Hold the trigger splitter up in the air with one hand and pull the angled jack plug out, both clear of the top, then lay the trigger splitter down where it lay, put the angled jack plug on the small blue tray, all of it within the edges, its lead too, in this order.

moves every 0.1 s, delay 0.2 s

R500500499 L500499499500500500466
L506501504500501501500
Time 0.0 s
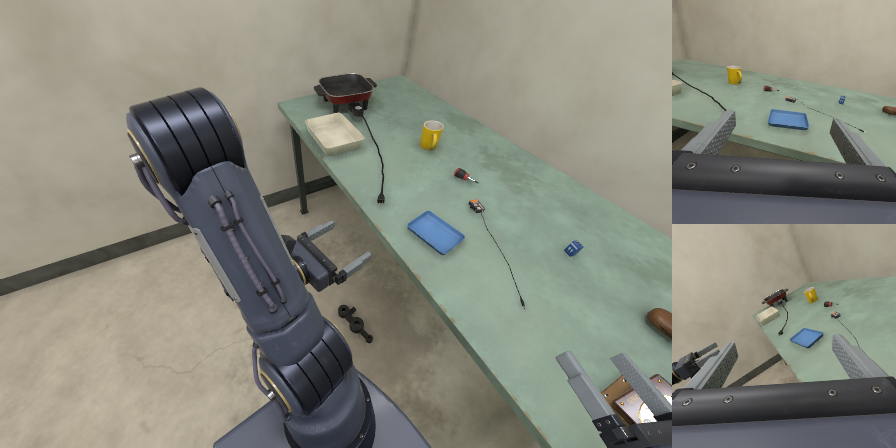C548 R591606286486507599593535511110e577535193 L507624352576507565565496424110e460542318

L517504511499502502500
L528507519498503504500
L536509525498504505500
L542510529498505506500
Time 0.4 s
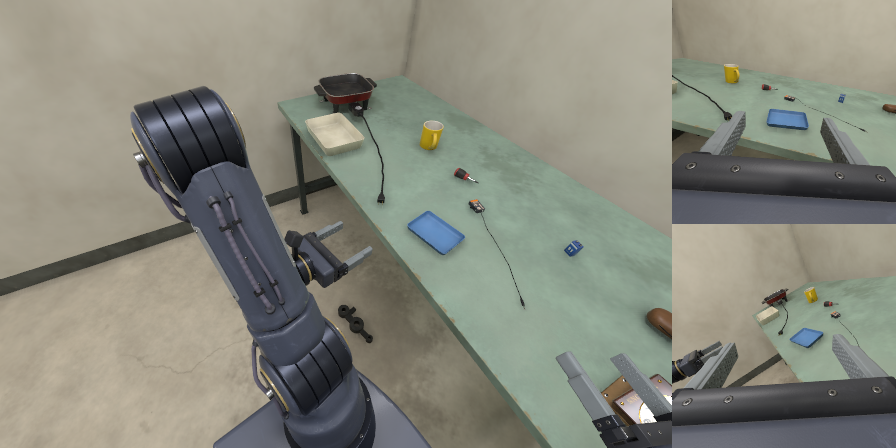C548 R591606286486507599593535510110e577535193 L511625355577509563564497423080e461542319

R499499500 L543510530497505506500
L544510530497504507500
L544510530497504507500
L543511529497505506500
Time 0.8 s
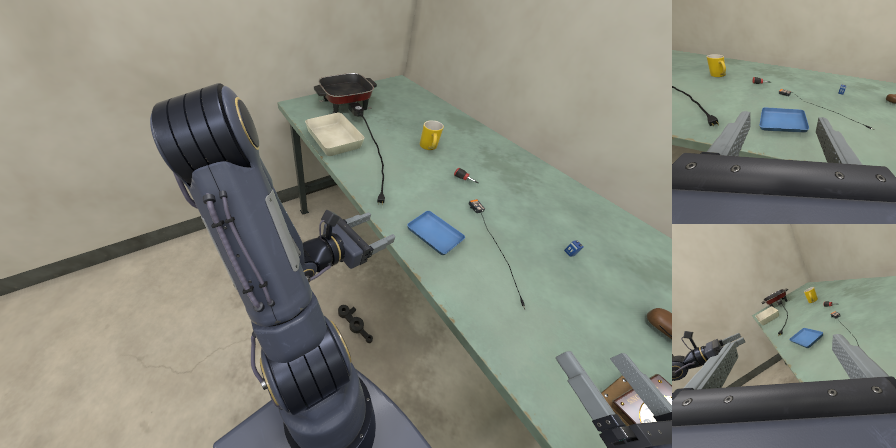C548 R590606286486507599593535510110e577535193 L528629367580517557558499419076e463543323

L542510530497505506500e505514524
L543510530497504506500e507516525
L544510530497504507500e510517526
L544510529497505507500e514518526
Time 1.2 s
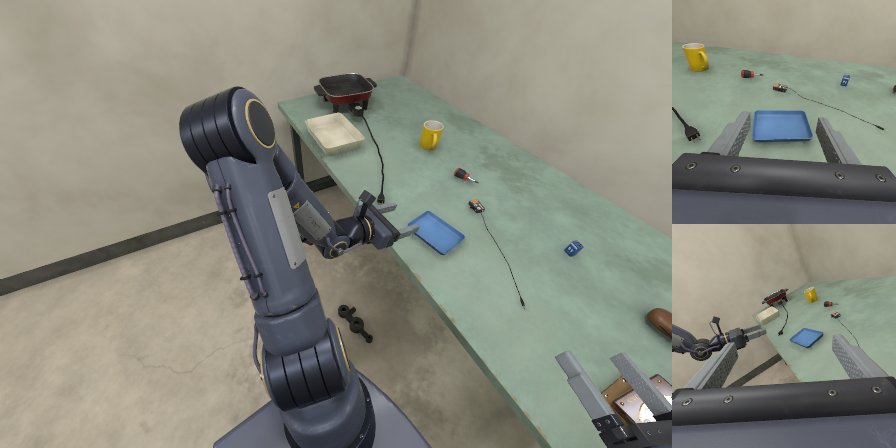C548 R590606286486507599593535510110e577535193 L546634380582526551553500415076e466548332

L542510530497505506500e515519525
L543510530497505506500e517522526
L542510530498505506500e517525526
L543510530498505507500e516529528
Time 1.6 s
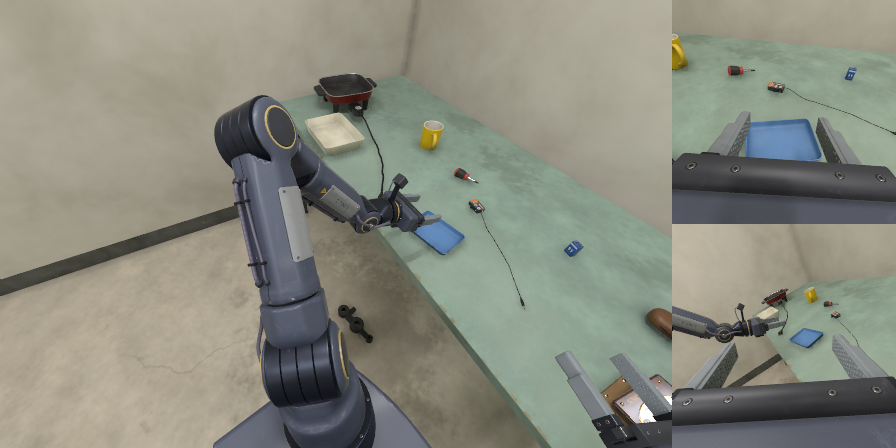C548 R590606286486507599593535510110e577535193 L563638393582536544547500412076e471555343

L544511530497505507500e511539531
L538509526497504506500e500551532
L530508523498503505500e488566532
L524505522499502504500e489571528
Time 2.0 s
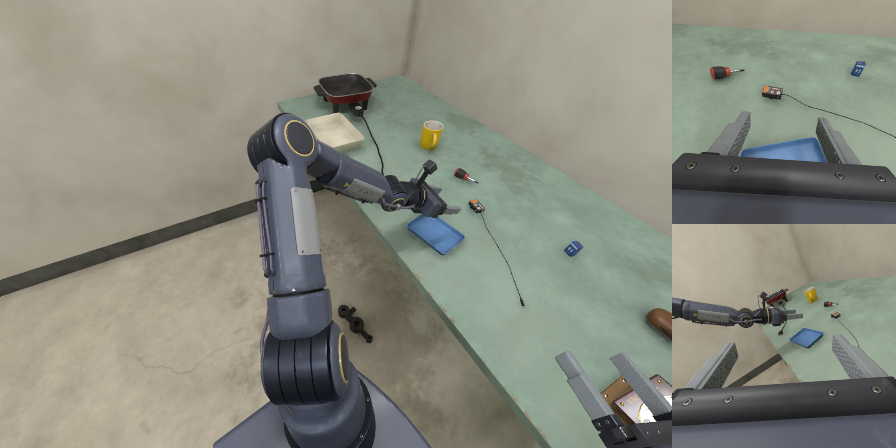C548 R590606286486507599593535510110e577535193 L582643405582545536540501408076e476568354

L524505522499502503500e503566522
L531507525499503504500e525557517
L538509527498504505500
L541512527498504505500
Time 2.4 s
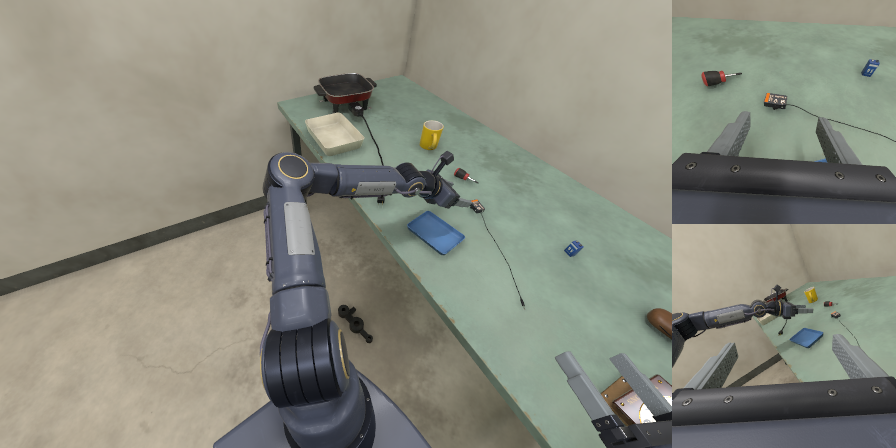C548 R590606286486507599593535510110e577535193 L593646414580550532536501407076e474594365

L536515522498503504500
L529520515499502503500
L523523511
L516522506
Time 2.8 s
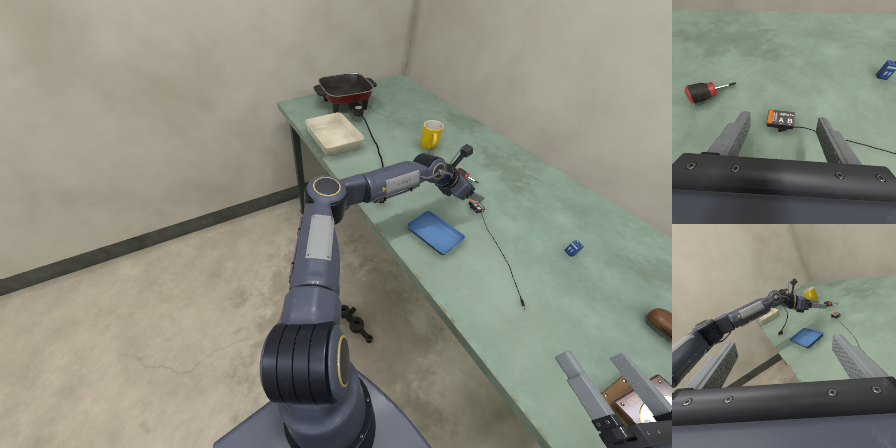C548 R590606286486507599593535510110e576535193 L608652424578557525531500405076e492612369

L510516503
L504507501
L501502500500500500500
L500499499
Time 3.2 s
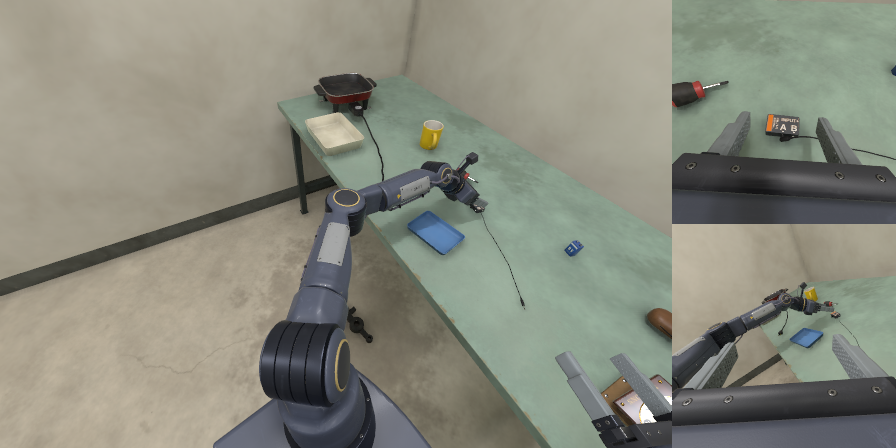C548 R590606286486507599593535510110e576535193 L614660427578557525530500405076e503620367

hold
L501500499
L504506500500501500500
L508512501
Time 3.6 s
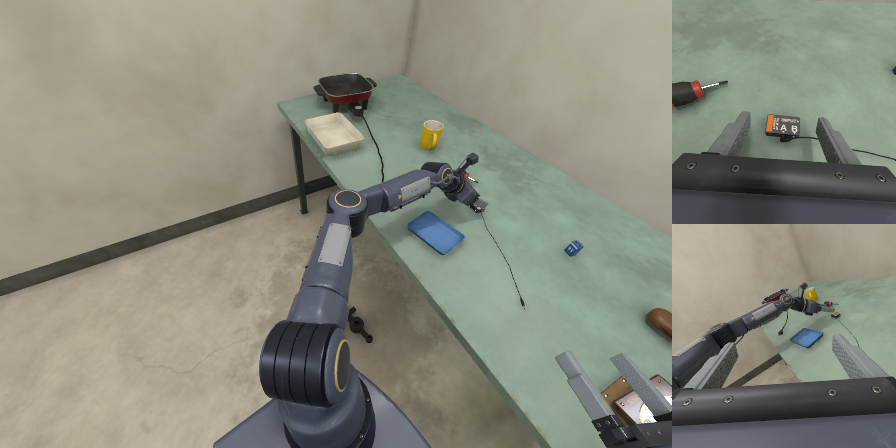C548 R590606286486507599593535510110e576535193 L614661427578558525530500405076e504620367

L511516502501502500500
L512517502501502500500
L510515502
L508512501
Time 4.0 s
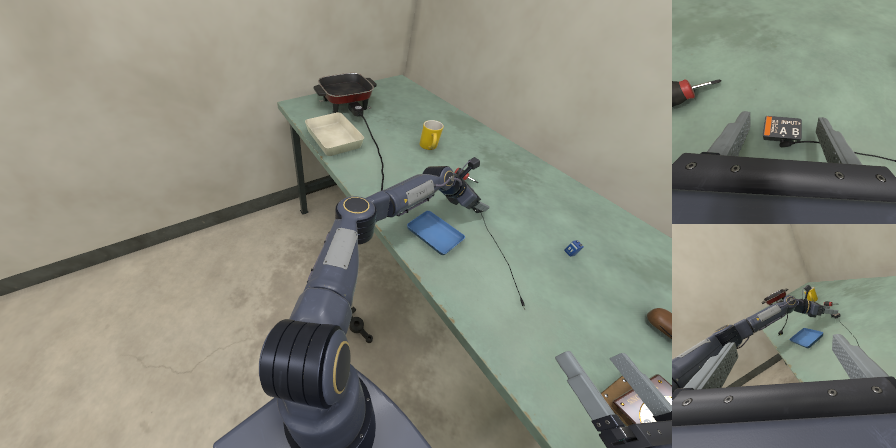C548 R590606286486507599593535510110e576535193 L618666428579557523528500404076e510624366

L508510501
L506508501500500500500
L504504500
hold
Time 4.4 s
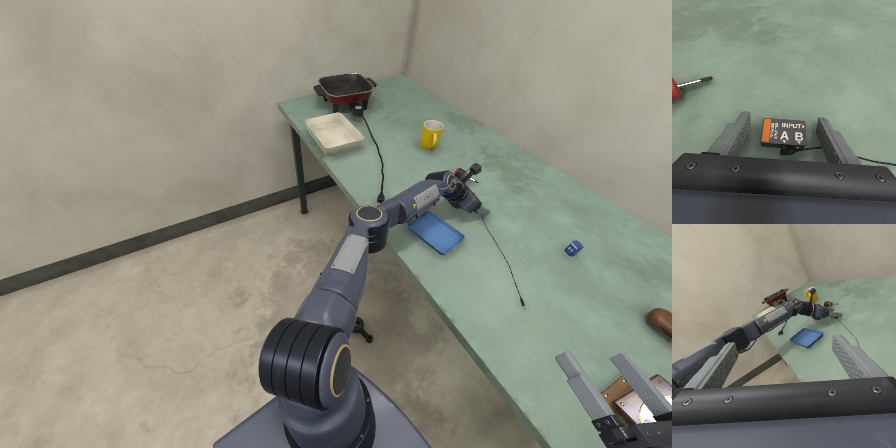C548 R590606286486507599593535510110e576535193 L621672429579557522527500404076e518628362

hold
L499498499500500500460
L499498499500500500460
L499499499500500500460
L499499499
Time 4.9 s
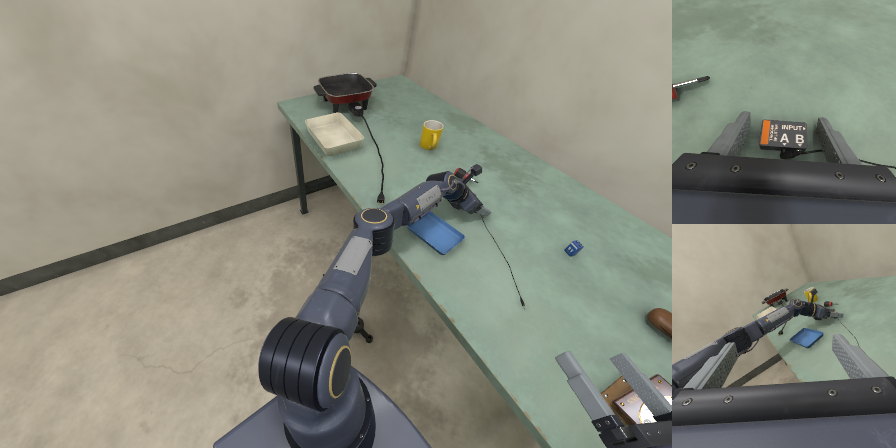C548 R590606286486507599593535510110e576535193 L622672429579558522527500404076e520629361

L499499499500500500460
L500499498500500500490
L500499499500500500490
L499499499500500500490
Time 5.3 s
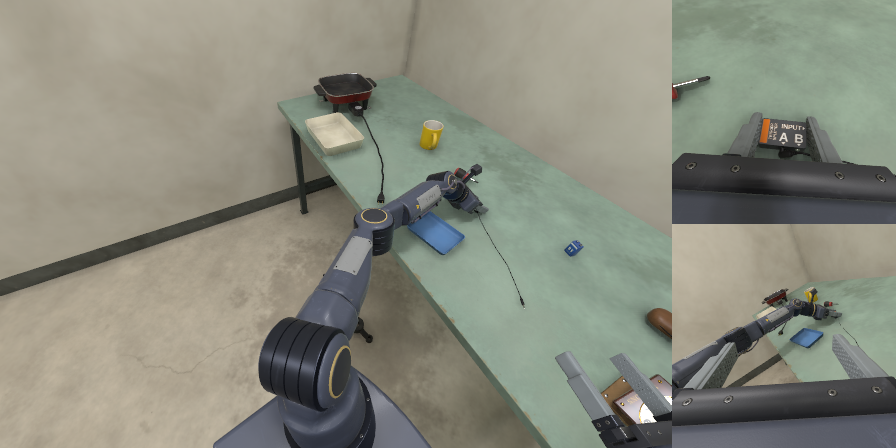C548 R590606286486507599593535510110e576535193 L622672429579558522527500404049e520629361

L499499499500500500490
hold
hold
hold
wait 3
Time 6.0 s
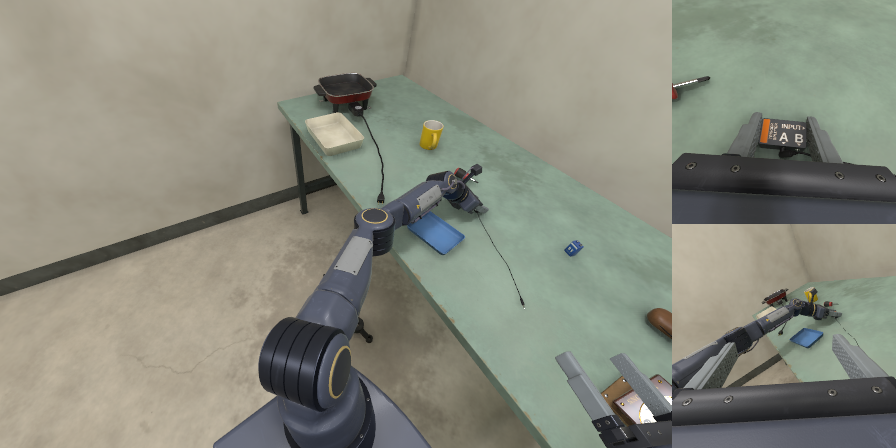C548 R590606286486507599593535510110e576535193 L622672429579558522527500404050e521629361

hold
L499498498
L498498497
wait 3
L497488498
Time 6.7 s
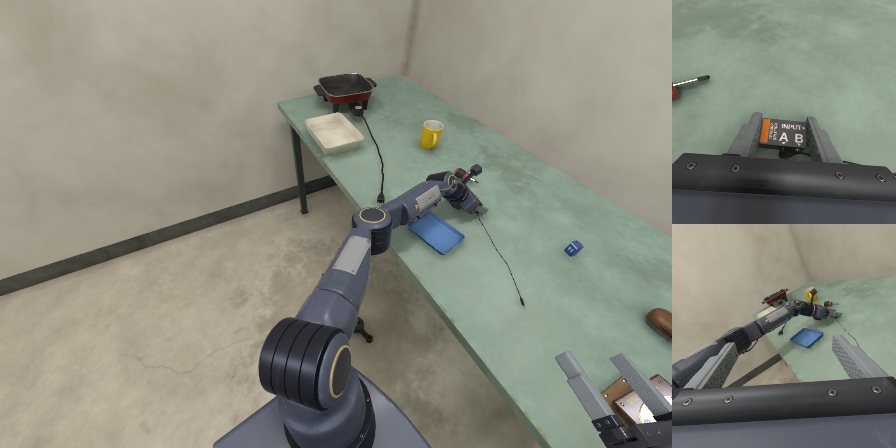C548 R590606286486507599593535510110e576535193 L621672429579558522527500404050e519629362

L494478497501501500500
L491470493504503500500
L491469486507506500500
L492474481511510501500
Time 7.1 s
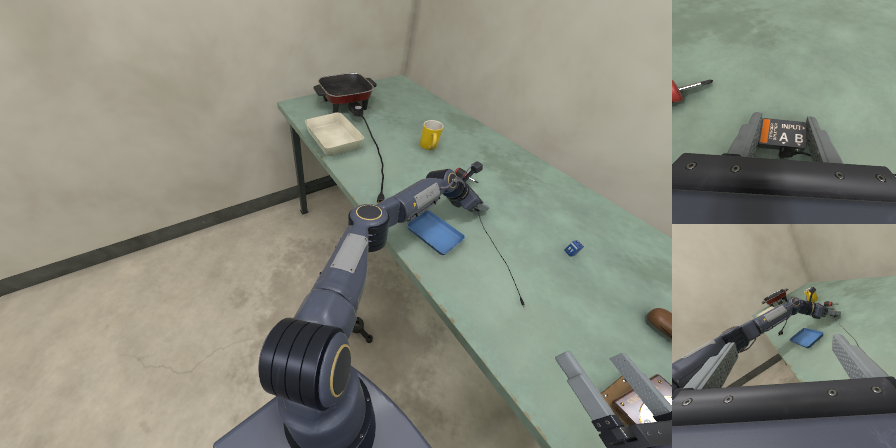C548 R590606286486507599593535510110e576535193 L621668429579558522527500404050e516627363

L494483478513512502500
L496490477515513502500
L497492477515513501500
L498493477515513501500
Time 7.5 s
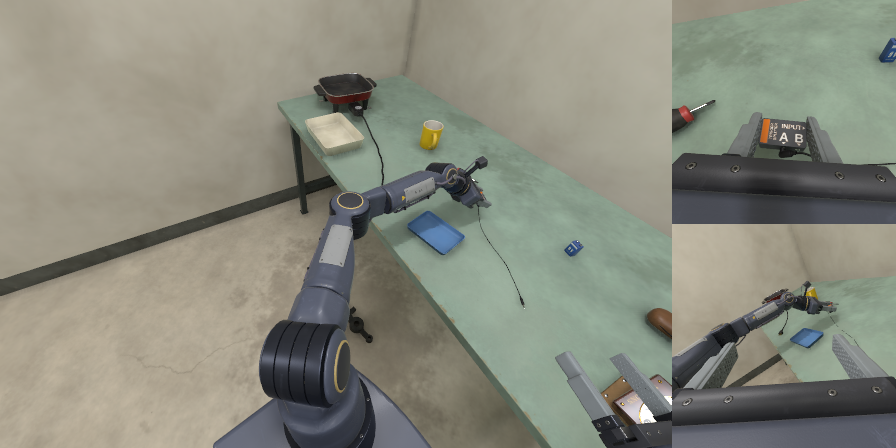C548 R590606286486507599593535511110e576535193 L618659422580556521515514402050e505621367

L498493477515513501500
L497494478515513502500
L497493478514513502500
L498493477515513501500
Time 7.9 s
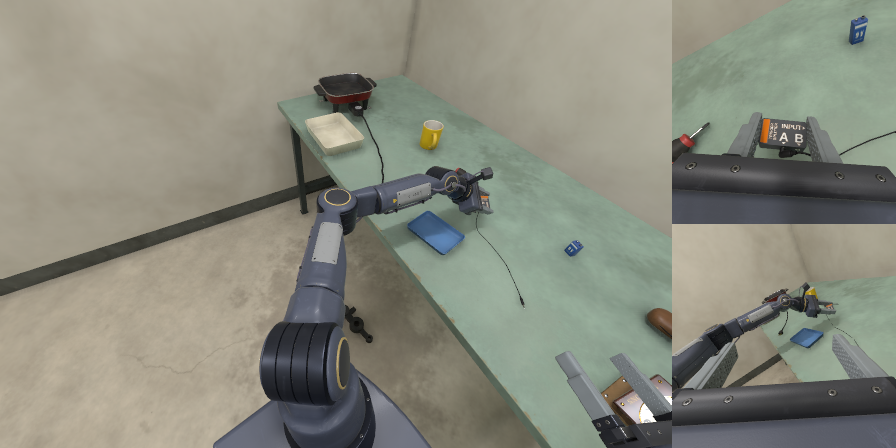C548 R590606286486507599593535511110e576535193 L617656413583554518497536407050e498620368

L498494476515513501500
L498494476516513501500
L497494477515513500500
L498493477515513500500
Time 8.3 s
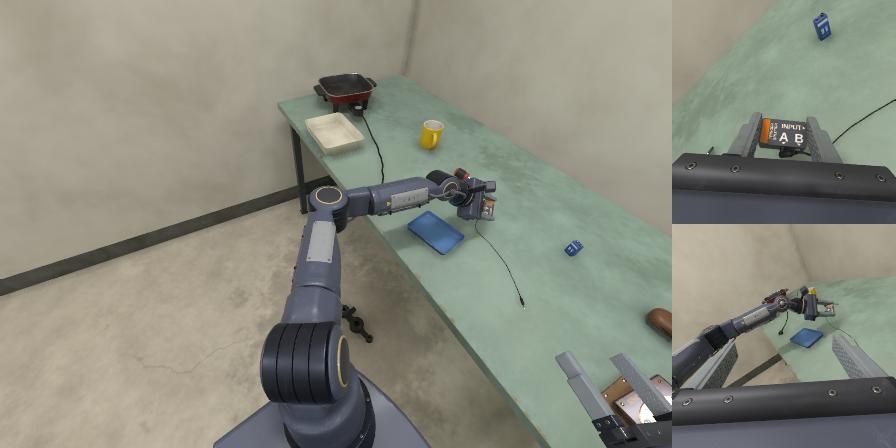C548 R590606286486507599593535510110e576535193 L616654404584552514480554418050e493619369

L497494478515512500500
L498493477516512500500
L498494477516512500500
L498494477516512500500
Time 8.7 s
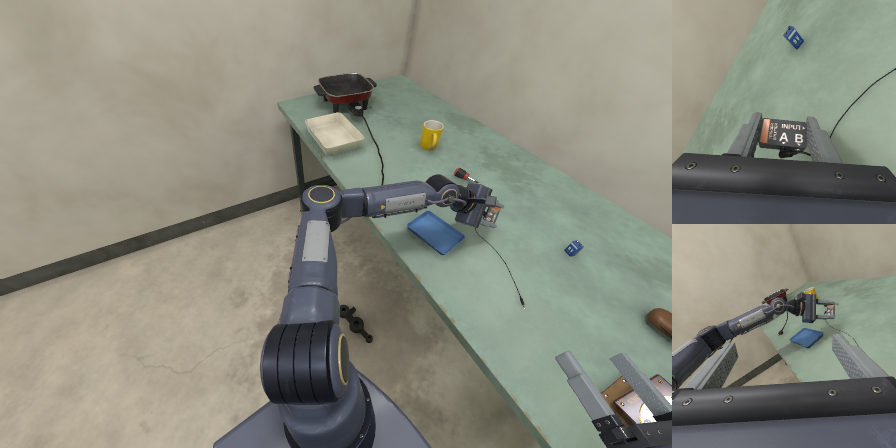C548 R590606286486507599593535510110e576535193 L616652395586550510466570437050e490618369

L497494477516512500500
L497493477516512500500
L497493477515512499500
L498494477515512499500
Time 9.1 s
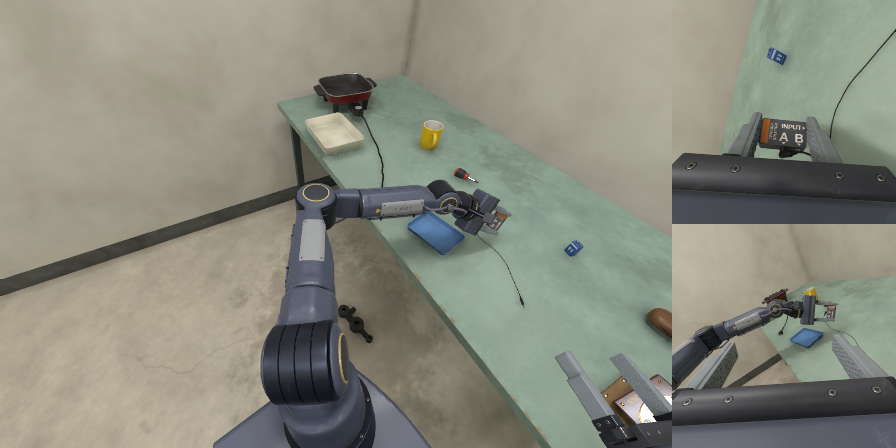C548 R590606286486507599593535510110e576535193 L615649386587549507458581461050e487617369

R500500500500499500460 L498494477516512499500
R502500507499497498460 L498494477516512498500
R504500515497493495460 L497494477516512498500
R505500525495489492460 L497494477516511498500
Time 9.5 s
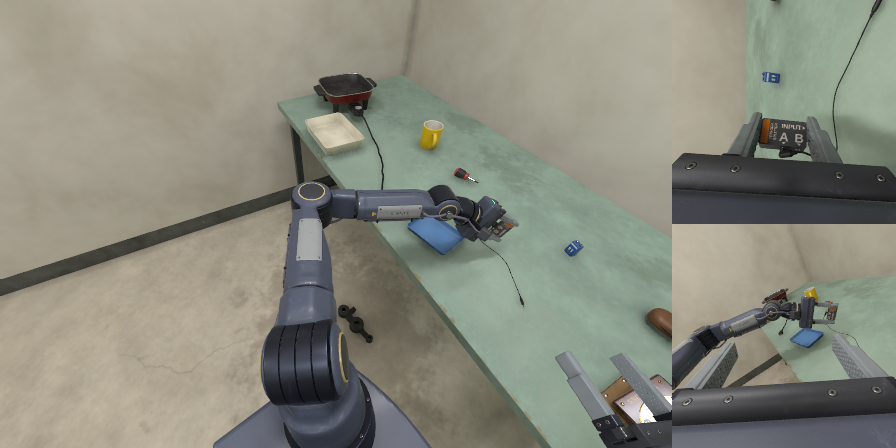C548 R590606286486507599593535511110e577535193 L614647377588547502454588488050e484616369

R506501530494487490460 L498493477516511498500
R507501533494486489460 L498494477516512498500
R508501534493486489460 L497494477516512498500
R508501534493485490460 L497494476516511498500
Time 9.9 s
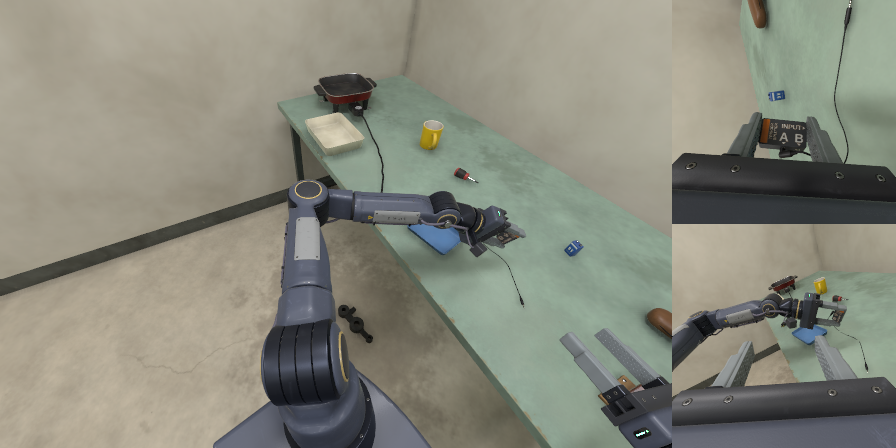C548 R592606295474515595594527522070e580536199 L613645368590545499456589515050e483614369

R509501533494486490470 L497494476516511498500
R509501533494486489500 L498494476516511497500
R509501533494486489500 L497493477516511497500
R509501532493485489500 L497493477516511496500
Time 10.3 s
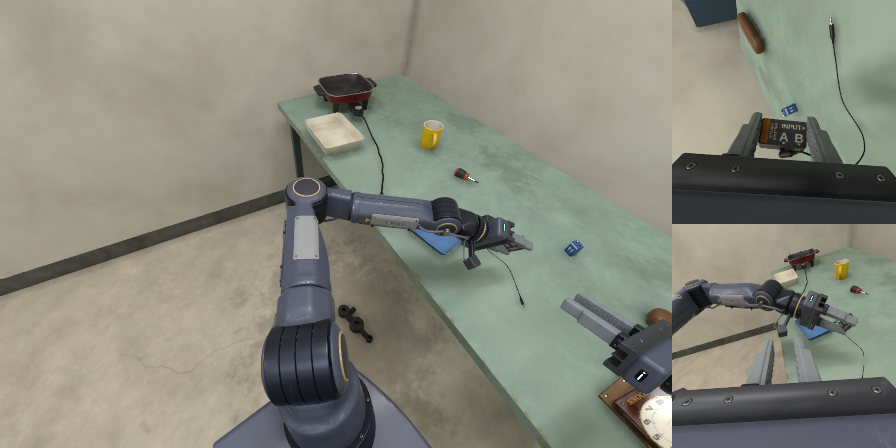C548 R596607310458528586591516539015e585539211 L613643359590543494463583542050e482612369

R510501533493485489500 L497493476517511496500
R510501532494486490500 L498494476516510496500
R510501532494486490500 L498494476516510497500
R510502532494486489500 L497494477516511497500e502495500
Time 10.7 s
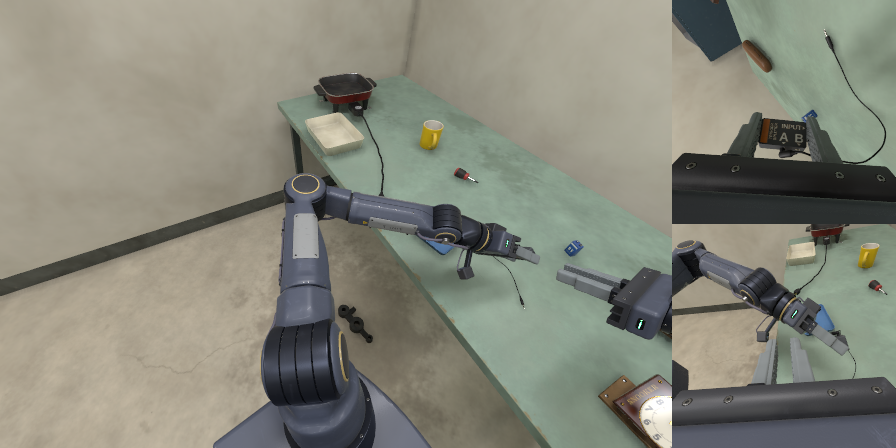C548 R600608323446544572582507557014e589544227 L612641350591541490475572565050e481610369

R509505532494486490500 L497494479515510497500e501495500
R508511528495488491500 L498495482512508497500e502496500
R506519522496491493500 L499497485509506498500e502494500
R503523513499495495500 L499497491
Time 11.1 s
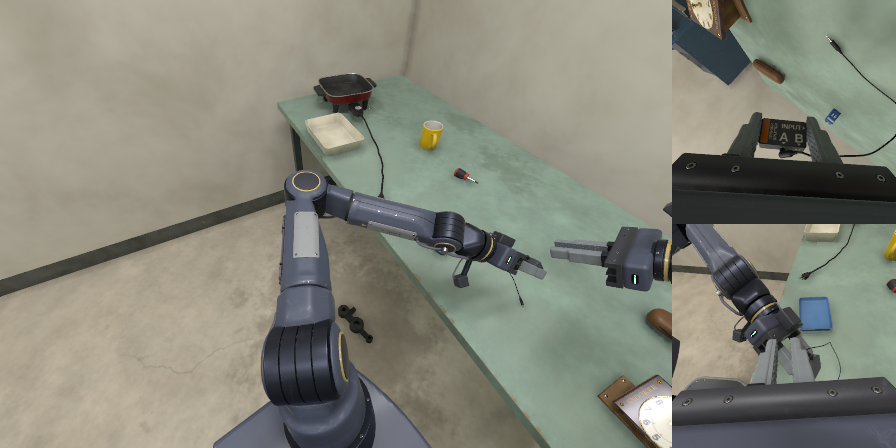C548 R603610337440558556569502572014e592555244 L611639341591539486489556582050e482607368

R500528506500497498500
R499526501 L500499498500500500500
R499522500
R499512499
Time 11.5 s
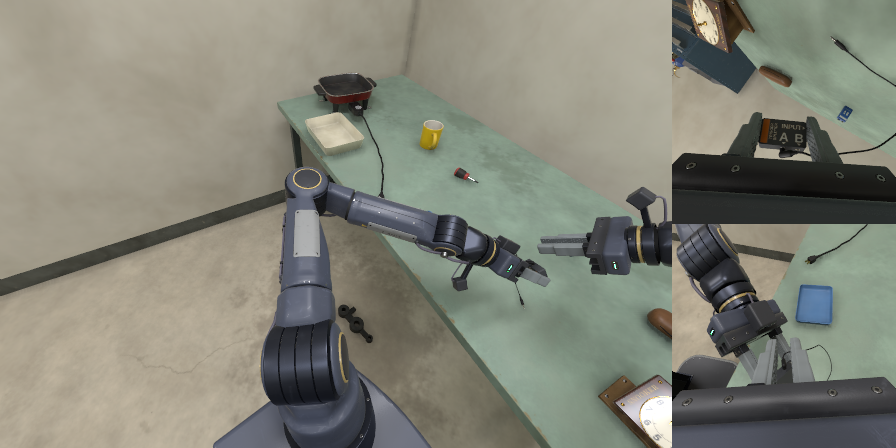C548 R605619344440564547562500579014e594565254 L610638338591539484494550587050e482606368

hold
hold
hold
hold
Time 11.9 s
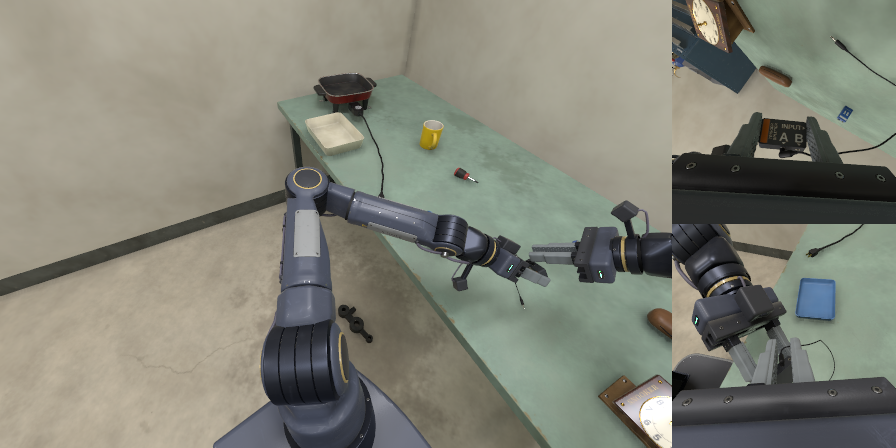C548 R604625344440564547562500579014e595567255 L611638338591539484494550587050e483605368

hold
R499498498
R499498497
L500499498
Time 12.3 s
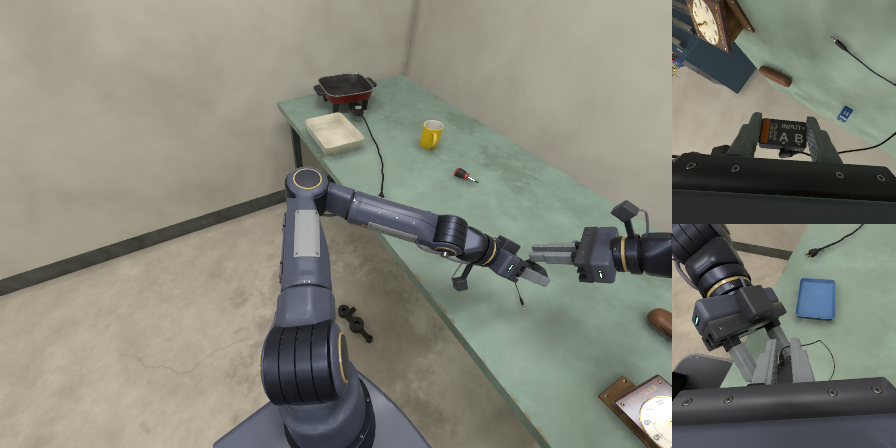C548 R604625344440564548562500579014e595566255 L611638338591539484494550587050e483606368

hold
hold
R499505499500499498500
R498510498500499497500
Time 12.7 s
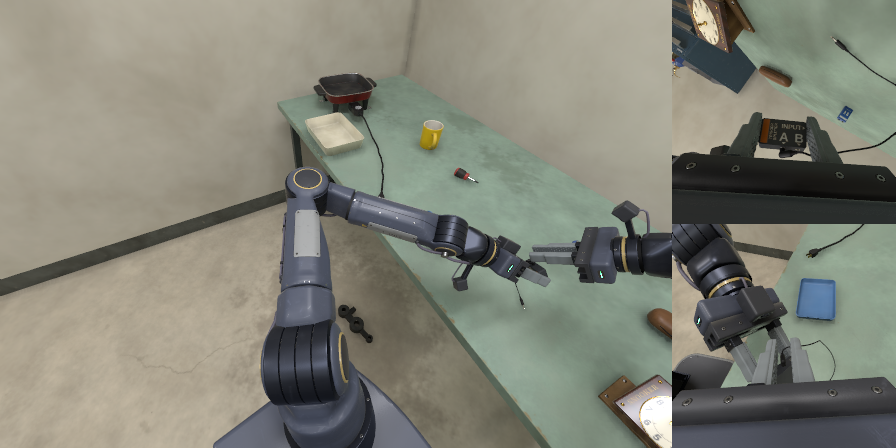C548 R604625344440564548562500579014e594566255 L611638337591539484494550587050e483606368

R497512498500499497500
R499510499
R499509499e499505506
R500508499500500500486
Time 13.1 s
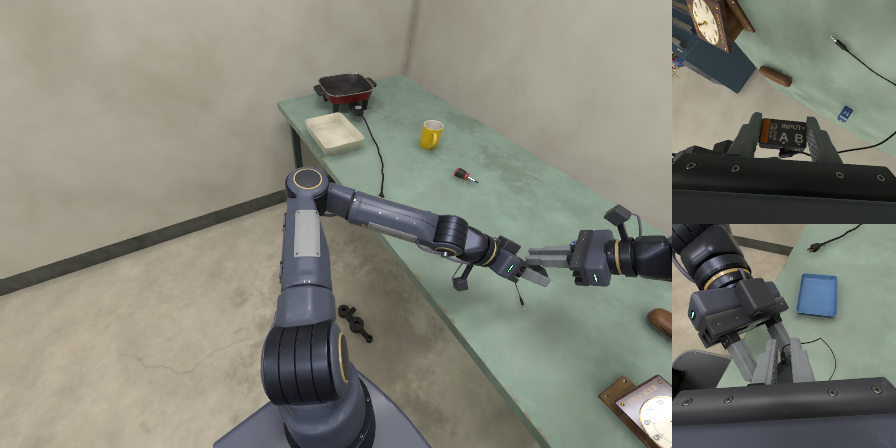C548 R604628344441566547561498579014e594566255 L611638337591539484494550587050e483606368

R499504498
R499501498
R499499498
R499499498
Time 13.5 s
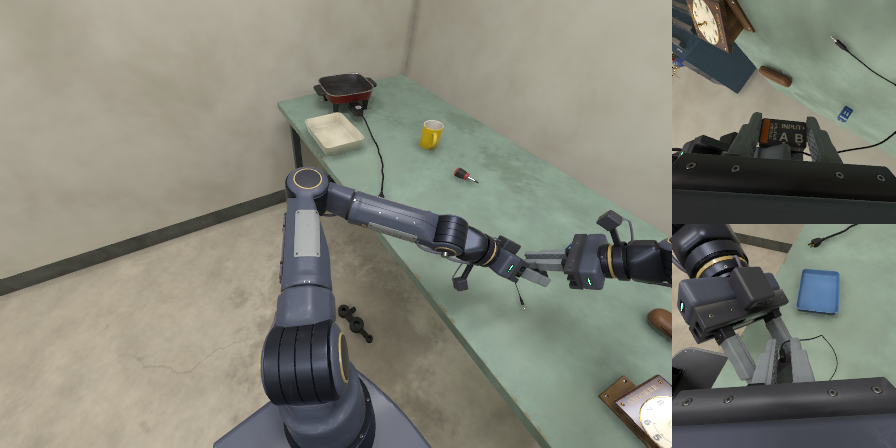C548 R604632344441566546561498579014e594567257 L611638337591539484494550587050e483606368

hold
hold
L500500499
hold
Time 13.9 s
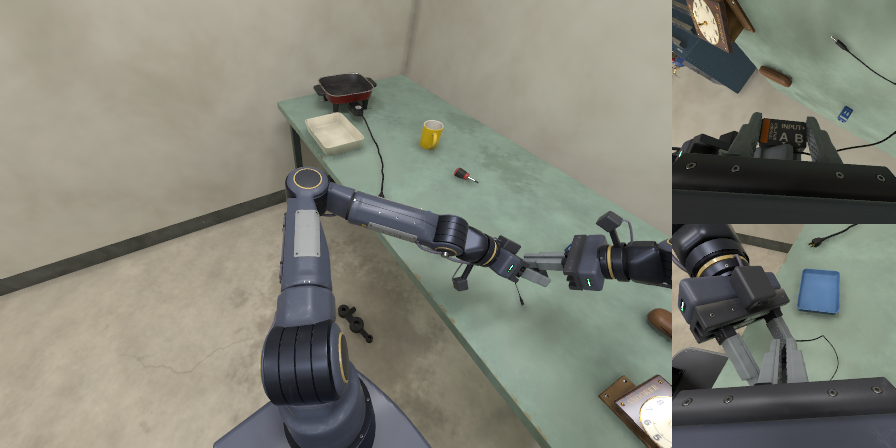C548 R603632344441566547561498579005e593567257 L611637337591539484494550587050e483605368

hold
R499498499
R498497499
hold
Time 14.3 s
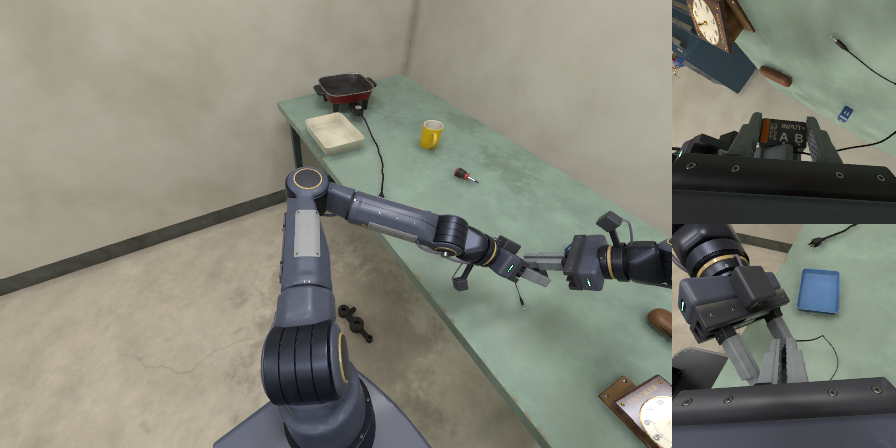C548 R603632344441566547561498579005e593567257 L611637337591539484494550587050e483606368

R497496499
hold
R497496500
R497496500
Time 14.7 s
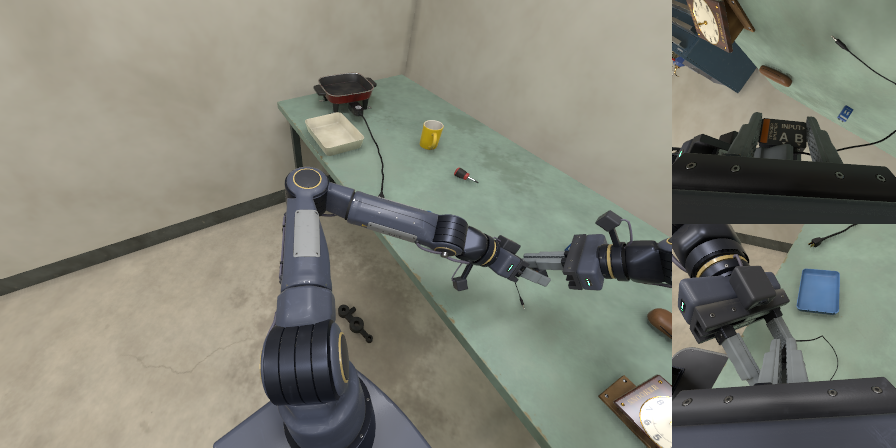C548 R603632344442566547561498579005e593566257 L611637338591539484494550587050e482606368

R497495500
hold
hold
R497495500
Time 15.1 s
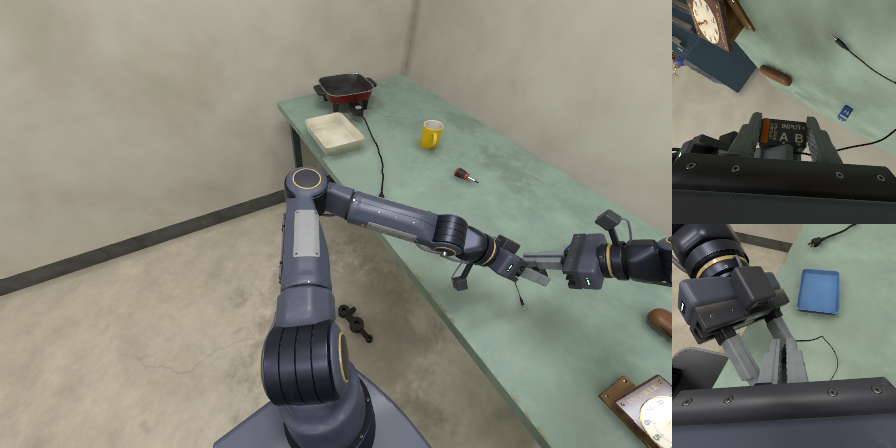C548 R603631344442567546561498579005e593566257 L610637338591539484494550587050e482605368

hold
hold
R497495500
hold
R496495500
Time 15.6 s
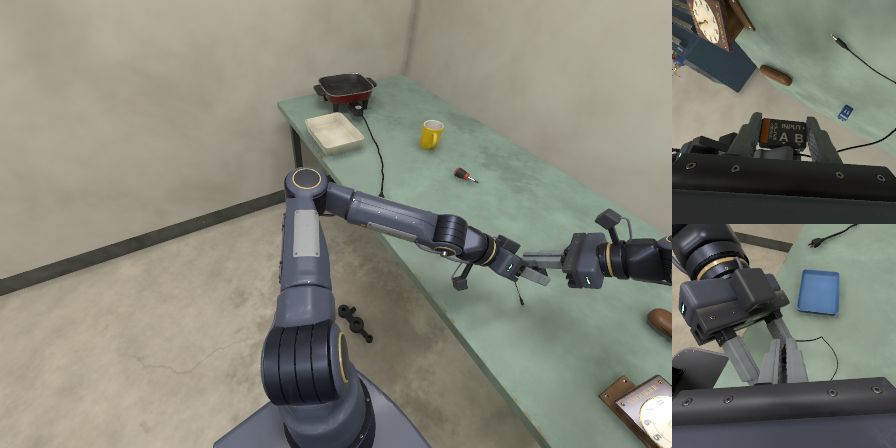C548 R603631344442567546561498579005e593566257 L610637338591539484494550587050e482605368

hold
hold
R500499498
hold
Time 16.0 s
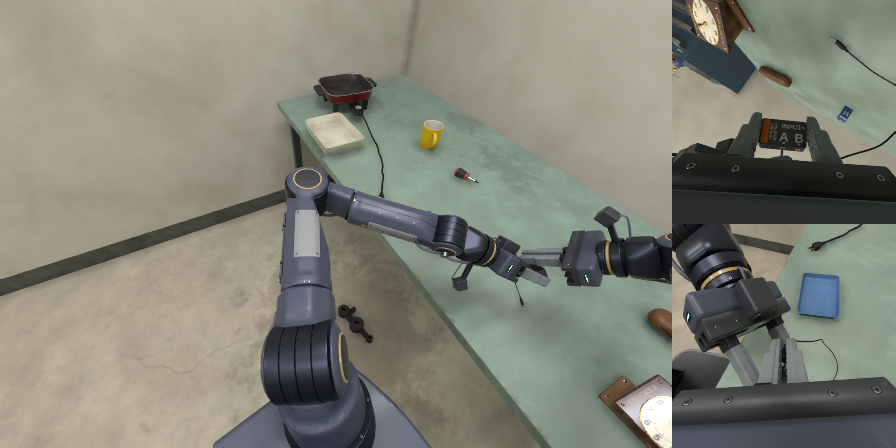C548 R602630345441566547561498579005e593566257 L611638338591539484494550587050e483606368

R499498499
hold
hold
hold
R498495500
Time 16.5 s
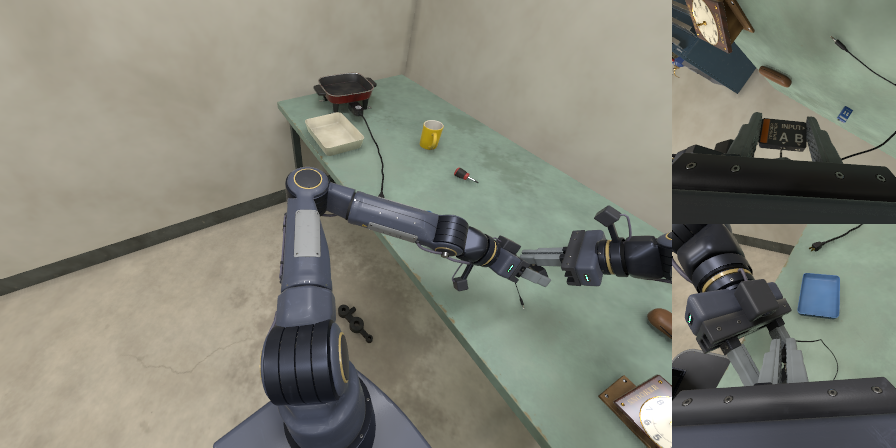C548 R602629345441566547561498579005e592566257 L611638338591539484494550587050e483606368

R496491501
R498485499
R503482496
R506482494 L500499498
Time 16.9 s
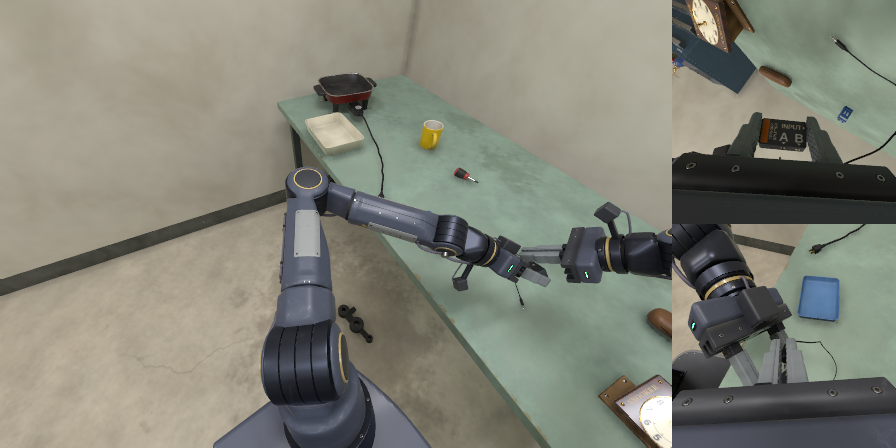C548 R601627345441566546561498579005e592565257 L611638338591539484494550587050e483606368

R505486494
R503492495
R501497497
hold
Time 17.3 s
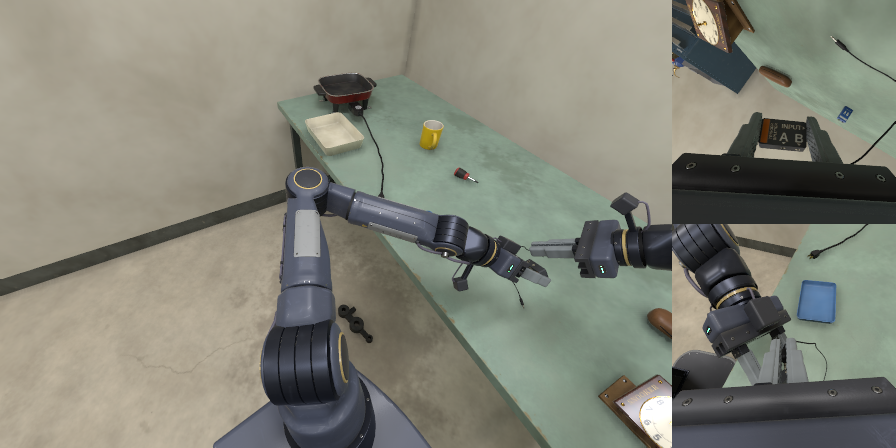C548 R603621344441566547561498579005e592563255 L611638337591539484494550587050e483606368

hold
hold
hold
R507492496501502500500
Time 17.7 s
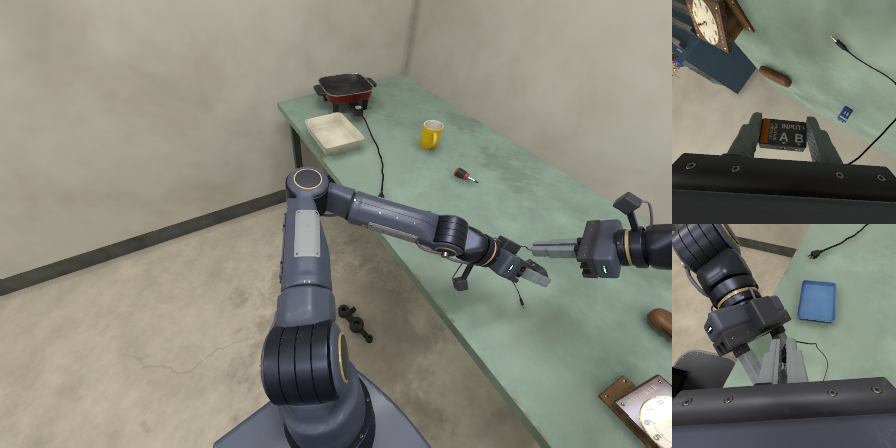C548 R603621344441566547561498579005e592563255 L611638337591539484494550587050e483606368

R516483492501504501500
R526474488502507501500
R528470485503510502500
R523466482505514503500
R515465479506517503500 L500499499
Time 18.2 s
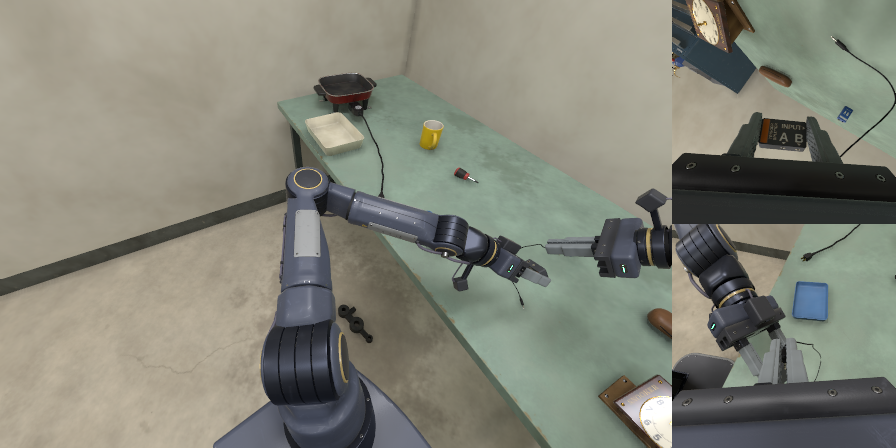C548 R609615341443565550565498576005e593562252 L611638337591539484494550587050e483606368

R505467478506518503500 L500500503497498500500
R499468478505518503500 L500501508493495501500
R496471478505518503500 L501503514489493503500
R496472478505519504500 L502504518487491503500
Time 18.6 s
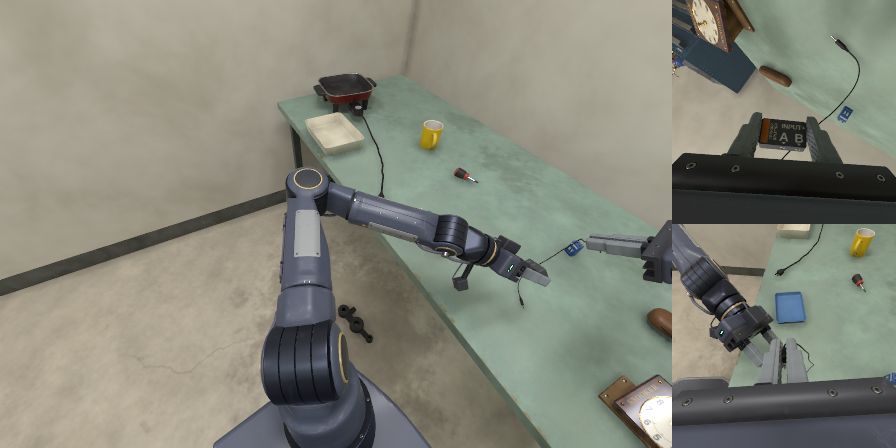C548 R616602334454558567580495559005e591550238 L611638338591539484493551586050e483606368

R496472478506519504500 L502504520485490503500e498511501
R496472478506518503500e475481461 L502504521484489503500
R496472478505518503500e475485462 L502504522484489504500
R496474479505517503500 L502505522485489504500
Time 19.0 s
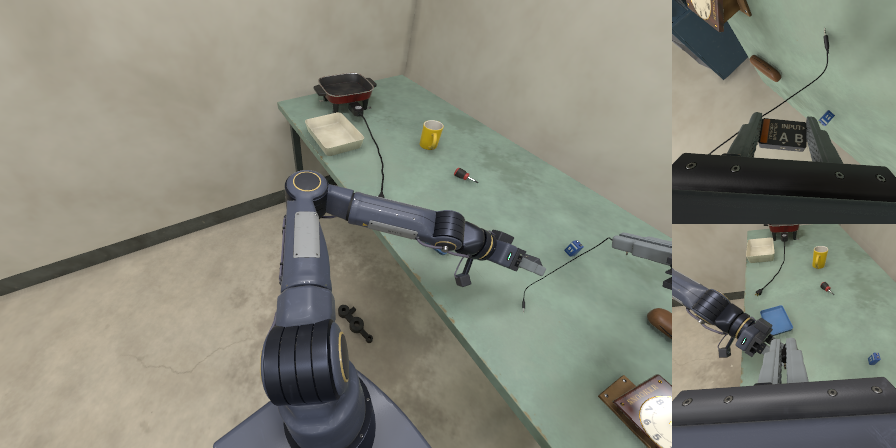C548 R615590326471550581593497535005e582539221 L612640345591540488481565574050e482609369

R497476482505514503500 L501504521484489503500
R498484486503510502500 L501505521484489503500
R499491492502506501500 L502505522484489503500
L502504521484489503500
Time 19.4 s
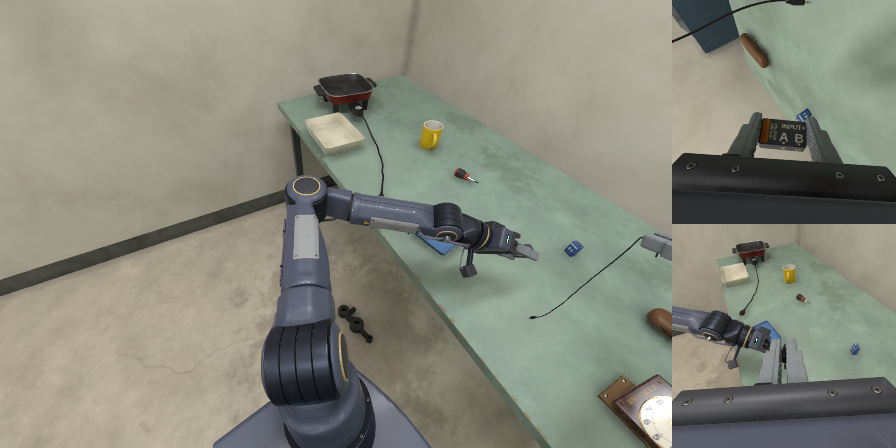C548 R613580318489543590599499513005e573534205 L612642354590542492468578553050e482612369

L502504521484489502500
L502504521485489502500
L502504521484489502500
L502504520484489502500
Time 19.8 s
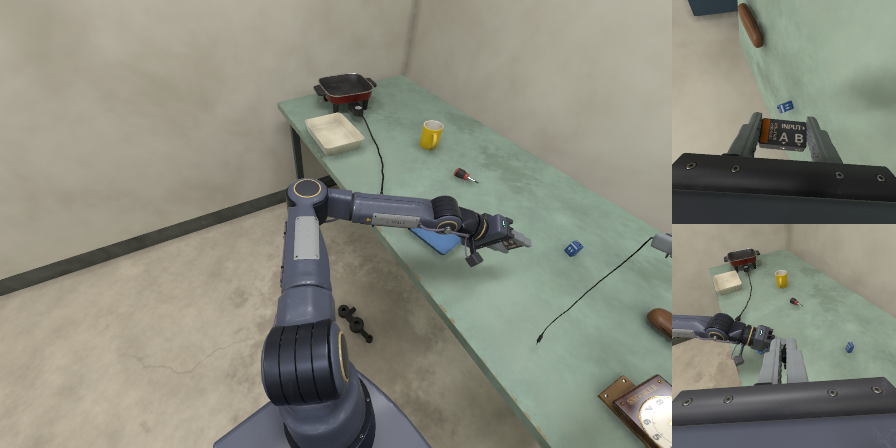C548 R613578316494542591600500507005e572533202 L613644364590544496459587528050e482614369

L501504521484489501500
L501504521485488501500
L501504522485488501500
L502504521485488501500
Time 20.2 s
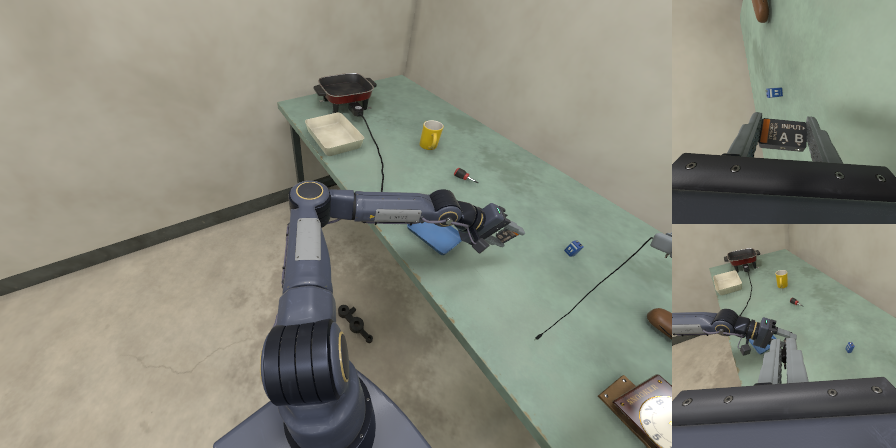C548 R613578316494542591600500507005e572533202 L614646372589546500454589501050e484616369

L502505521484489501500
L502504520484489501500
L502504520485488501500
L502504521485488500500
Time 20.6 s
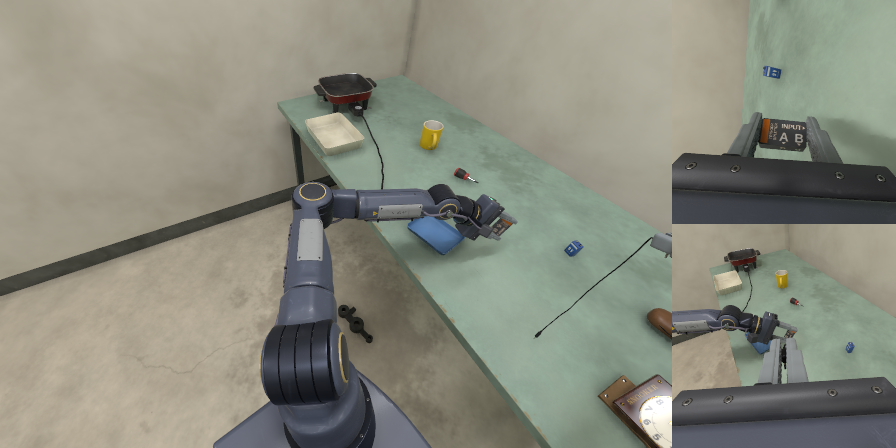C548 R613578316494542591600500507005e572533202 L615648382588547504455585474050e485617369

L501504521485488500500
L501504521485488500500
L502504520485488500500
L502505521485488500500
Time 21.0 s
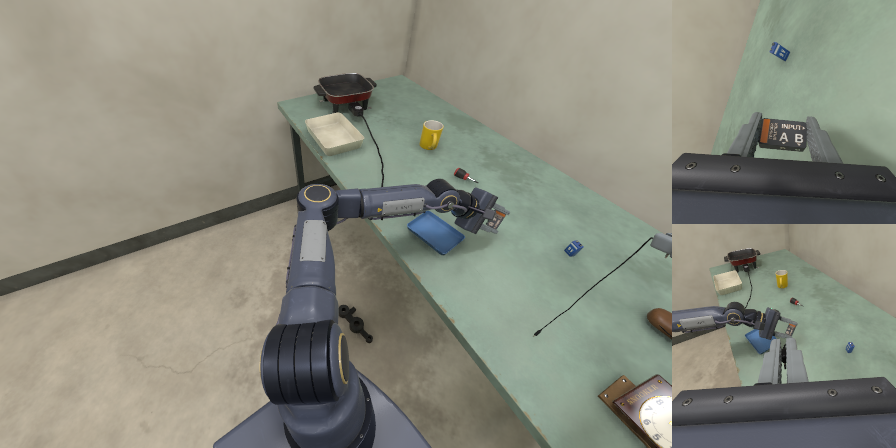C548 R613578316494542591600500507005e572533202 L615651391587549508462576448050e488618369

L501504520485488500500
L501503520485487500500
L501504521485487499500
L502504521485488499500
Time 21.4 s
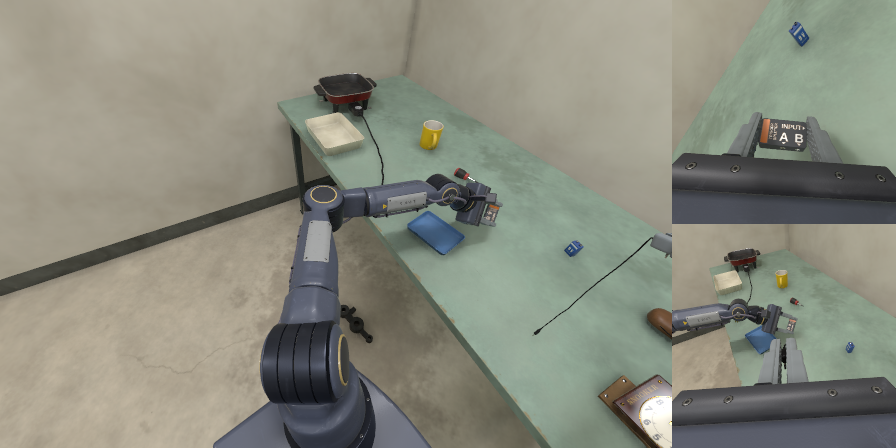C548 R613578316494542591600500507005e572533201 L616653399585551512472563427050e491619369

L502504520485488499500
L501504520486487499500
L501504520486487499500
L501504520486487498500
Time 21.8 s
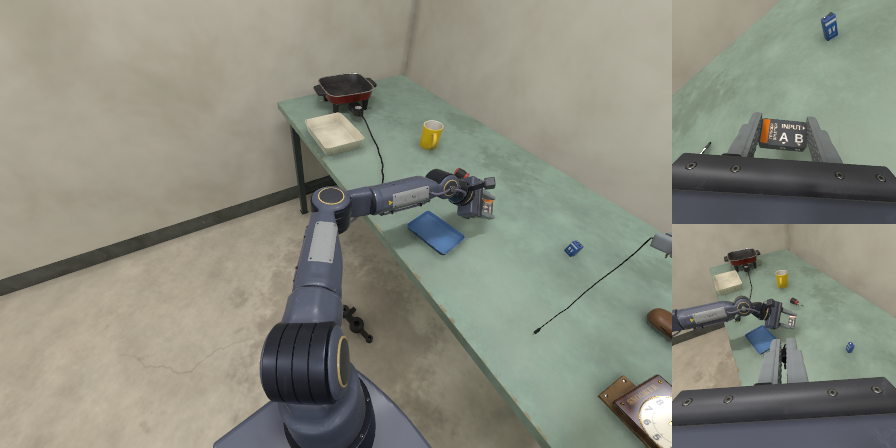C548 R613578316494542591600500507005e572533201 L617655408584553515487545412050e496619368

L502504521485487498500
L502505521485487498500
L503506521485487498500
L503508520486487498500
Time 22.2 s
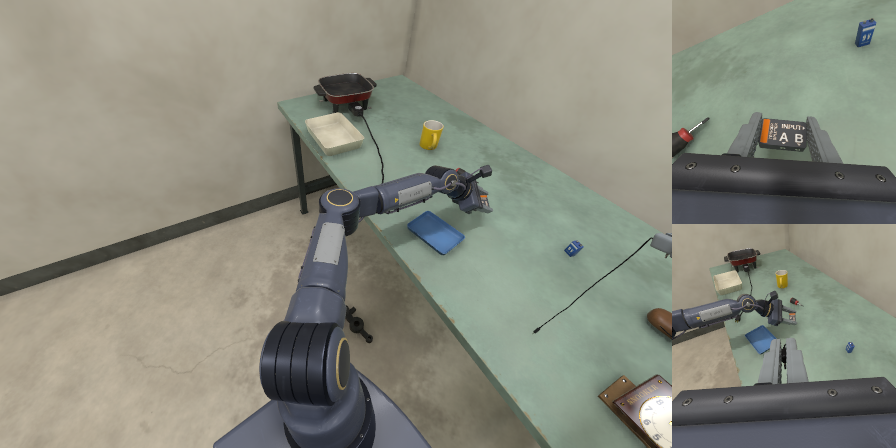C548 R613578316494542591600500507005e572533201 L617657417582555519505526404050e501620368

L505513519488489499500
L507519516490491499500
L508522509
L507521504498497500500
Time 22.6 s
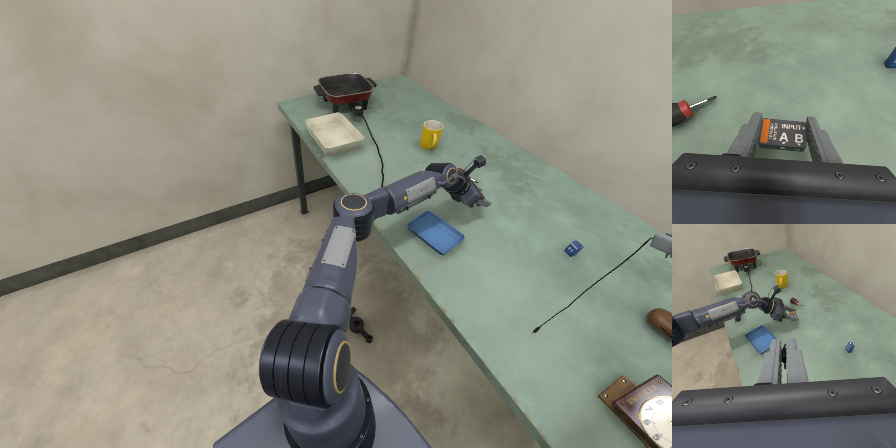C548 R613578316494542591600500507005e572533201 L619661426580557521522505403050e510623366

L504518500500499500500
L502513499500500500518
L499507499
hold
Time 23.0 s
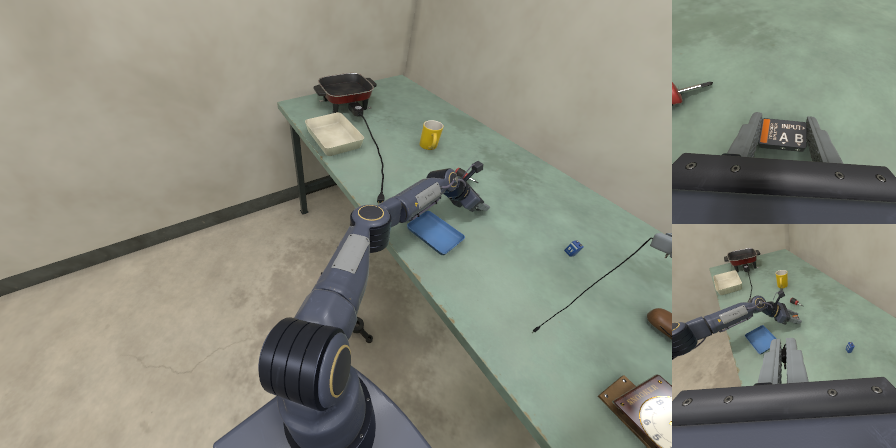C548 R613578316494542591600500507005e571533201 L622670429579557522527500404050e519628362

hold
hold
hold
hold
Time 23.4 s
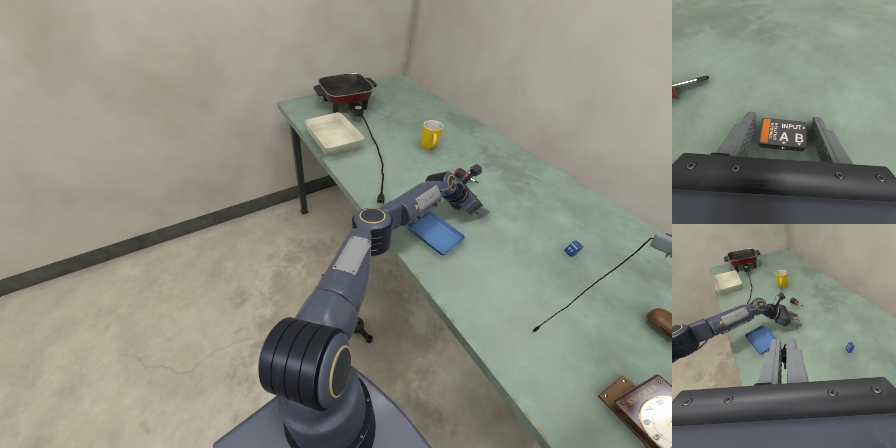C548 R613578316493542591600500507005e571533201 L622673429579557522527500404068e520629361

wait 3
L499498499
hold
hold
L500498498
hold
R499499500 L499497498
R495498509 L493490498
R490498519 L487481496
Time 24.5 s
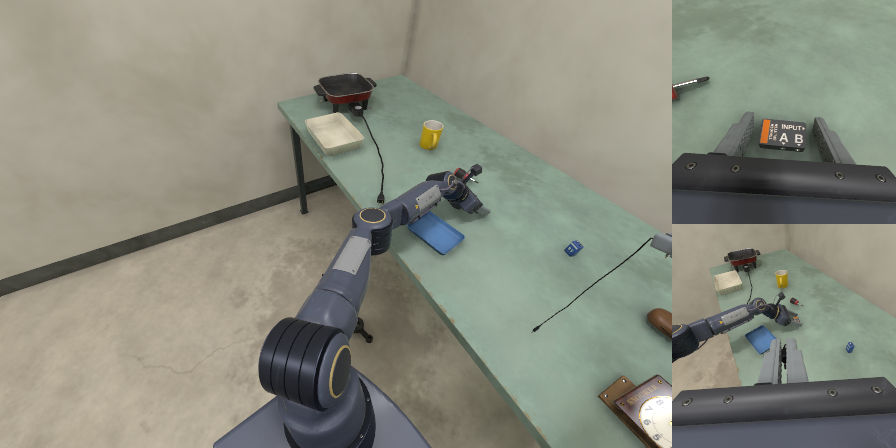C548 R613578316493542591600500507005e571533201 L622672429579557522527500404068e520629361

R484498530 L481473496
R483497535500501500500 L477471495500499500500
R482497538 L471472497500496500500
R481497538 L465476499500493500500
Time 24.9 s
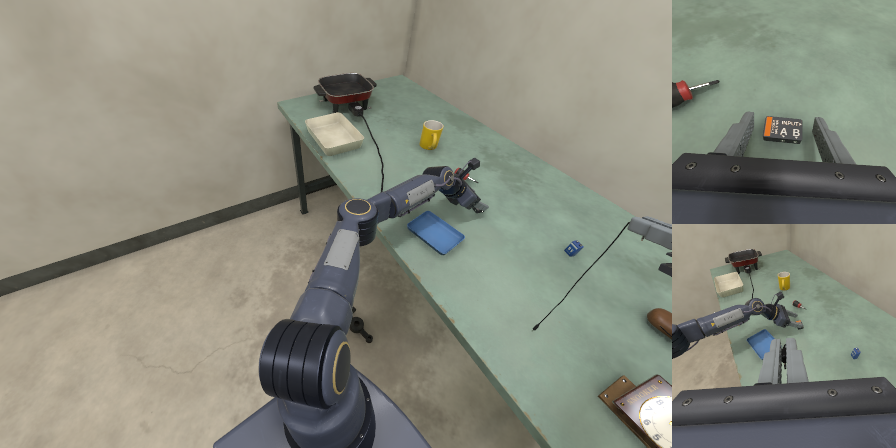C548 R609577325493542591600500507005e572533206 L616664428579557522527500404068e511625365

R481497538 L456481504500489500500
R482496537 L449487508500485500500
R483496538 L444490510501482500500
R482497539 L442490510500482500500
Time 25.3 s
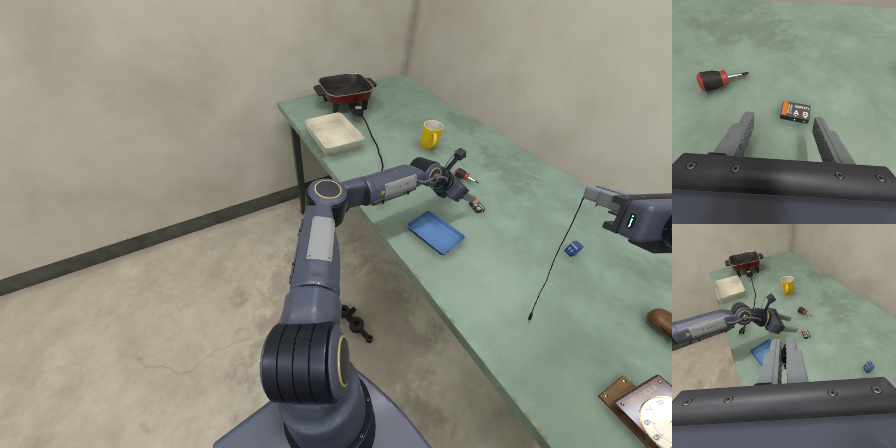C548 R601577341494542590600500507005e571534218 L601656428575557532539500408068e493614369

R483497536 L445491509500483499500
R483497535 L446491510500483499500e483451485
R483497534 L446491509500483500500e480466486
R484497535 L446492509499482500500
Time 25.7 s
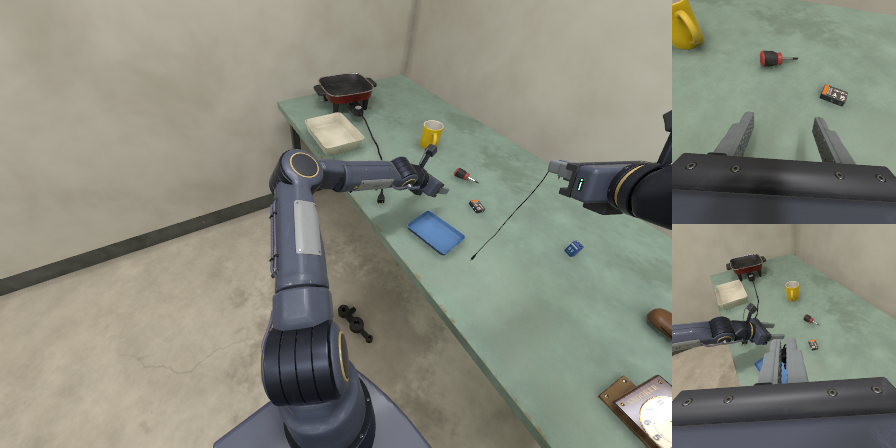C548 R594576357494542590600500507005e568537231 L578653433565556551561501421068e478593365

R482497537 L443491510500481499500
R482497538 L442490511500481499500
R484497533 L441490511500481500500
R488497526 L442490510500481500500
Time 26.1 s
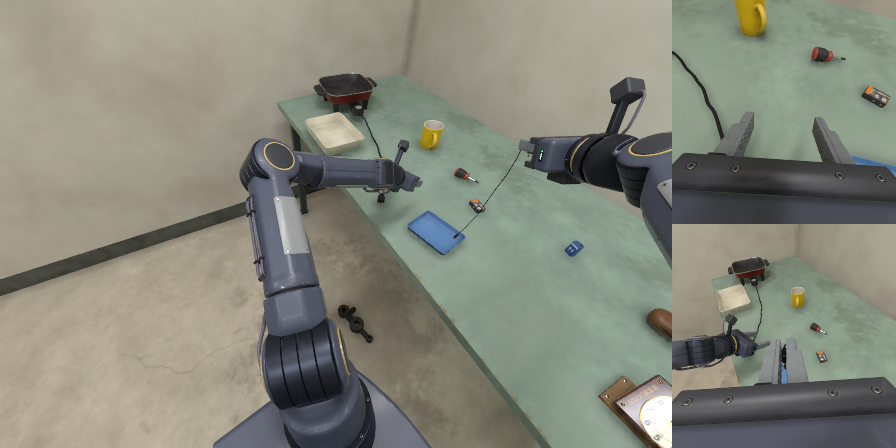C548 R587575372494542590600500507005e563542244 L555649437551556565578500438068e467584360

R492497515 L442490509501481500500
R496498505 L444491508501482500500
L450492507500484500500
L462493505500488500500e488496492
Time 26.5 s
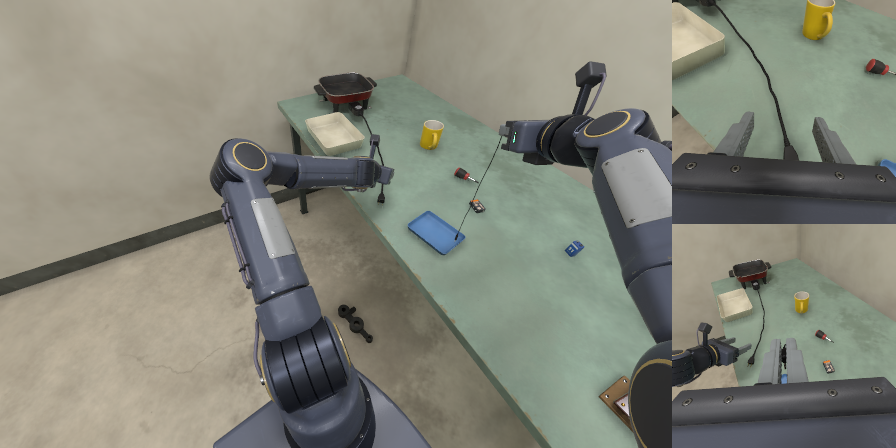C548 R582574382494542590600500507005e559548255 L531646441532556576592500461068e456580354

L476496503500493500500
L489498501500497500500
hold
hold
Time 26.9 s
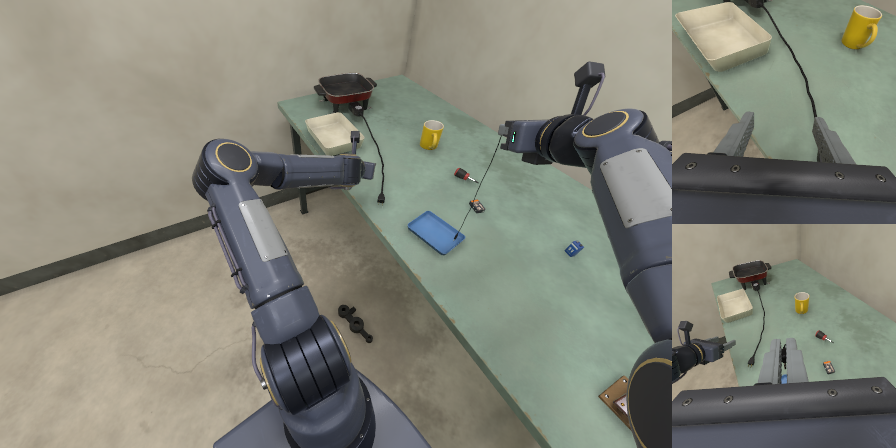C548 R582574382494542591600500507005e560548255 L518644443521556580597500475068e451578350

hold
hold
hold
L501500498
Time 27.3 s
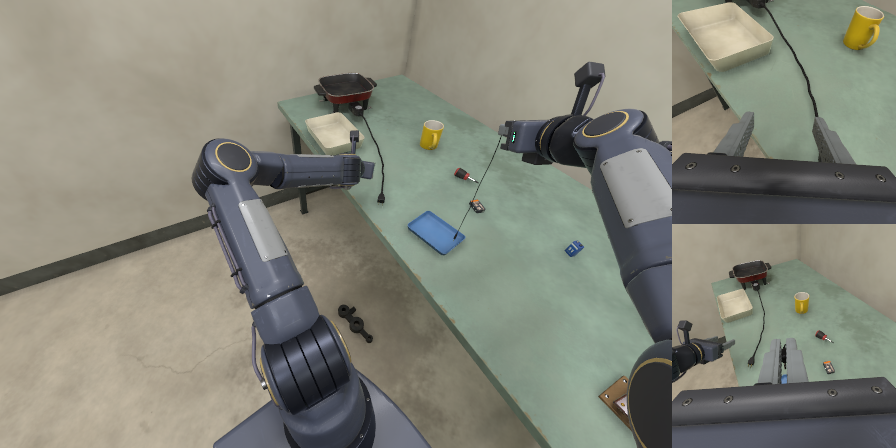C548 R582574382494542591600500507005e559548255 L517644443521556580597500475068e450578350

hold
hold
L500498499
hold
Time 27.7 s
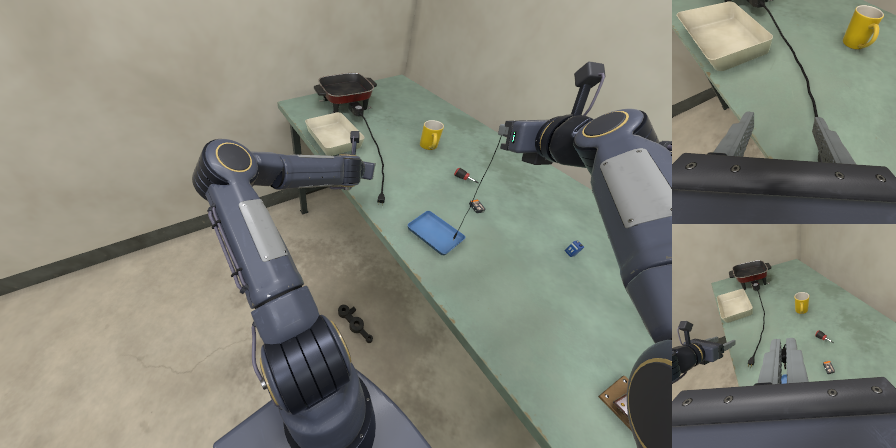C548 R582574382494542591600500507005e559548255 L518644443521556580597500475068e451578350

R499500498
R497503499
R494506500
R493507502502500500500
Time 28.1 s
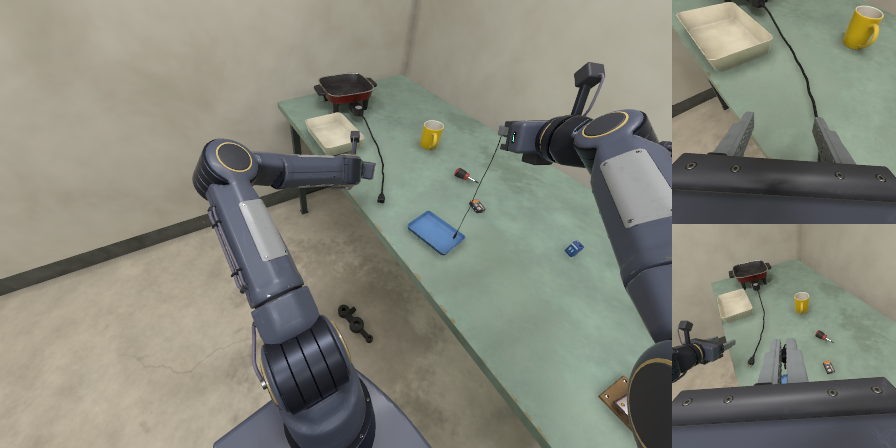C548 R582575382494542591600500507005e559548255 L518644443521556580597500475068e451578351

R491507504503500500500
R488508507504500500500
R483508510504500500500
R479509513504500500500
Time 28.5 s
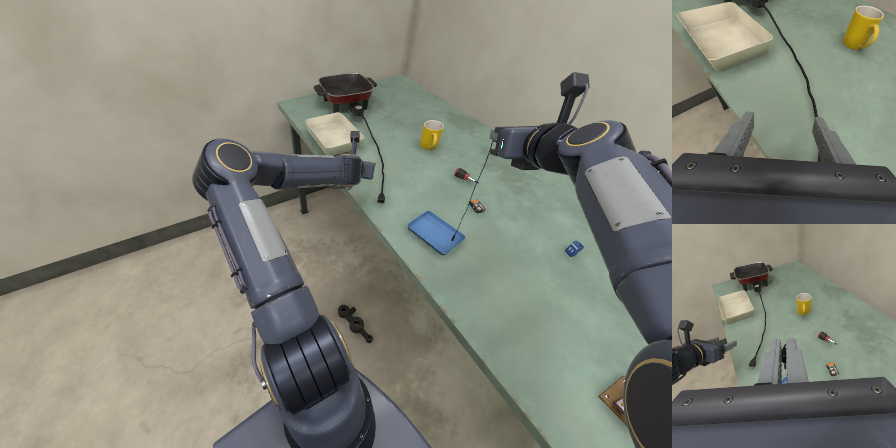C548 R579578384494540592600500507005e559548255 L518644443521556580597500475068e451578351

R474509515505500500500
R470512518505500500500
R468514519505500501500
R467517520505500501500
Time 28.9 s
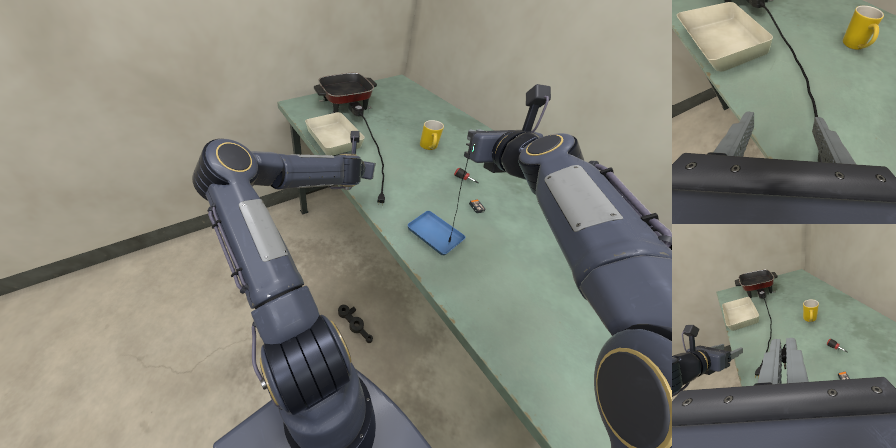C548 R570582390494534594600500506005e558551258 L518644443521556580597500475068e451578350

R468519519506500500500
R470521519506500500500
R474520517505500500500
R479519514505499500500
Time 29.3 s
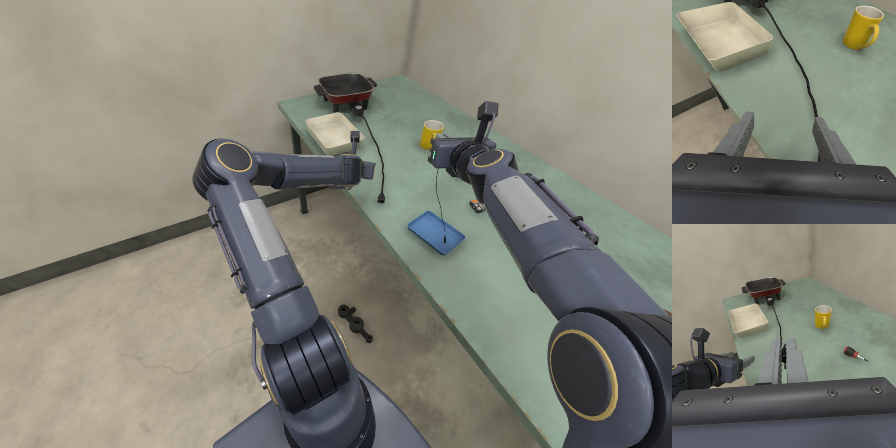C548 R557590399494527596600500506005e556556264 L518644443521556580597500475068e451578350

R485516511505499500500
R492514510505500501500
R495511510505500501500
R499510510505500500500
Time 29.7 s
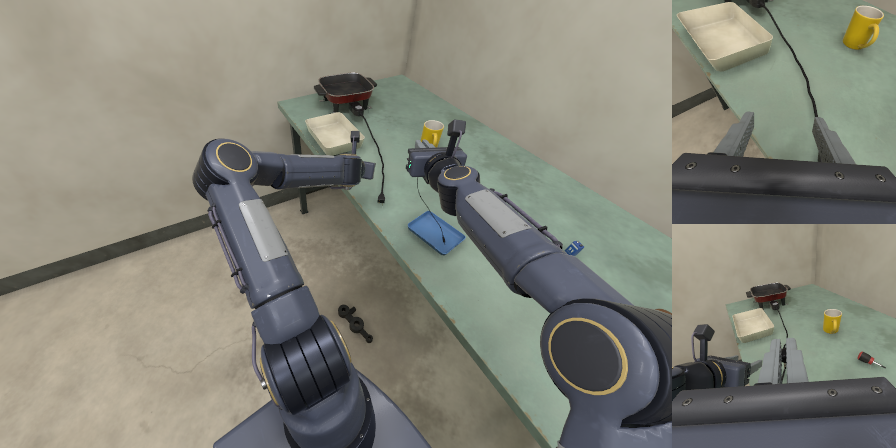C548 R549597405493521598600500507005e562566271 L518644443521556580597500475068e451578350

R503509510505500500500
R505509511505500500500
R508509512505499501500
R512509511504499500500
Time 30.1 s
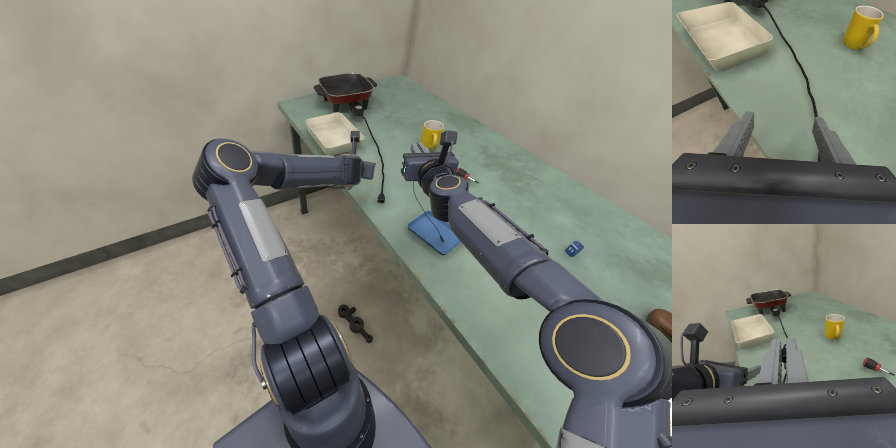C548 R549602410494515599600500506005e570577276 L518644443521556580597500475068e451578350

R515510510503500500500
R518510508503500500500
R521511506
R525512502502500500500
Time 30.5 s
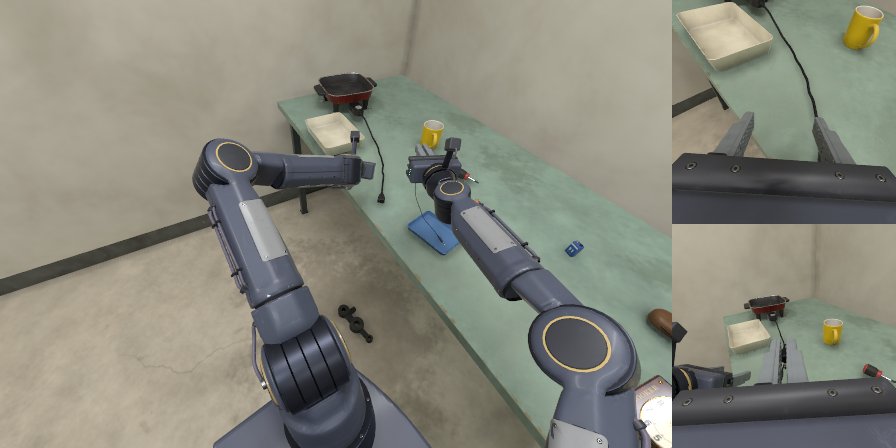C548 R554606415493510599600500507005e573589280 L518644443521556580597500475068e451578350

R524511498
R526512494
R526511490
R528513486
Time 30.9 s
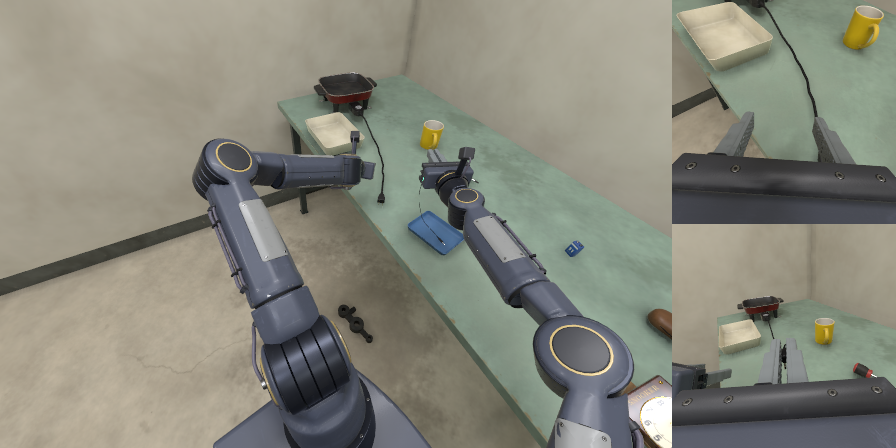C548 R564612416493508599600500507005e579598280 L518644443521556580597500475068e451578350

R528513483
R527513480
R524512478499500500500
R523513477497500500500
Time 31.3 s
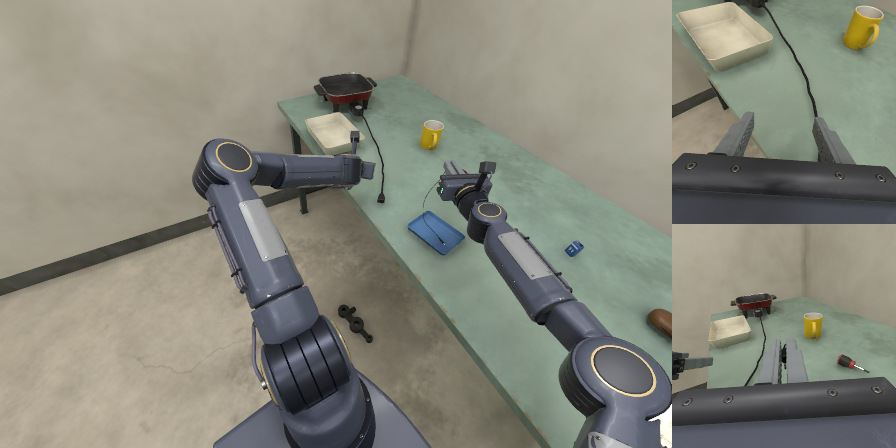C548 R576617411493508599600500507005e590605276 L518644443521556580597500475068e450578350

R521512476497500500500
R518514473496500500500
R516513471496499500500
R513513471496499500500
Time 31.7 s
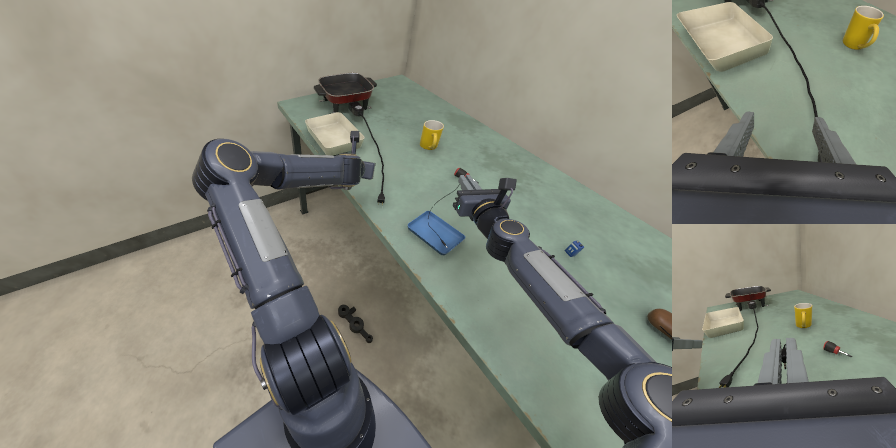C548 R585623402494511599600500506005e602606268 L518644443521556580597500475068e450578350

R512514471495500500500
R508515474495500500500
R507515477495500500500
R506515479495500499500
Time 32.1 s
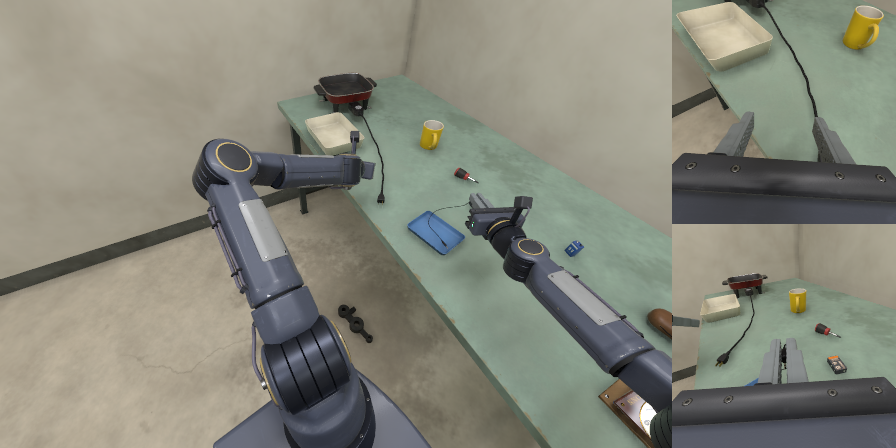C548 R590629391493518598600500507005e611604259 L517644443521556580597500475068e450578350

R504515481495500499500
R502514484495500500500
R500514487495500500500
R499513490495500500500
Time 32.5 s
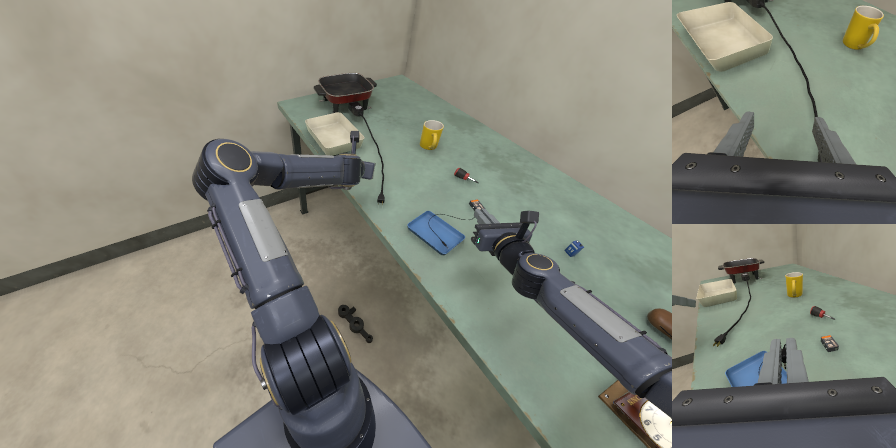C548 R592636383494524597600500507005e615601253 L517644443521556580597500475068e450578350

R497513492495500500500
R495513493495500500500
R493512493495500499500
R492511495495500499500
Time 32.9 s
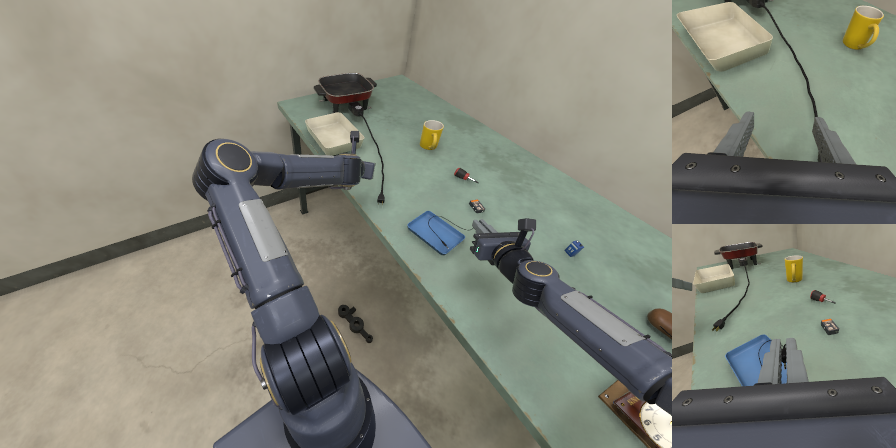C548 R592641380493531595600500507005e615598252 L517644443521556580597500475068e450578350

R490512496495500500500
R488512498495500500500
R487512499495500500500
R485511501495500499500
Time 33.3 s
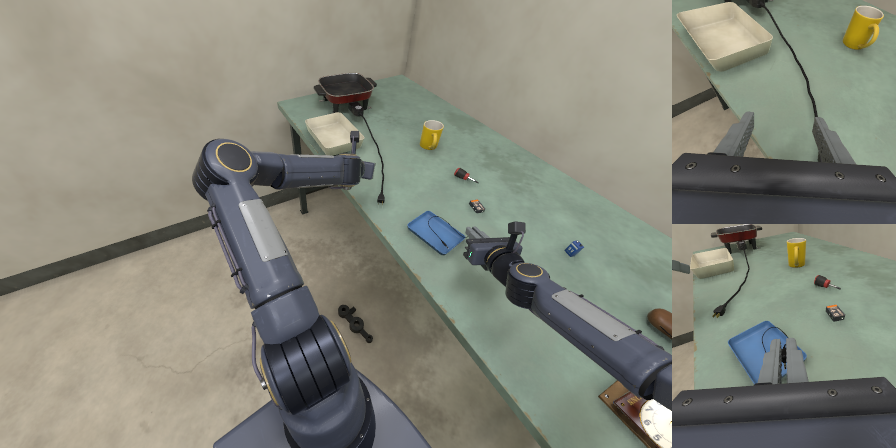C548 R588647378494538592600500507005e613594254 L517644443521556580597500475068e450578350

R484512503495500499500
R484513505495500500500
R484515507495500500500
R486514510495500500500
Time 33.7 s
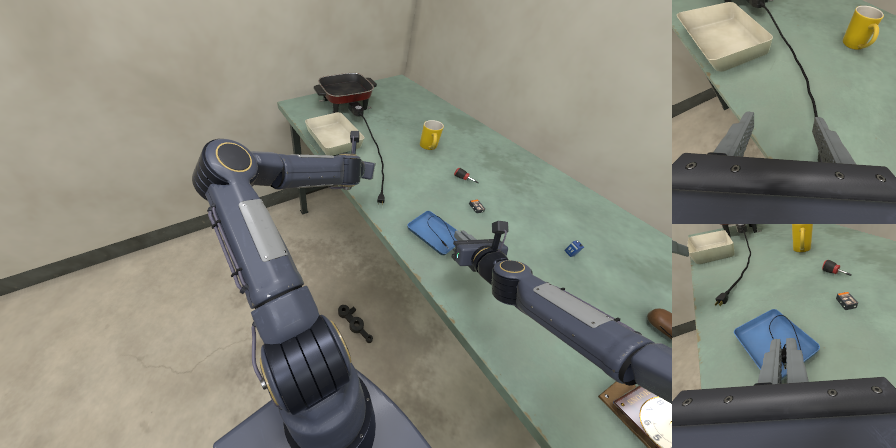C548 R582652379494544589600500507005e607590259 L517644443521556580597500475068e450578350

R487514511495500499500
R490513512495500499500
R492512511495500500500
R495510510496501500500
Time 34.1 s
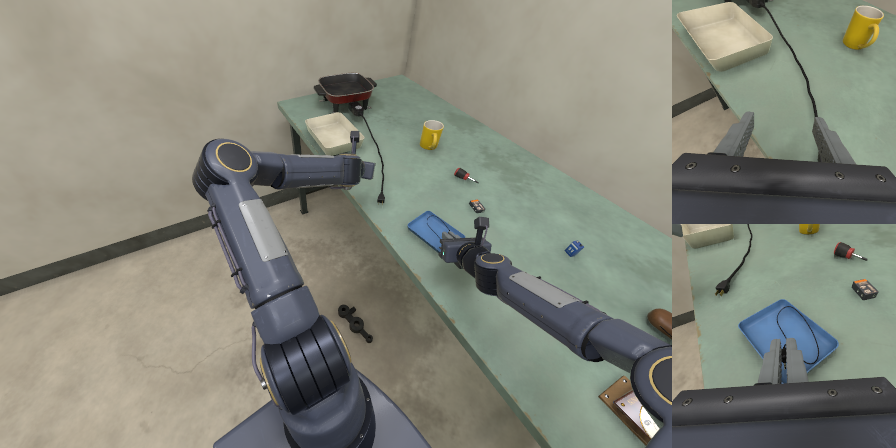C548 R577658384494551586600500507005e598588267 L518644443521556580597500475068e450578350

R496510510496500500500
R498510508496500499500
R499509508496500499500
R499508506496501500500
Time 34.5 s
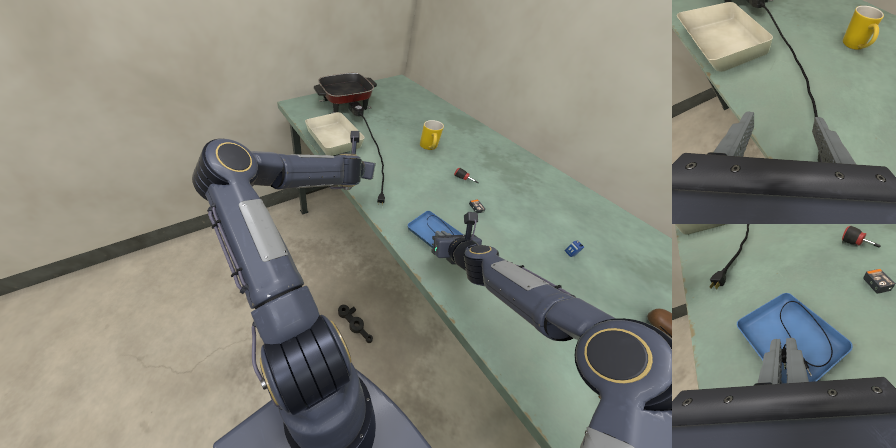C548 R575663389494556583600500507005e585587274 L518644443521556580597500475068e451578350

R499509506497500500500
R499511505498500500500
R500511504498500499500
R500506501
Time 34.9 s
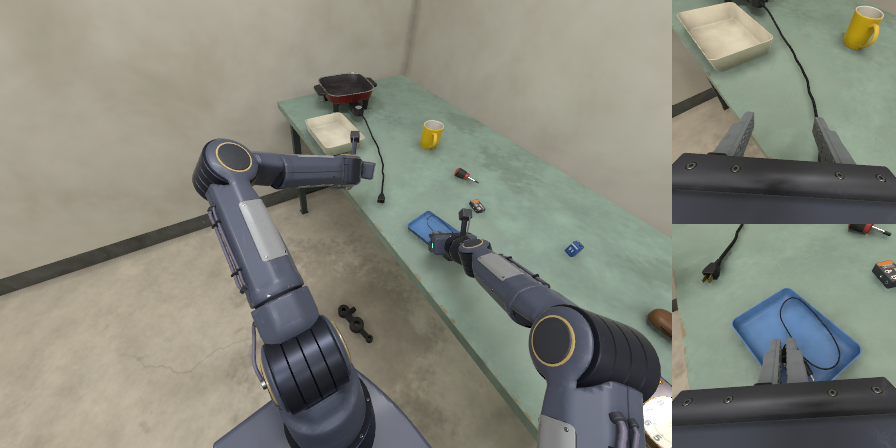C548 R575667392494560580600500507005e574588279 L518644443521556580597500475068e451578350

R499501499
hold
hold
hold
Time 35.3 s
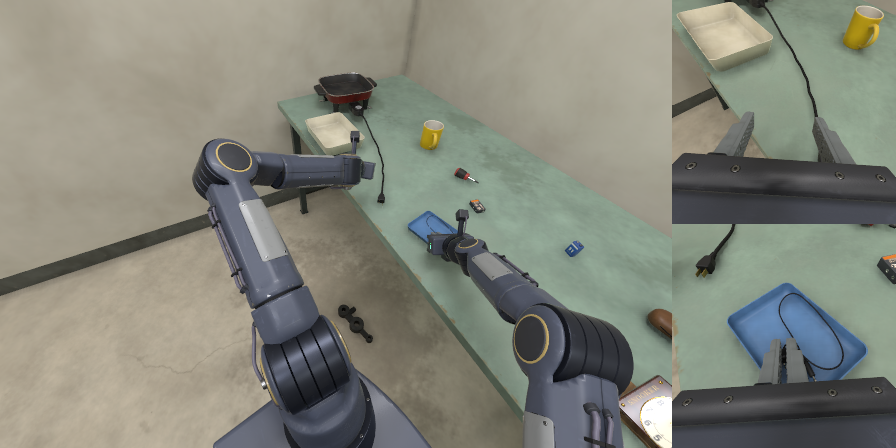C548 R574670393495561579600500507005e570590281 L518644443521556580597500475068e451578350

hold
hold
hold
hold
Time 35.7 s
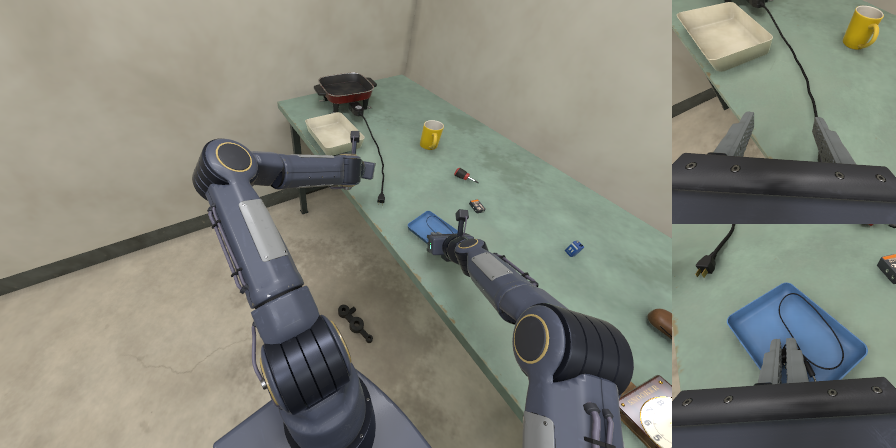C548 R574670393495561579600500507005e571590281 L518644443521556580597500475068e451578350

hold
hold
hold
R500499499500500500513
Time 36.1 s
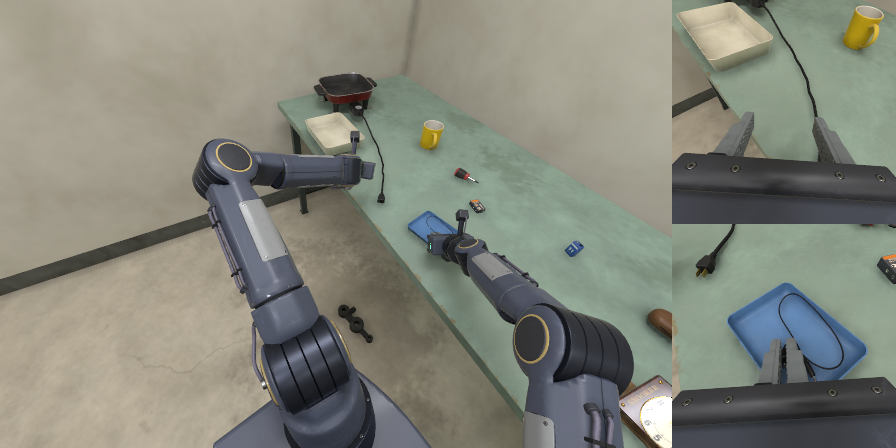C548 R574670393495561579600500507005e571590281 L518644443521556580597500475068e451578350

hold
hold
R500499498
hold
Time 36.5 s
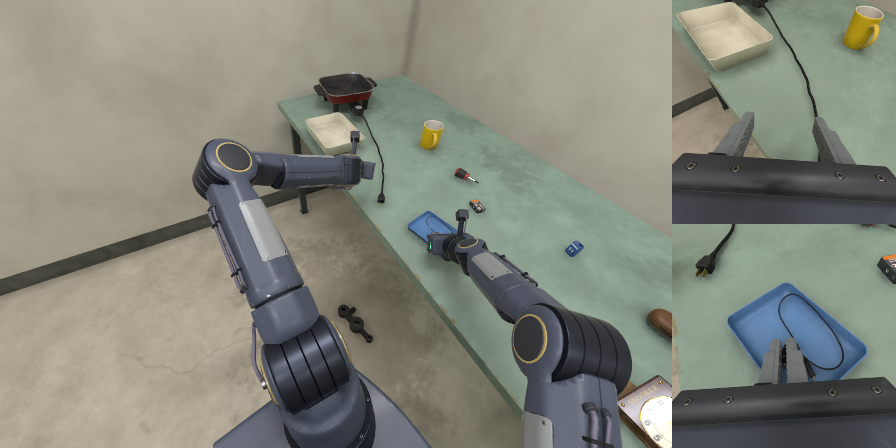C548 R574670393495561579600500507005e570591281 L518644443521556580597500475068e451578350

hold
R500496495
R501492489
R501487484
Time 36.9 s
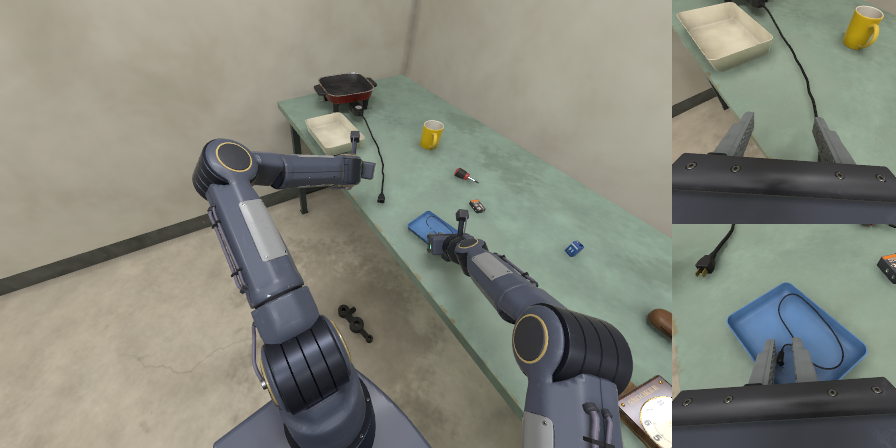C548 R574670393495561579600500507018e570590281 L518644443521556580597500475068e451578350

R501486481
R500485480
R501485479
R500481476
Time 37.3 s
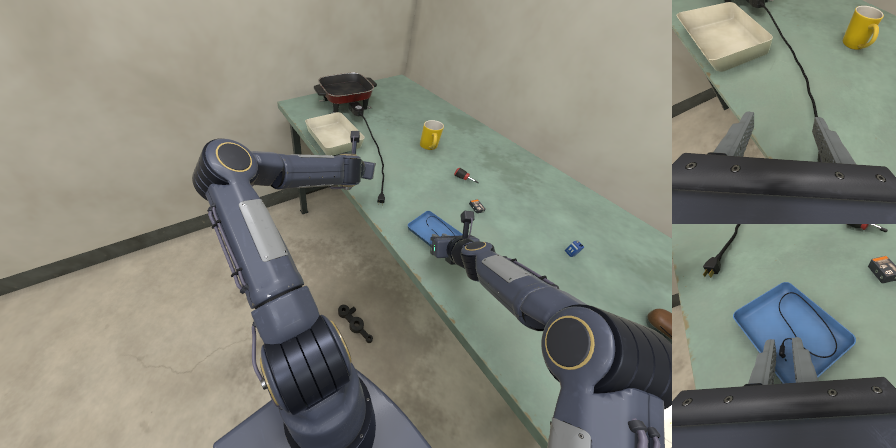C548 R575665387495561579600500507018e575584277 L518644443521556580597500475068e451578350

R501478470
R501475466
R502473464
R502476468
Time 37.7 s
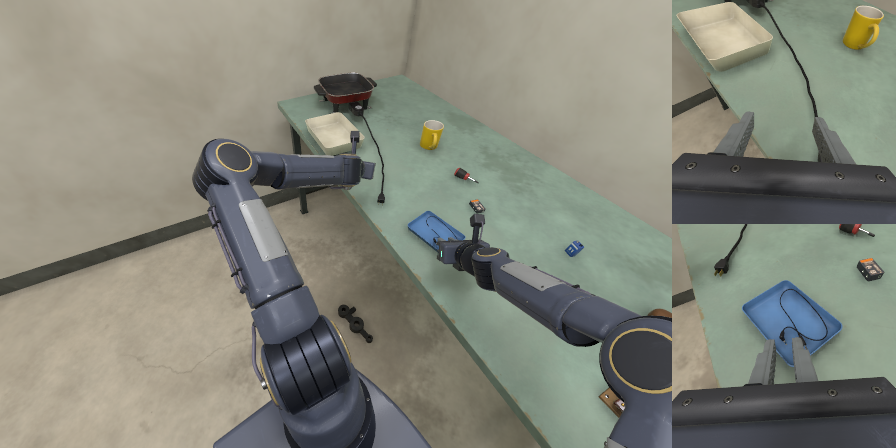C548 R575657377495561579600500507018e583575270 L518644443521556580597500475068e451578350

R502482475
R500488483
R500494491
hold
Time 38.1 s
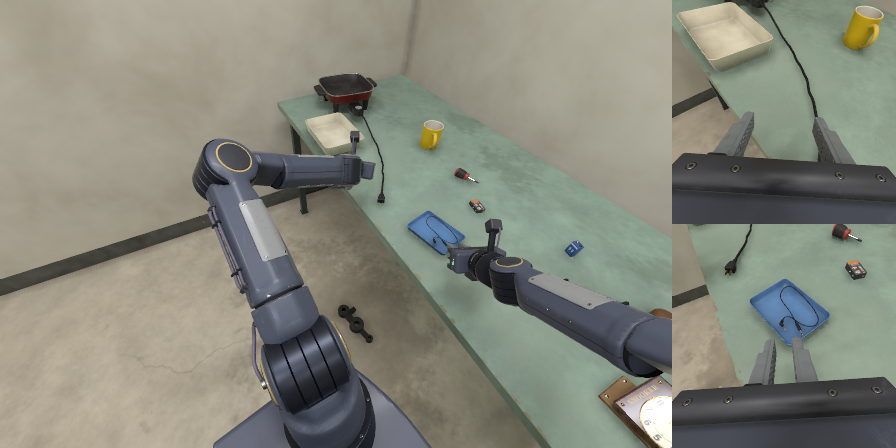C548 R576649365495561579600500507018e589565259 L518644443521556580597500475068e451578351

hold
hold
hold
hold
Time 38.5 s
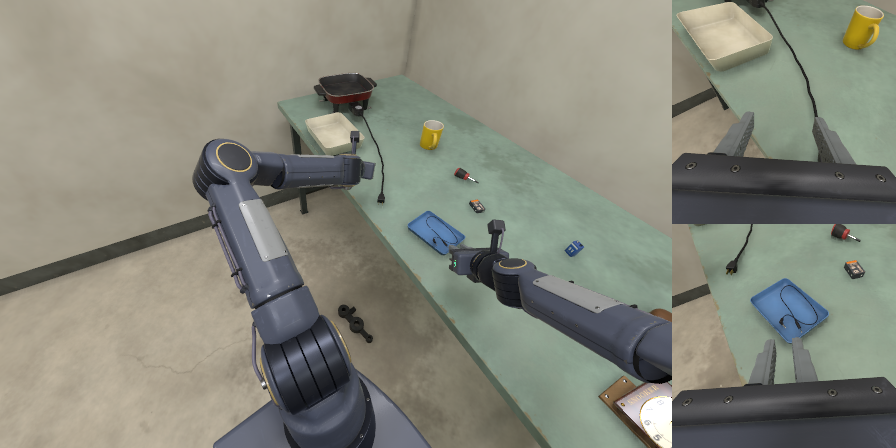C548 R576648364495561579600500507018e589563257 L518644443521556580597500475068e451578351

hold
hold
hold
hold
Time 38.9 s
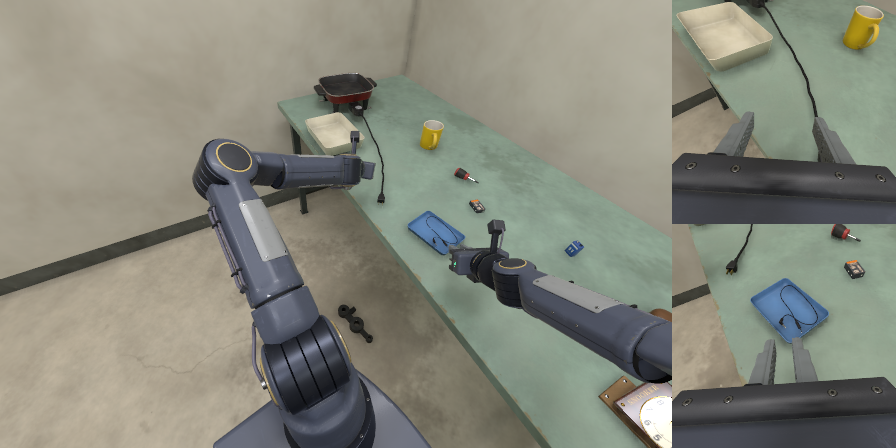C548 R576648364495561579600500507018e589563257 L518644443521556580597500475068e451578351

hold
hold
hold
hold
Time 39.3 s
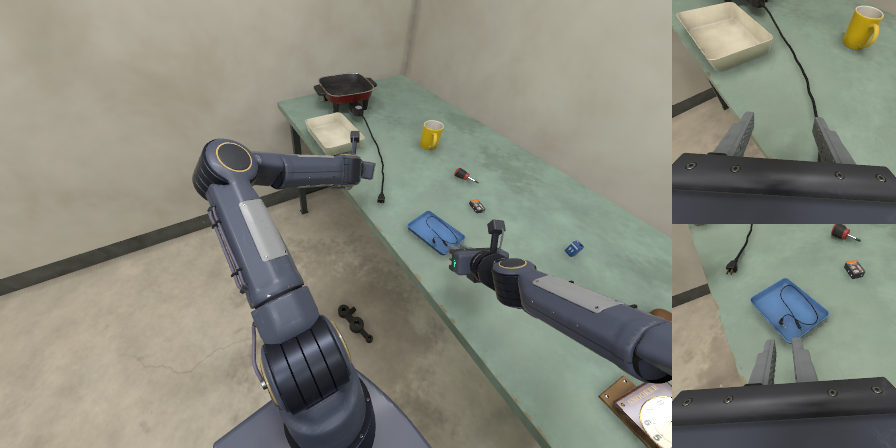C548 R576648364495561579600500507018e589563257 L518644443521556580597500475068e451578351

hold
hold
hold
hold
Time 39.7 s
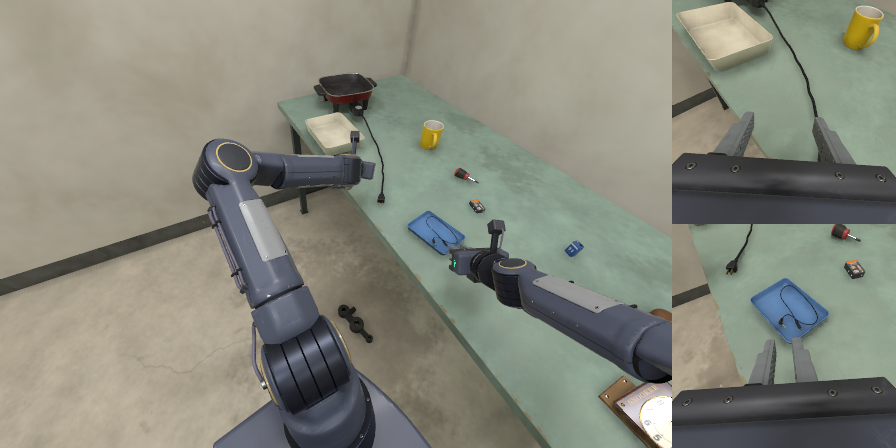C548 R576648364495561579600500507018e589563257 L518644443521556580597500475068e451578351

hold
hold
hold
hold
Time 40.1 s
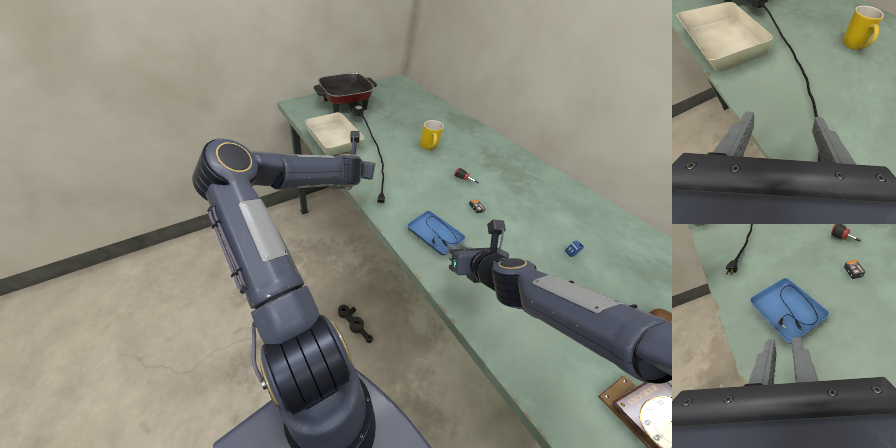C548 R576648364495561579600500507018e589563257 L518644443521556580597500475068e451578351

hold
hold
hold
hold
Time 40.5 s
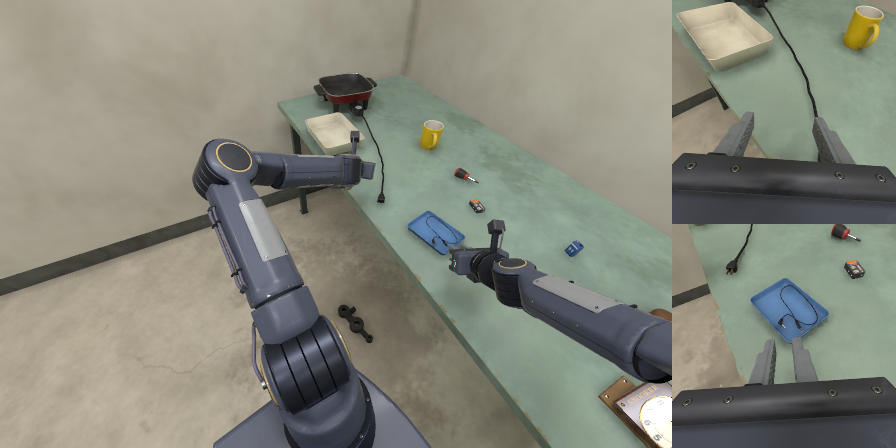C548 R576648364495561579600500507018e589563257 L518644443521556580597500475068e451578351

hold
hold
hold
hold
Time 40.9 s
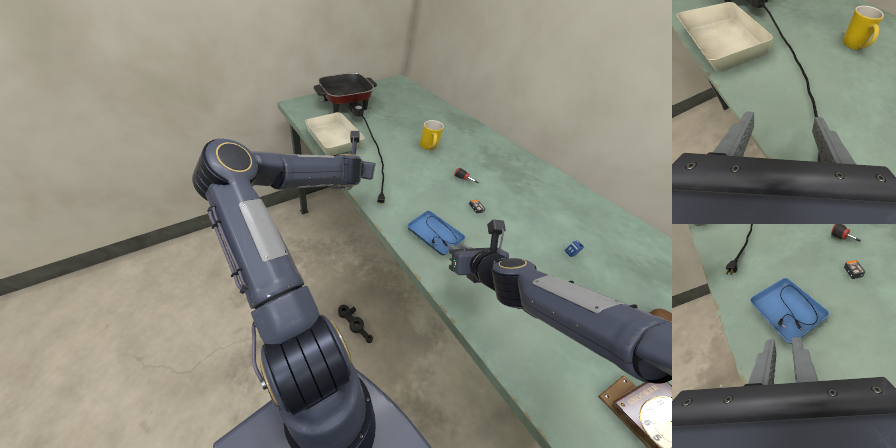C548 R576648364495561579600500507018e589563257 L518644443521556580597500475068e451578351

hold
hold
hold
hold
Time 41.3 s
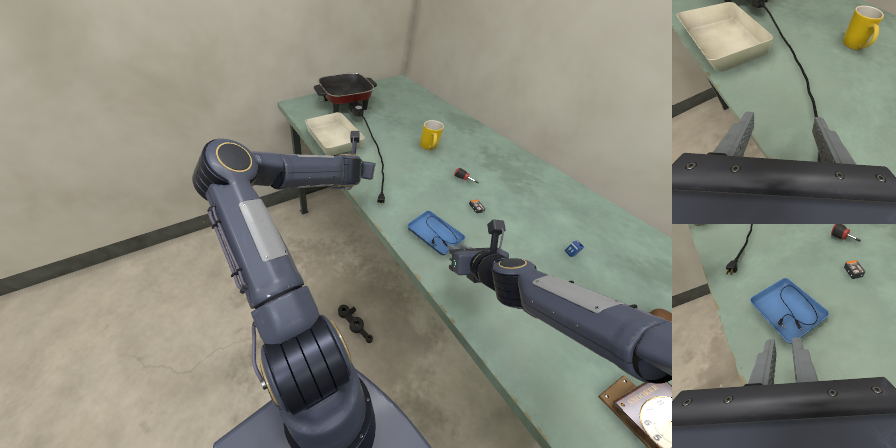C548 R576648364495561579600500507018e589563257 L518644443521556580597500475068e451578351

hold
hold
hold
hold
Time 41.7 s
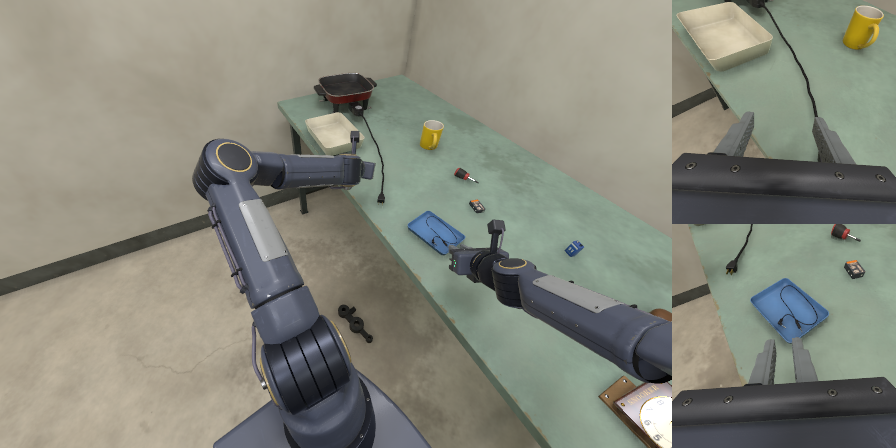C548 R576648364495561579600500507018e589563257 L518644443521556580597500475068e451578351

hold
hold
hold
hold
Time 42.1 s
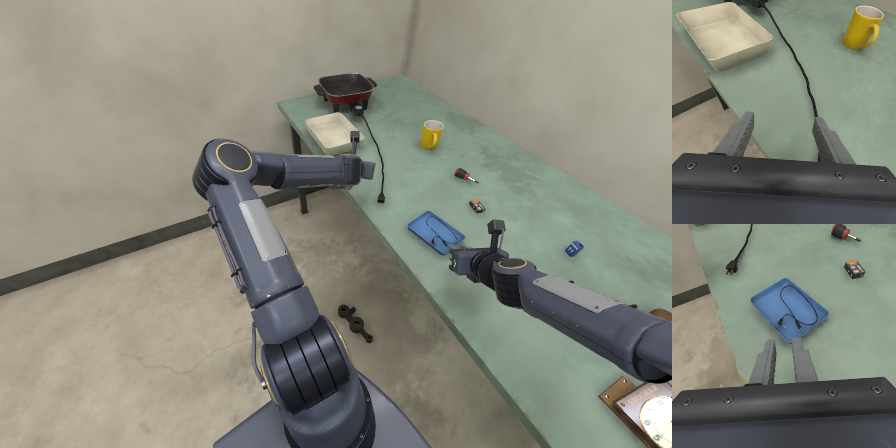C548 R576648364495561579600500507018e589563257 L518644443521556580597500475068e451578351

hold
hold
hold
hold
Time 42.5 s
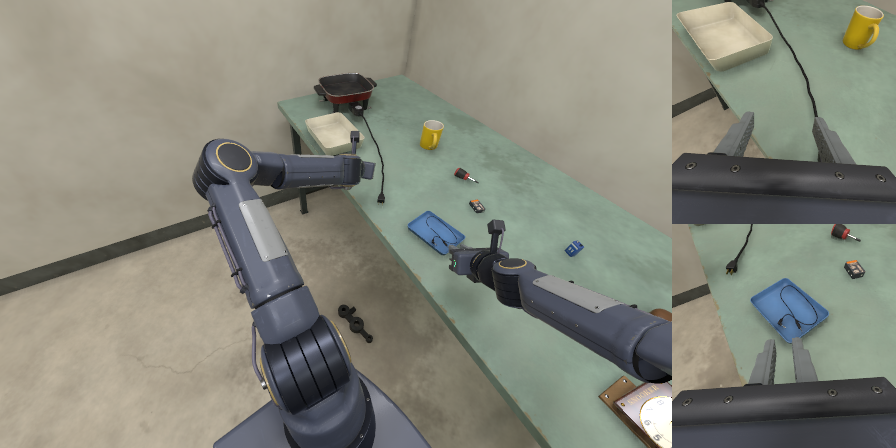C548 R576648364495561579600500507018e589563257 L518644443521556580597500475068e451578351

done
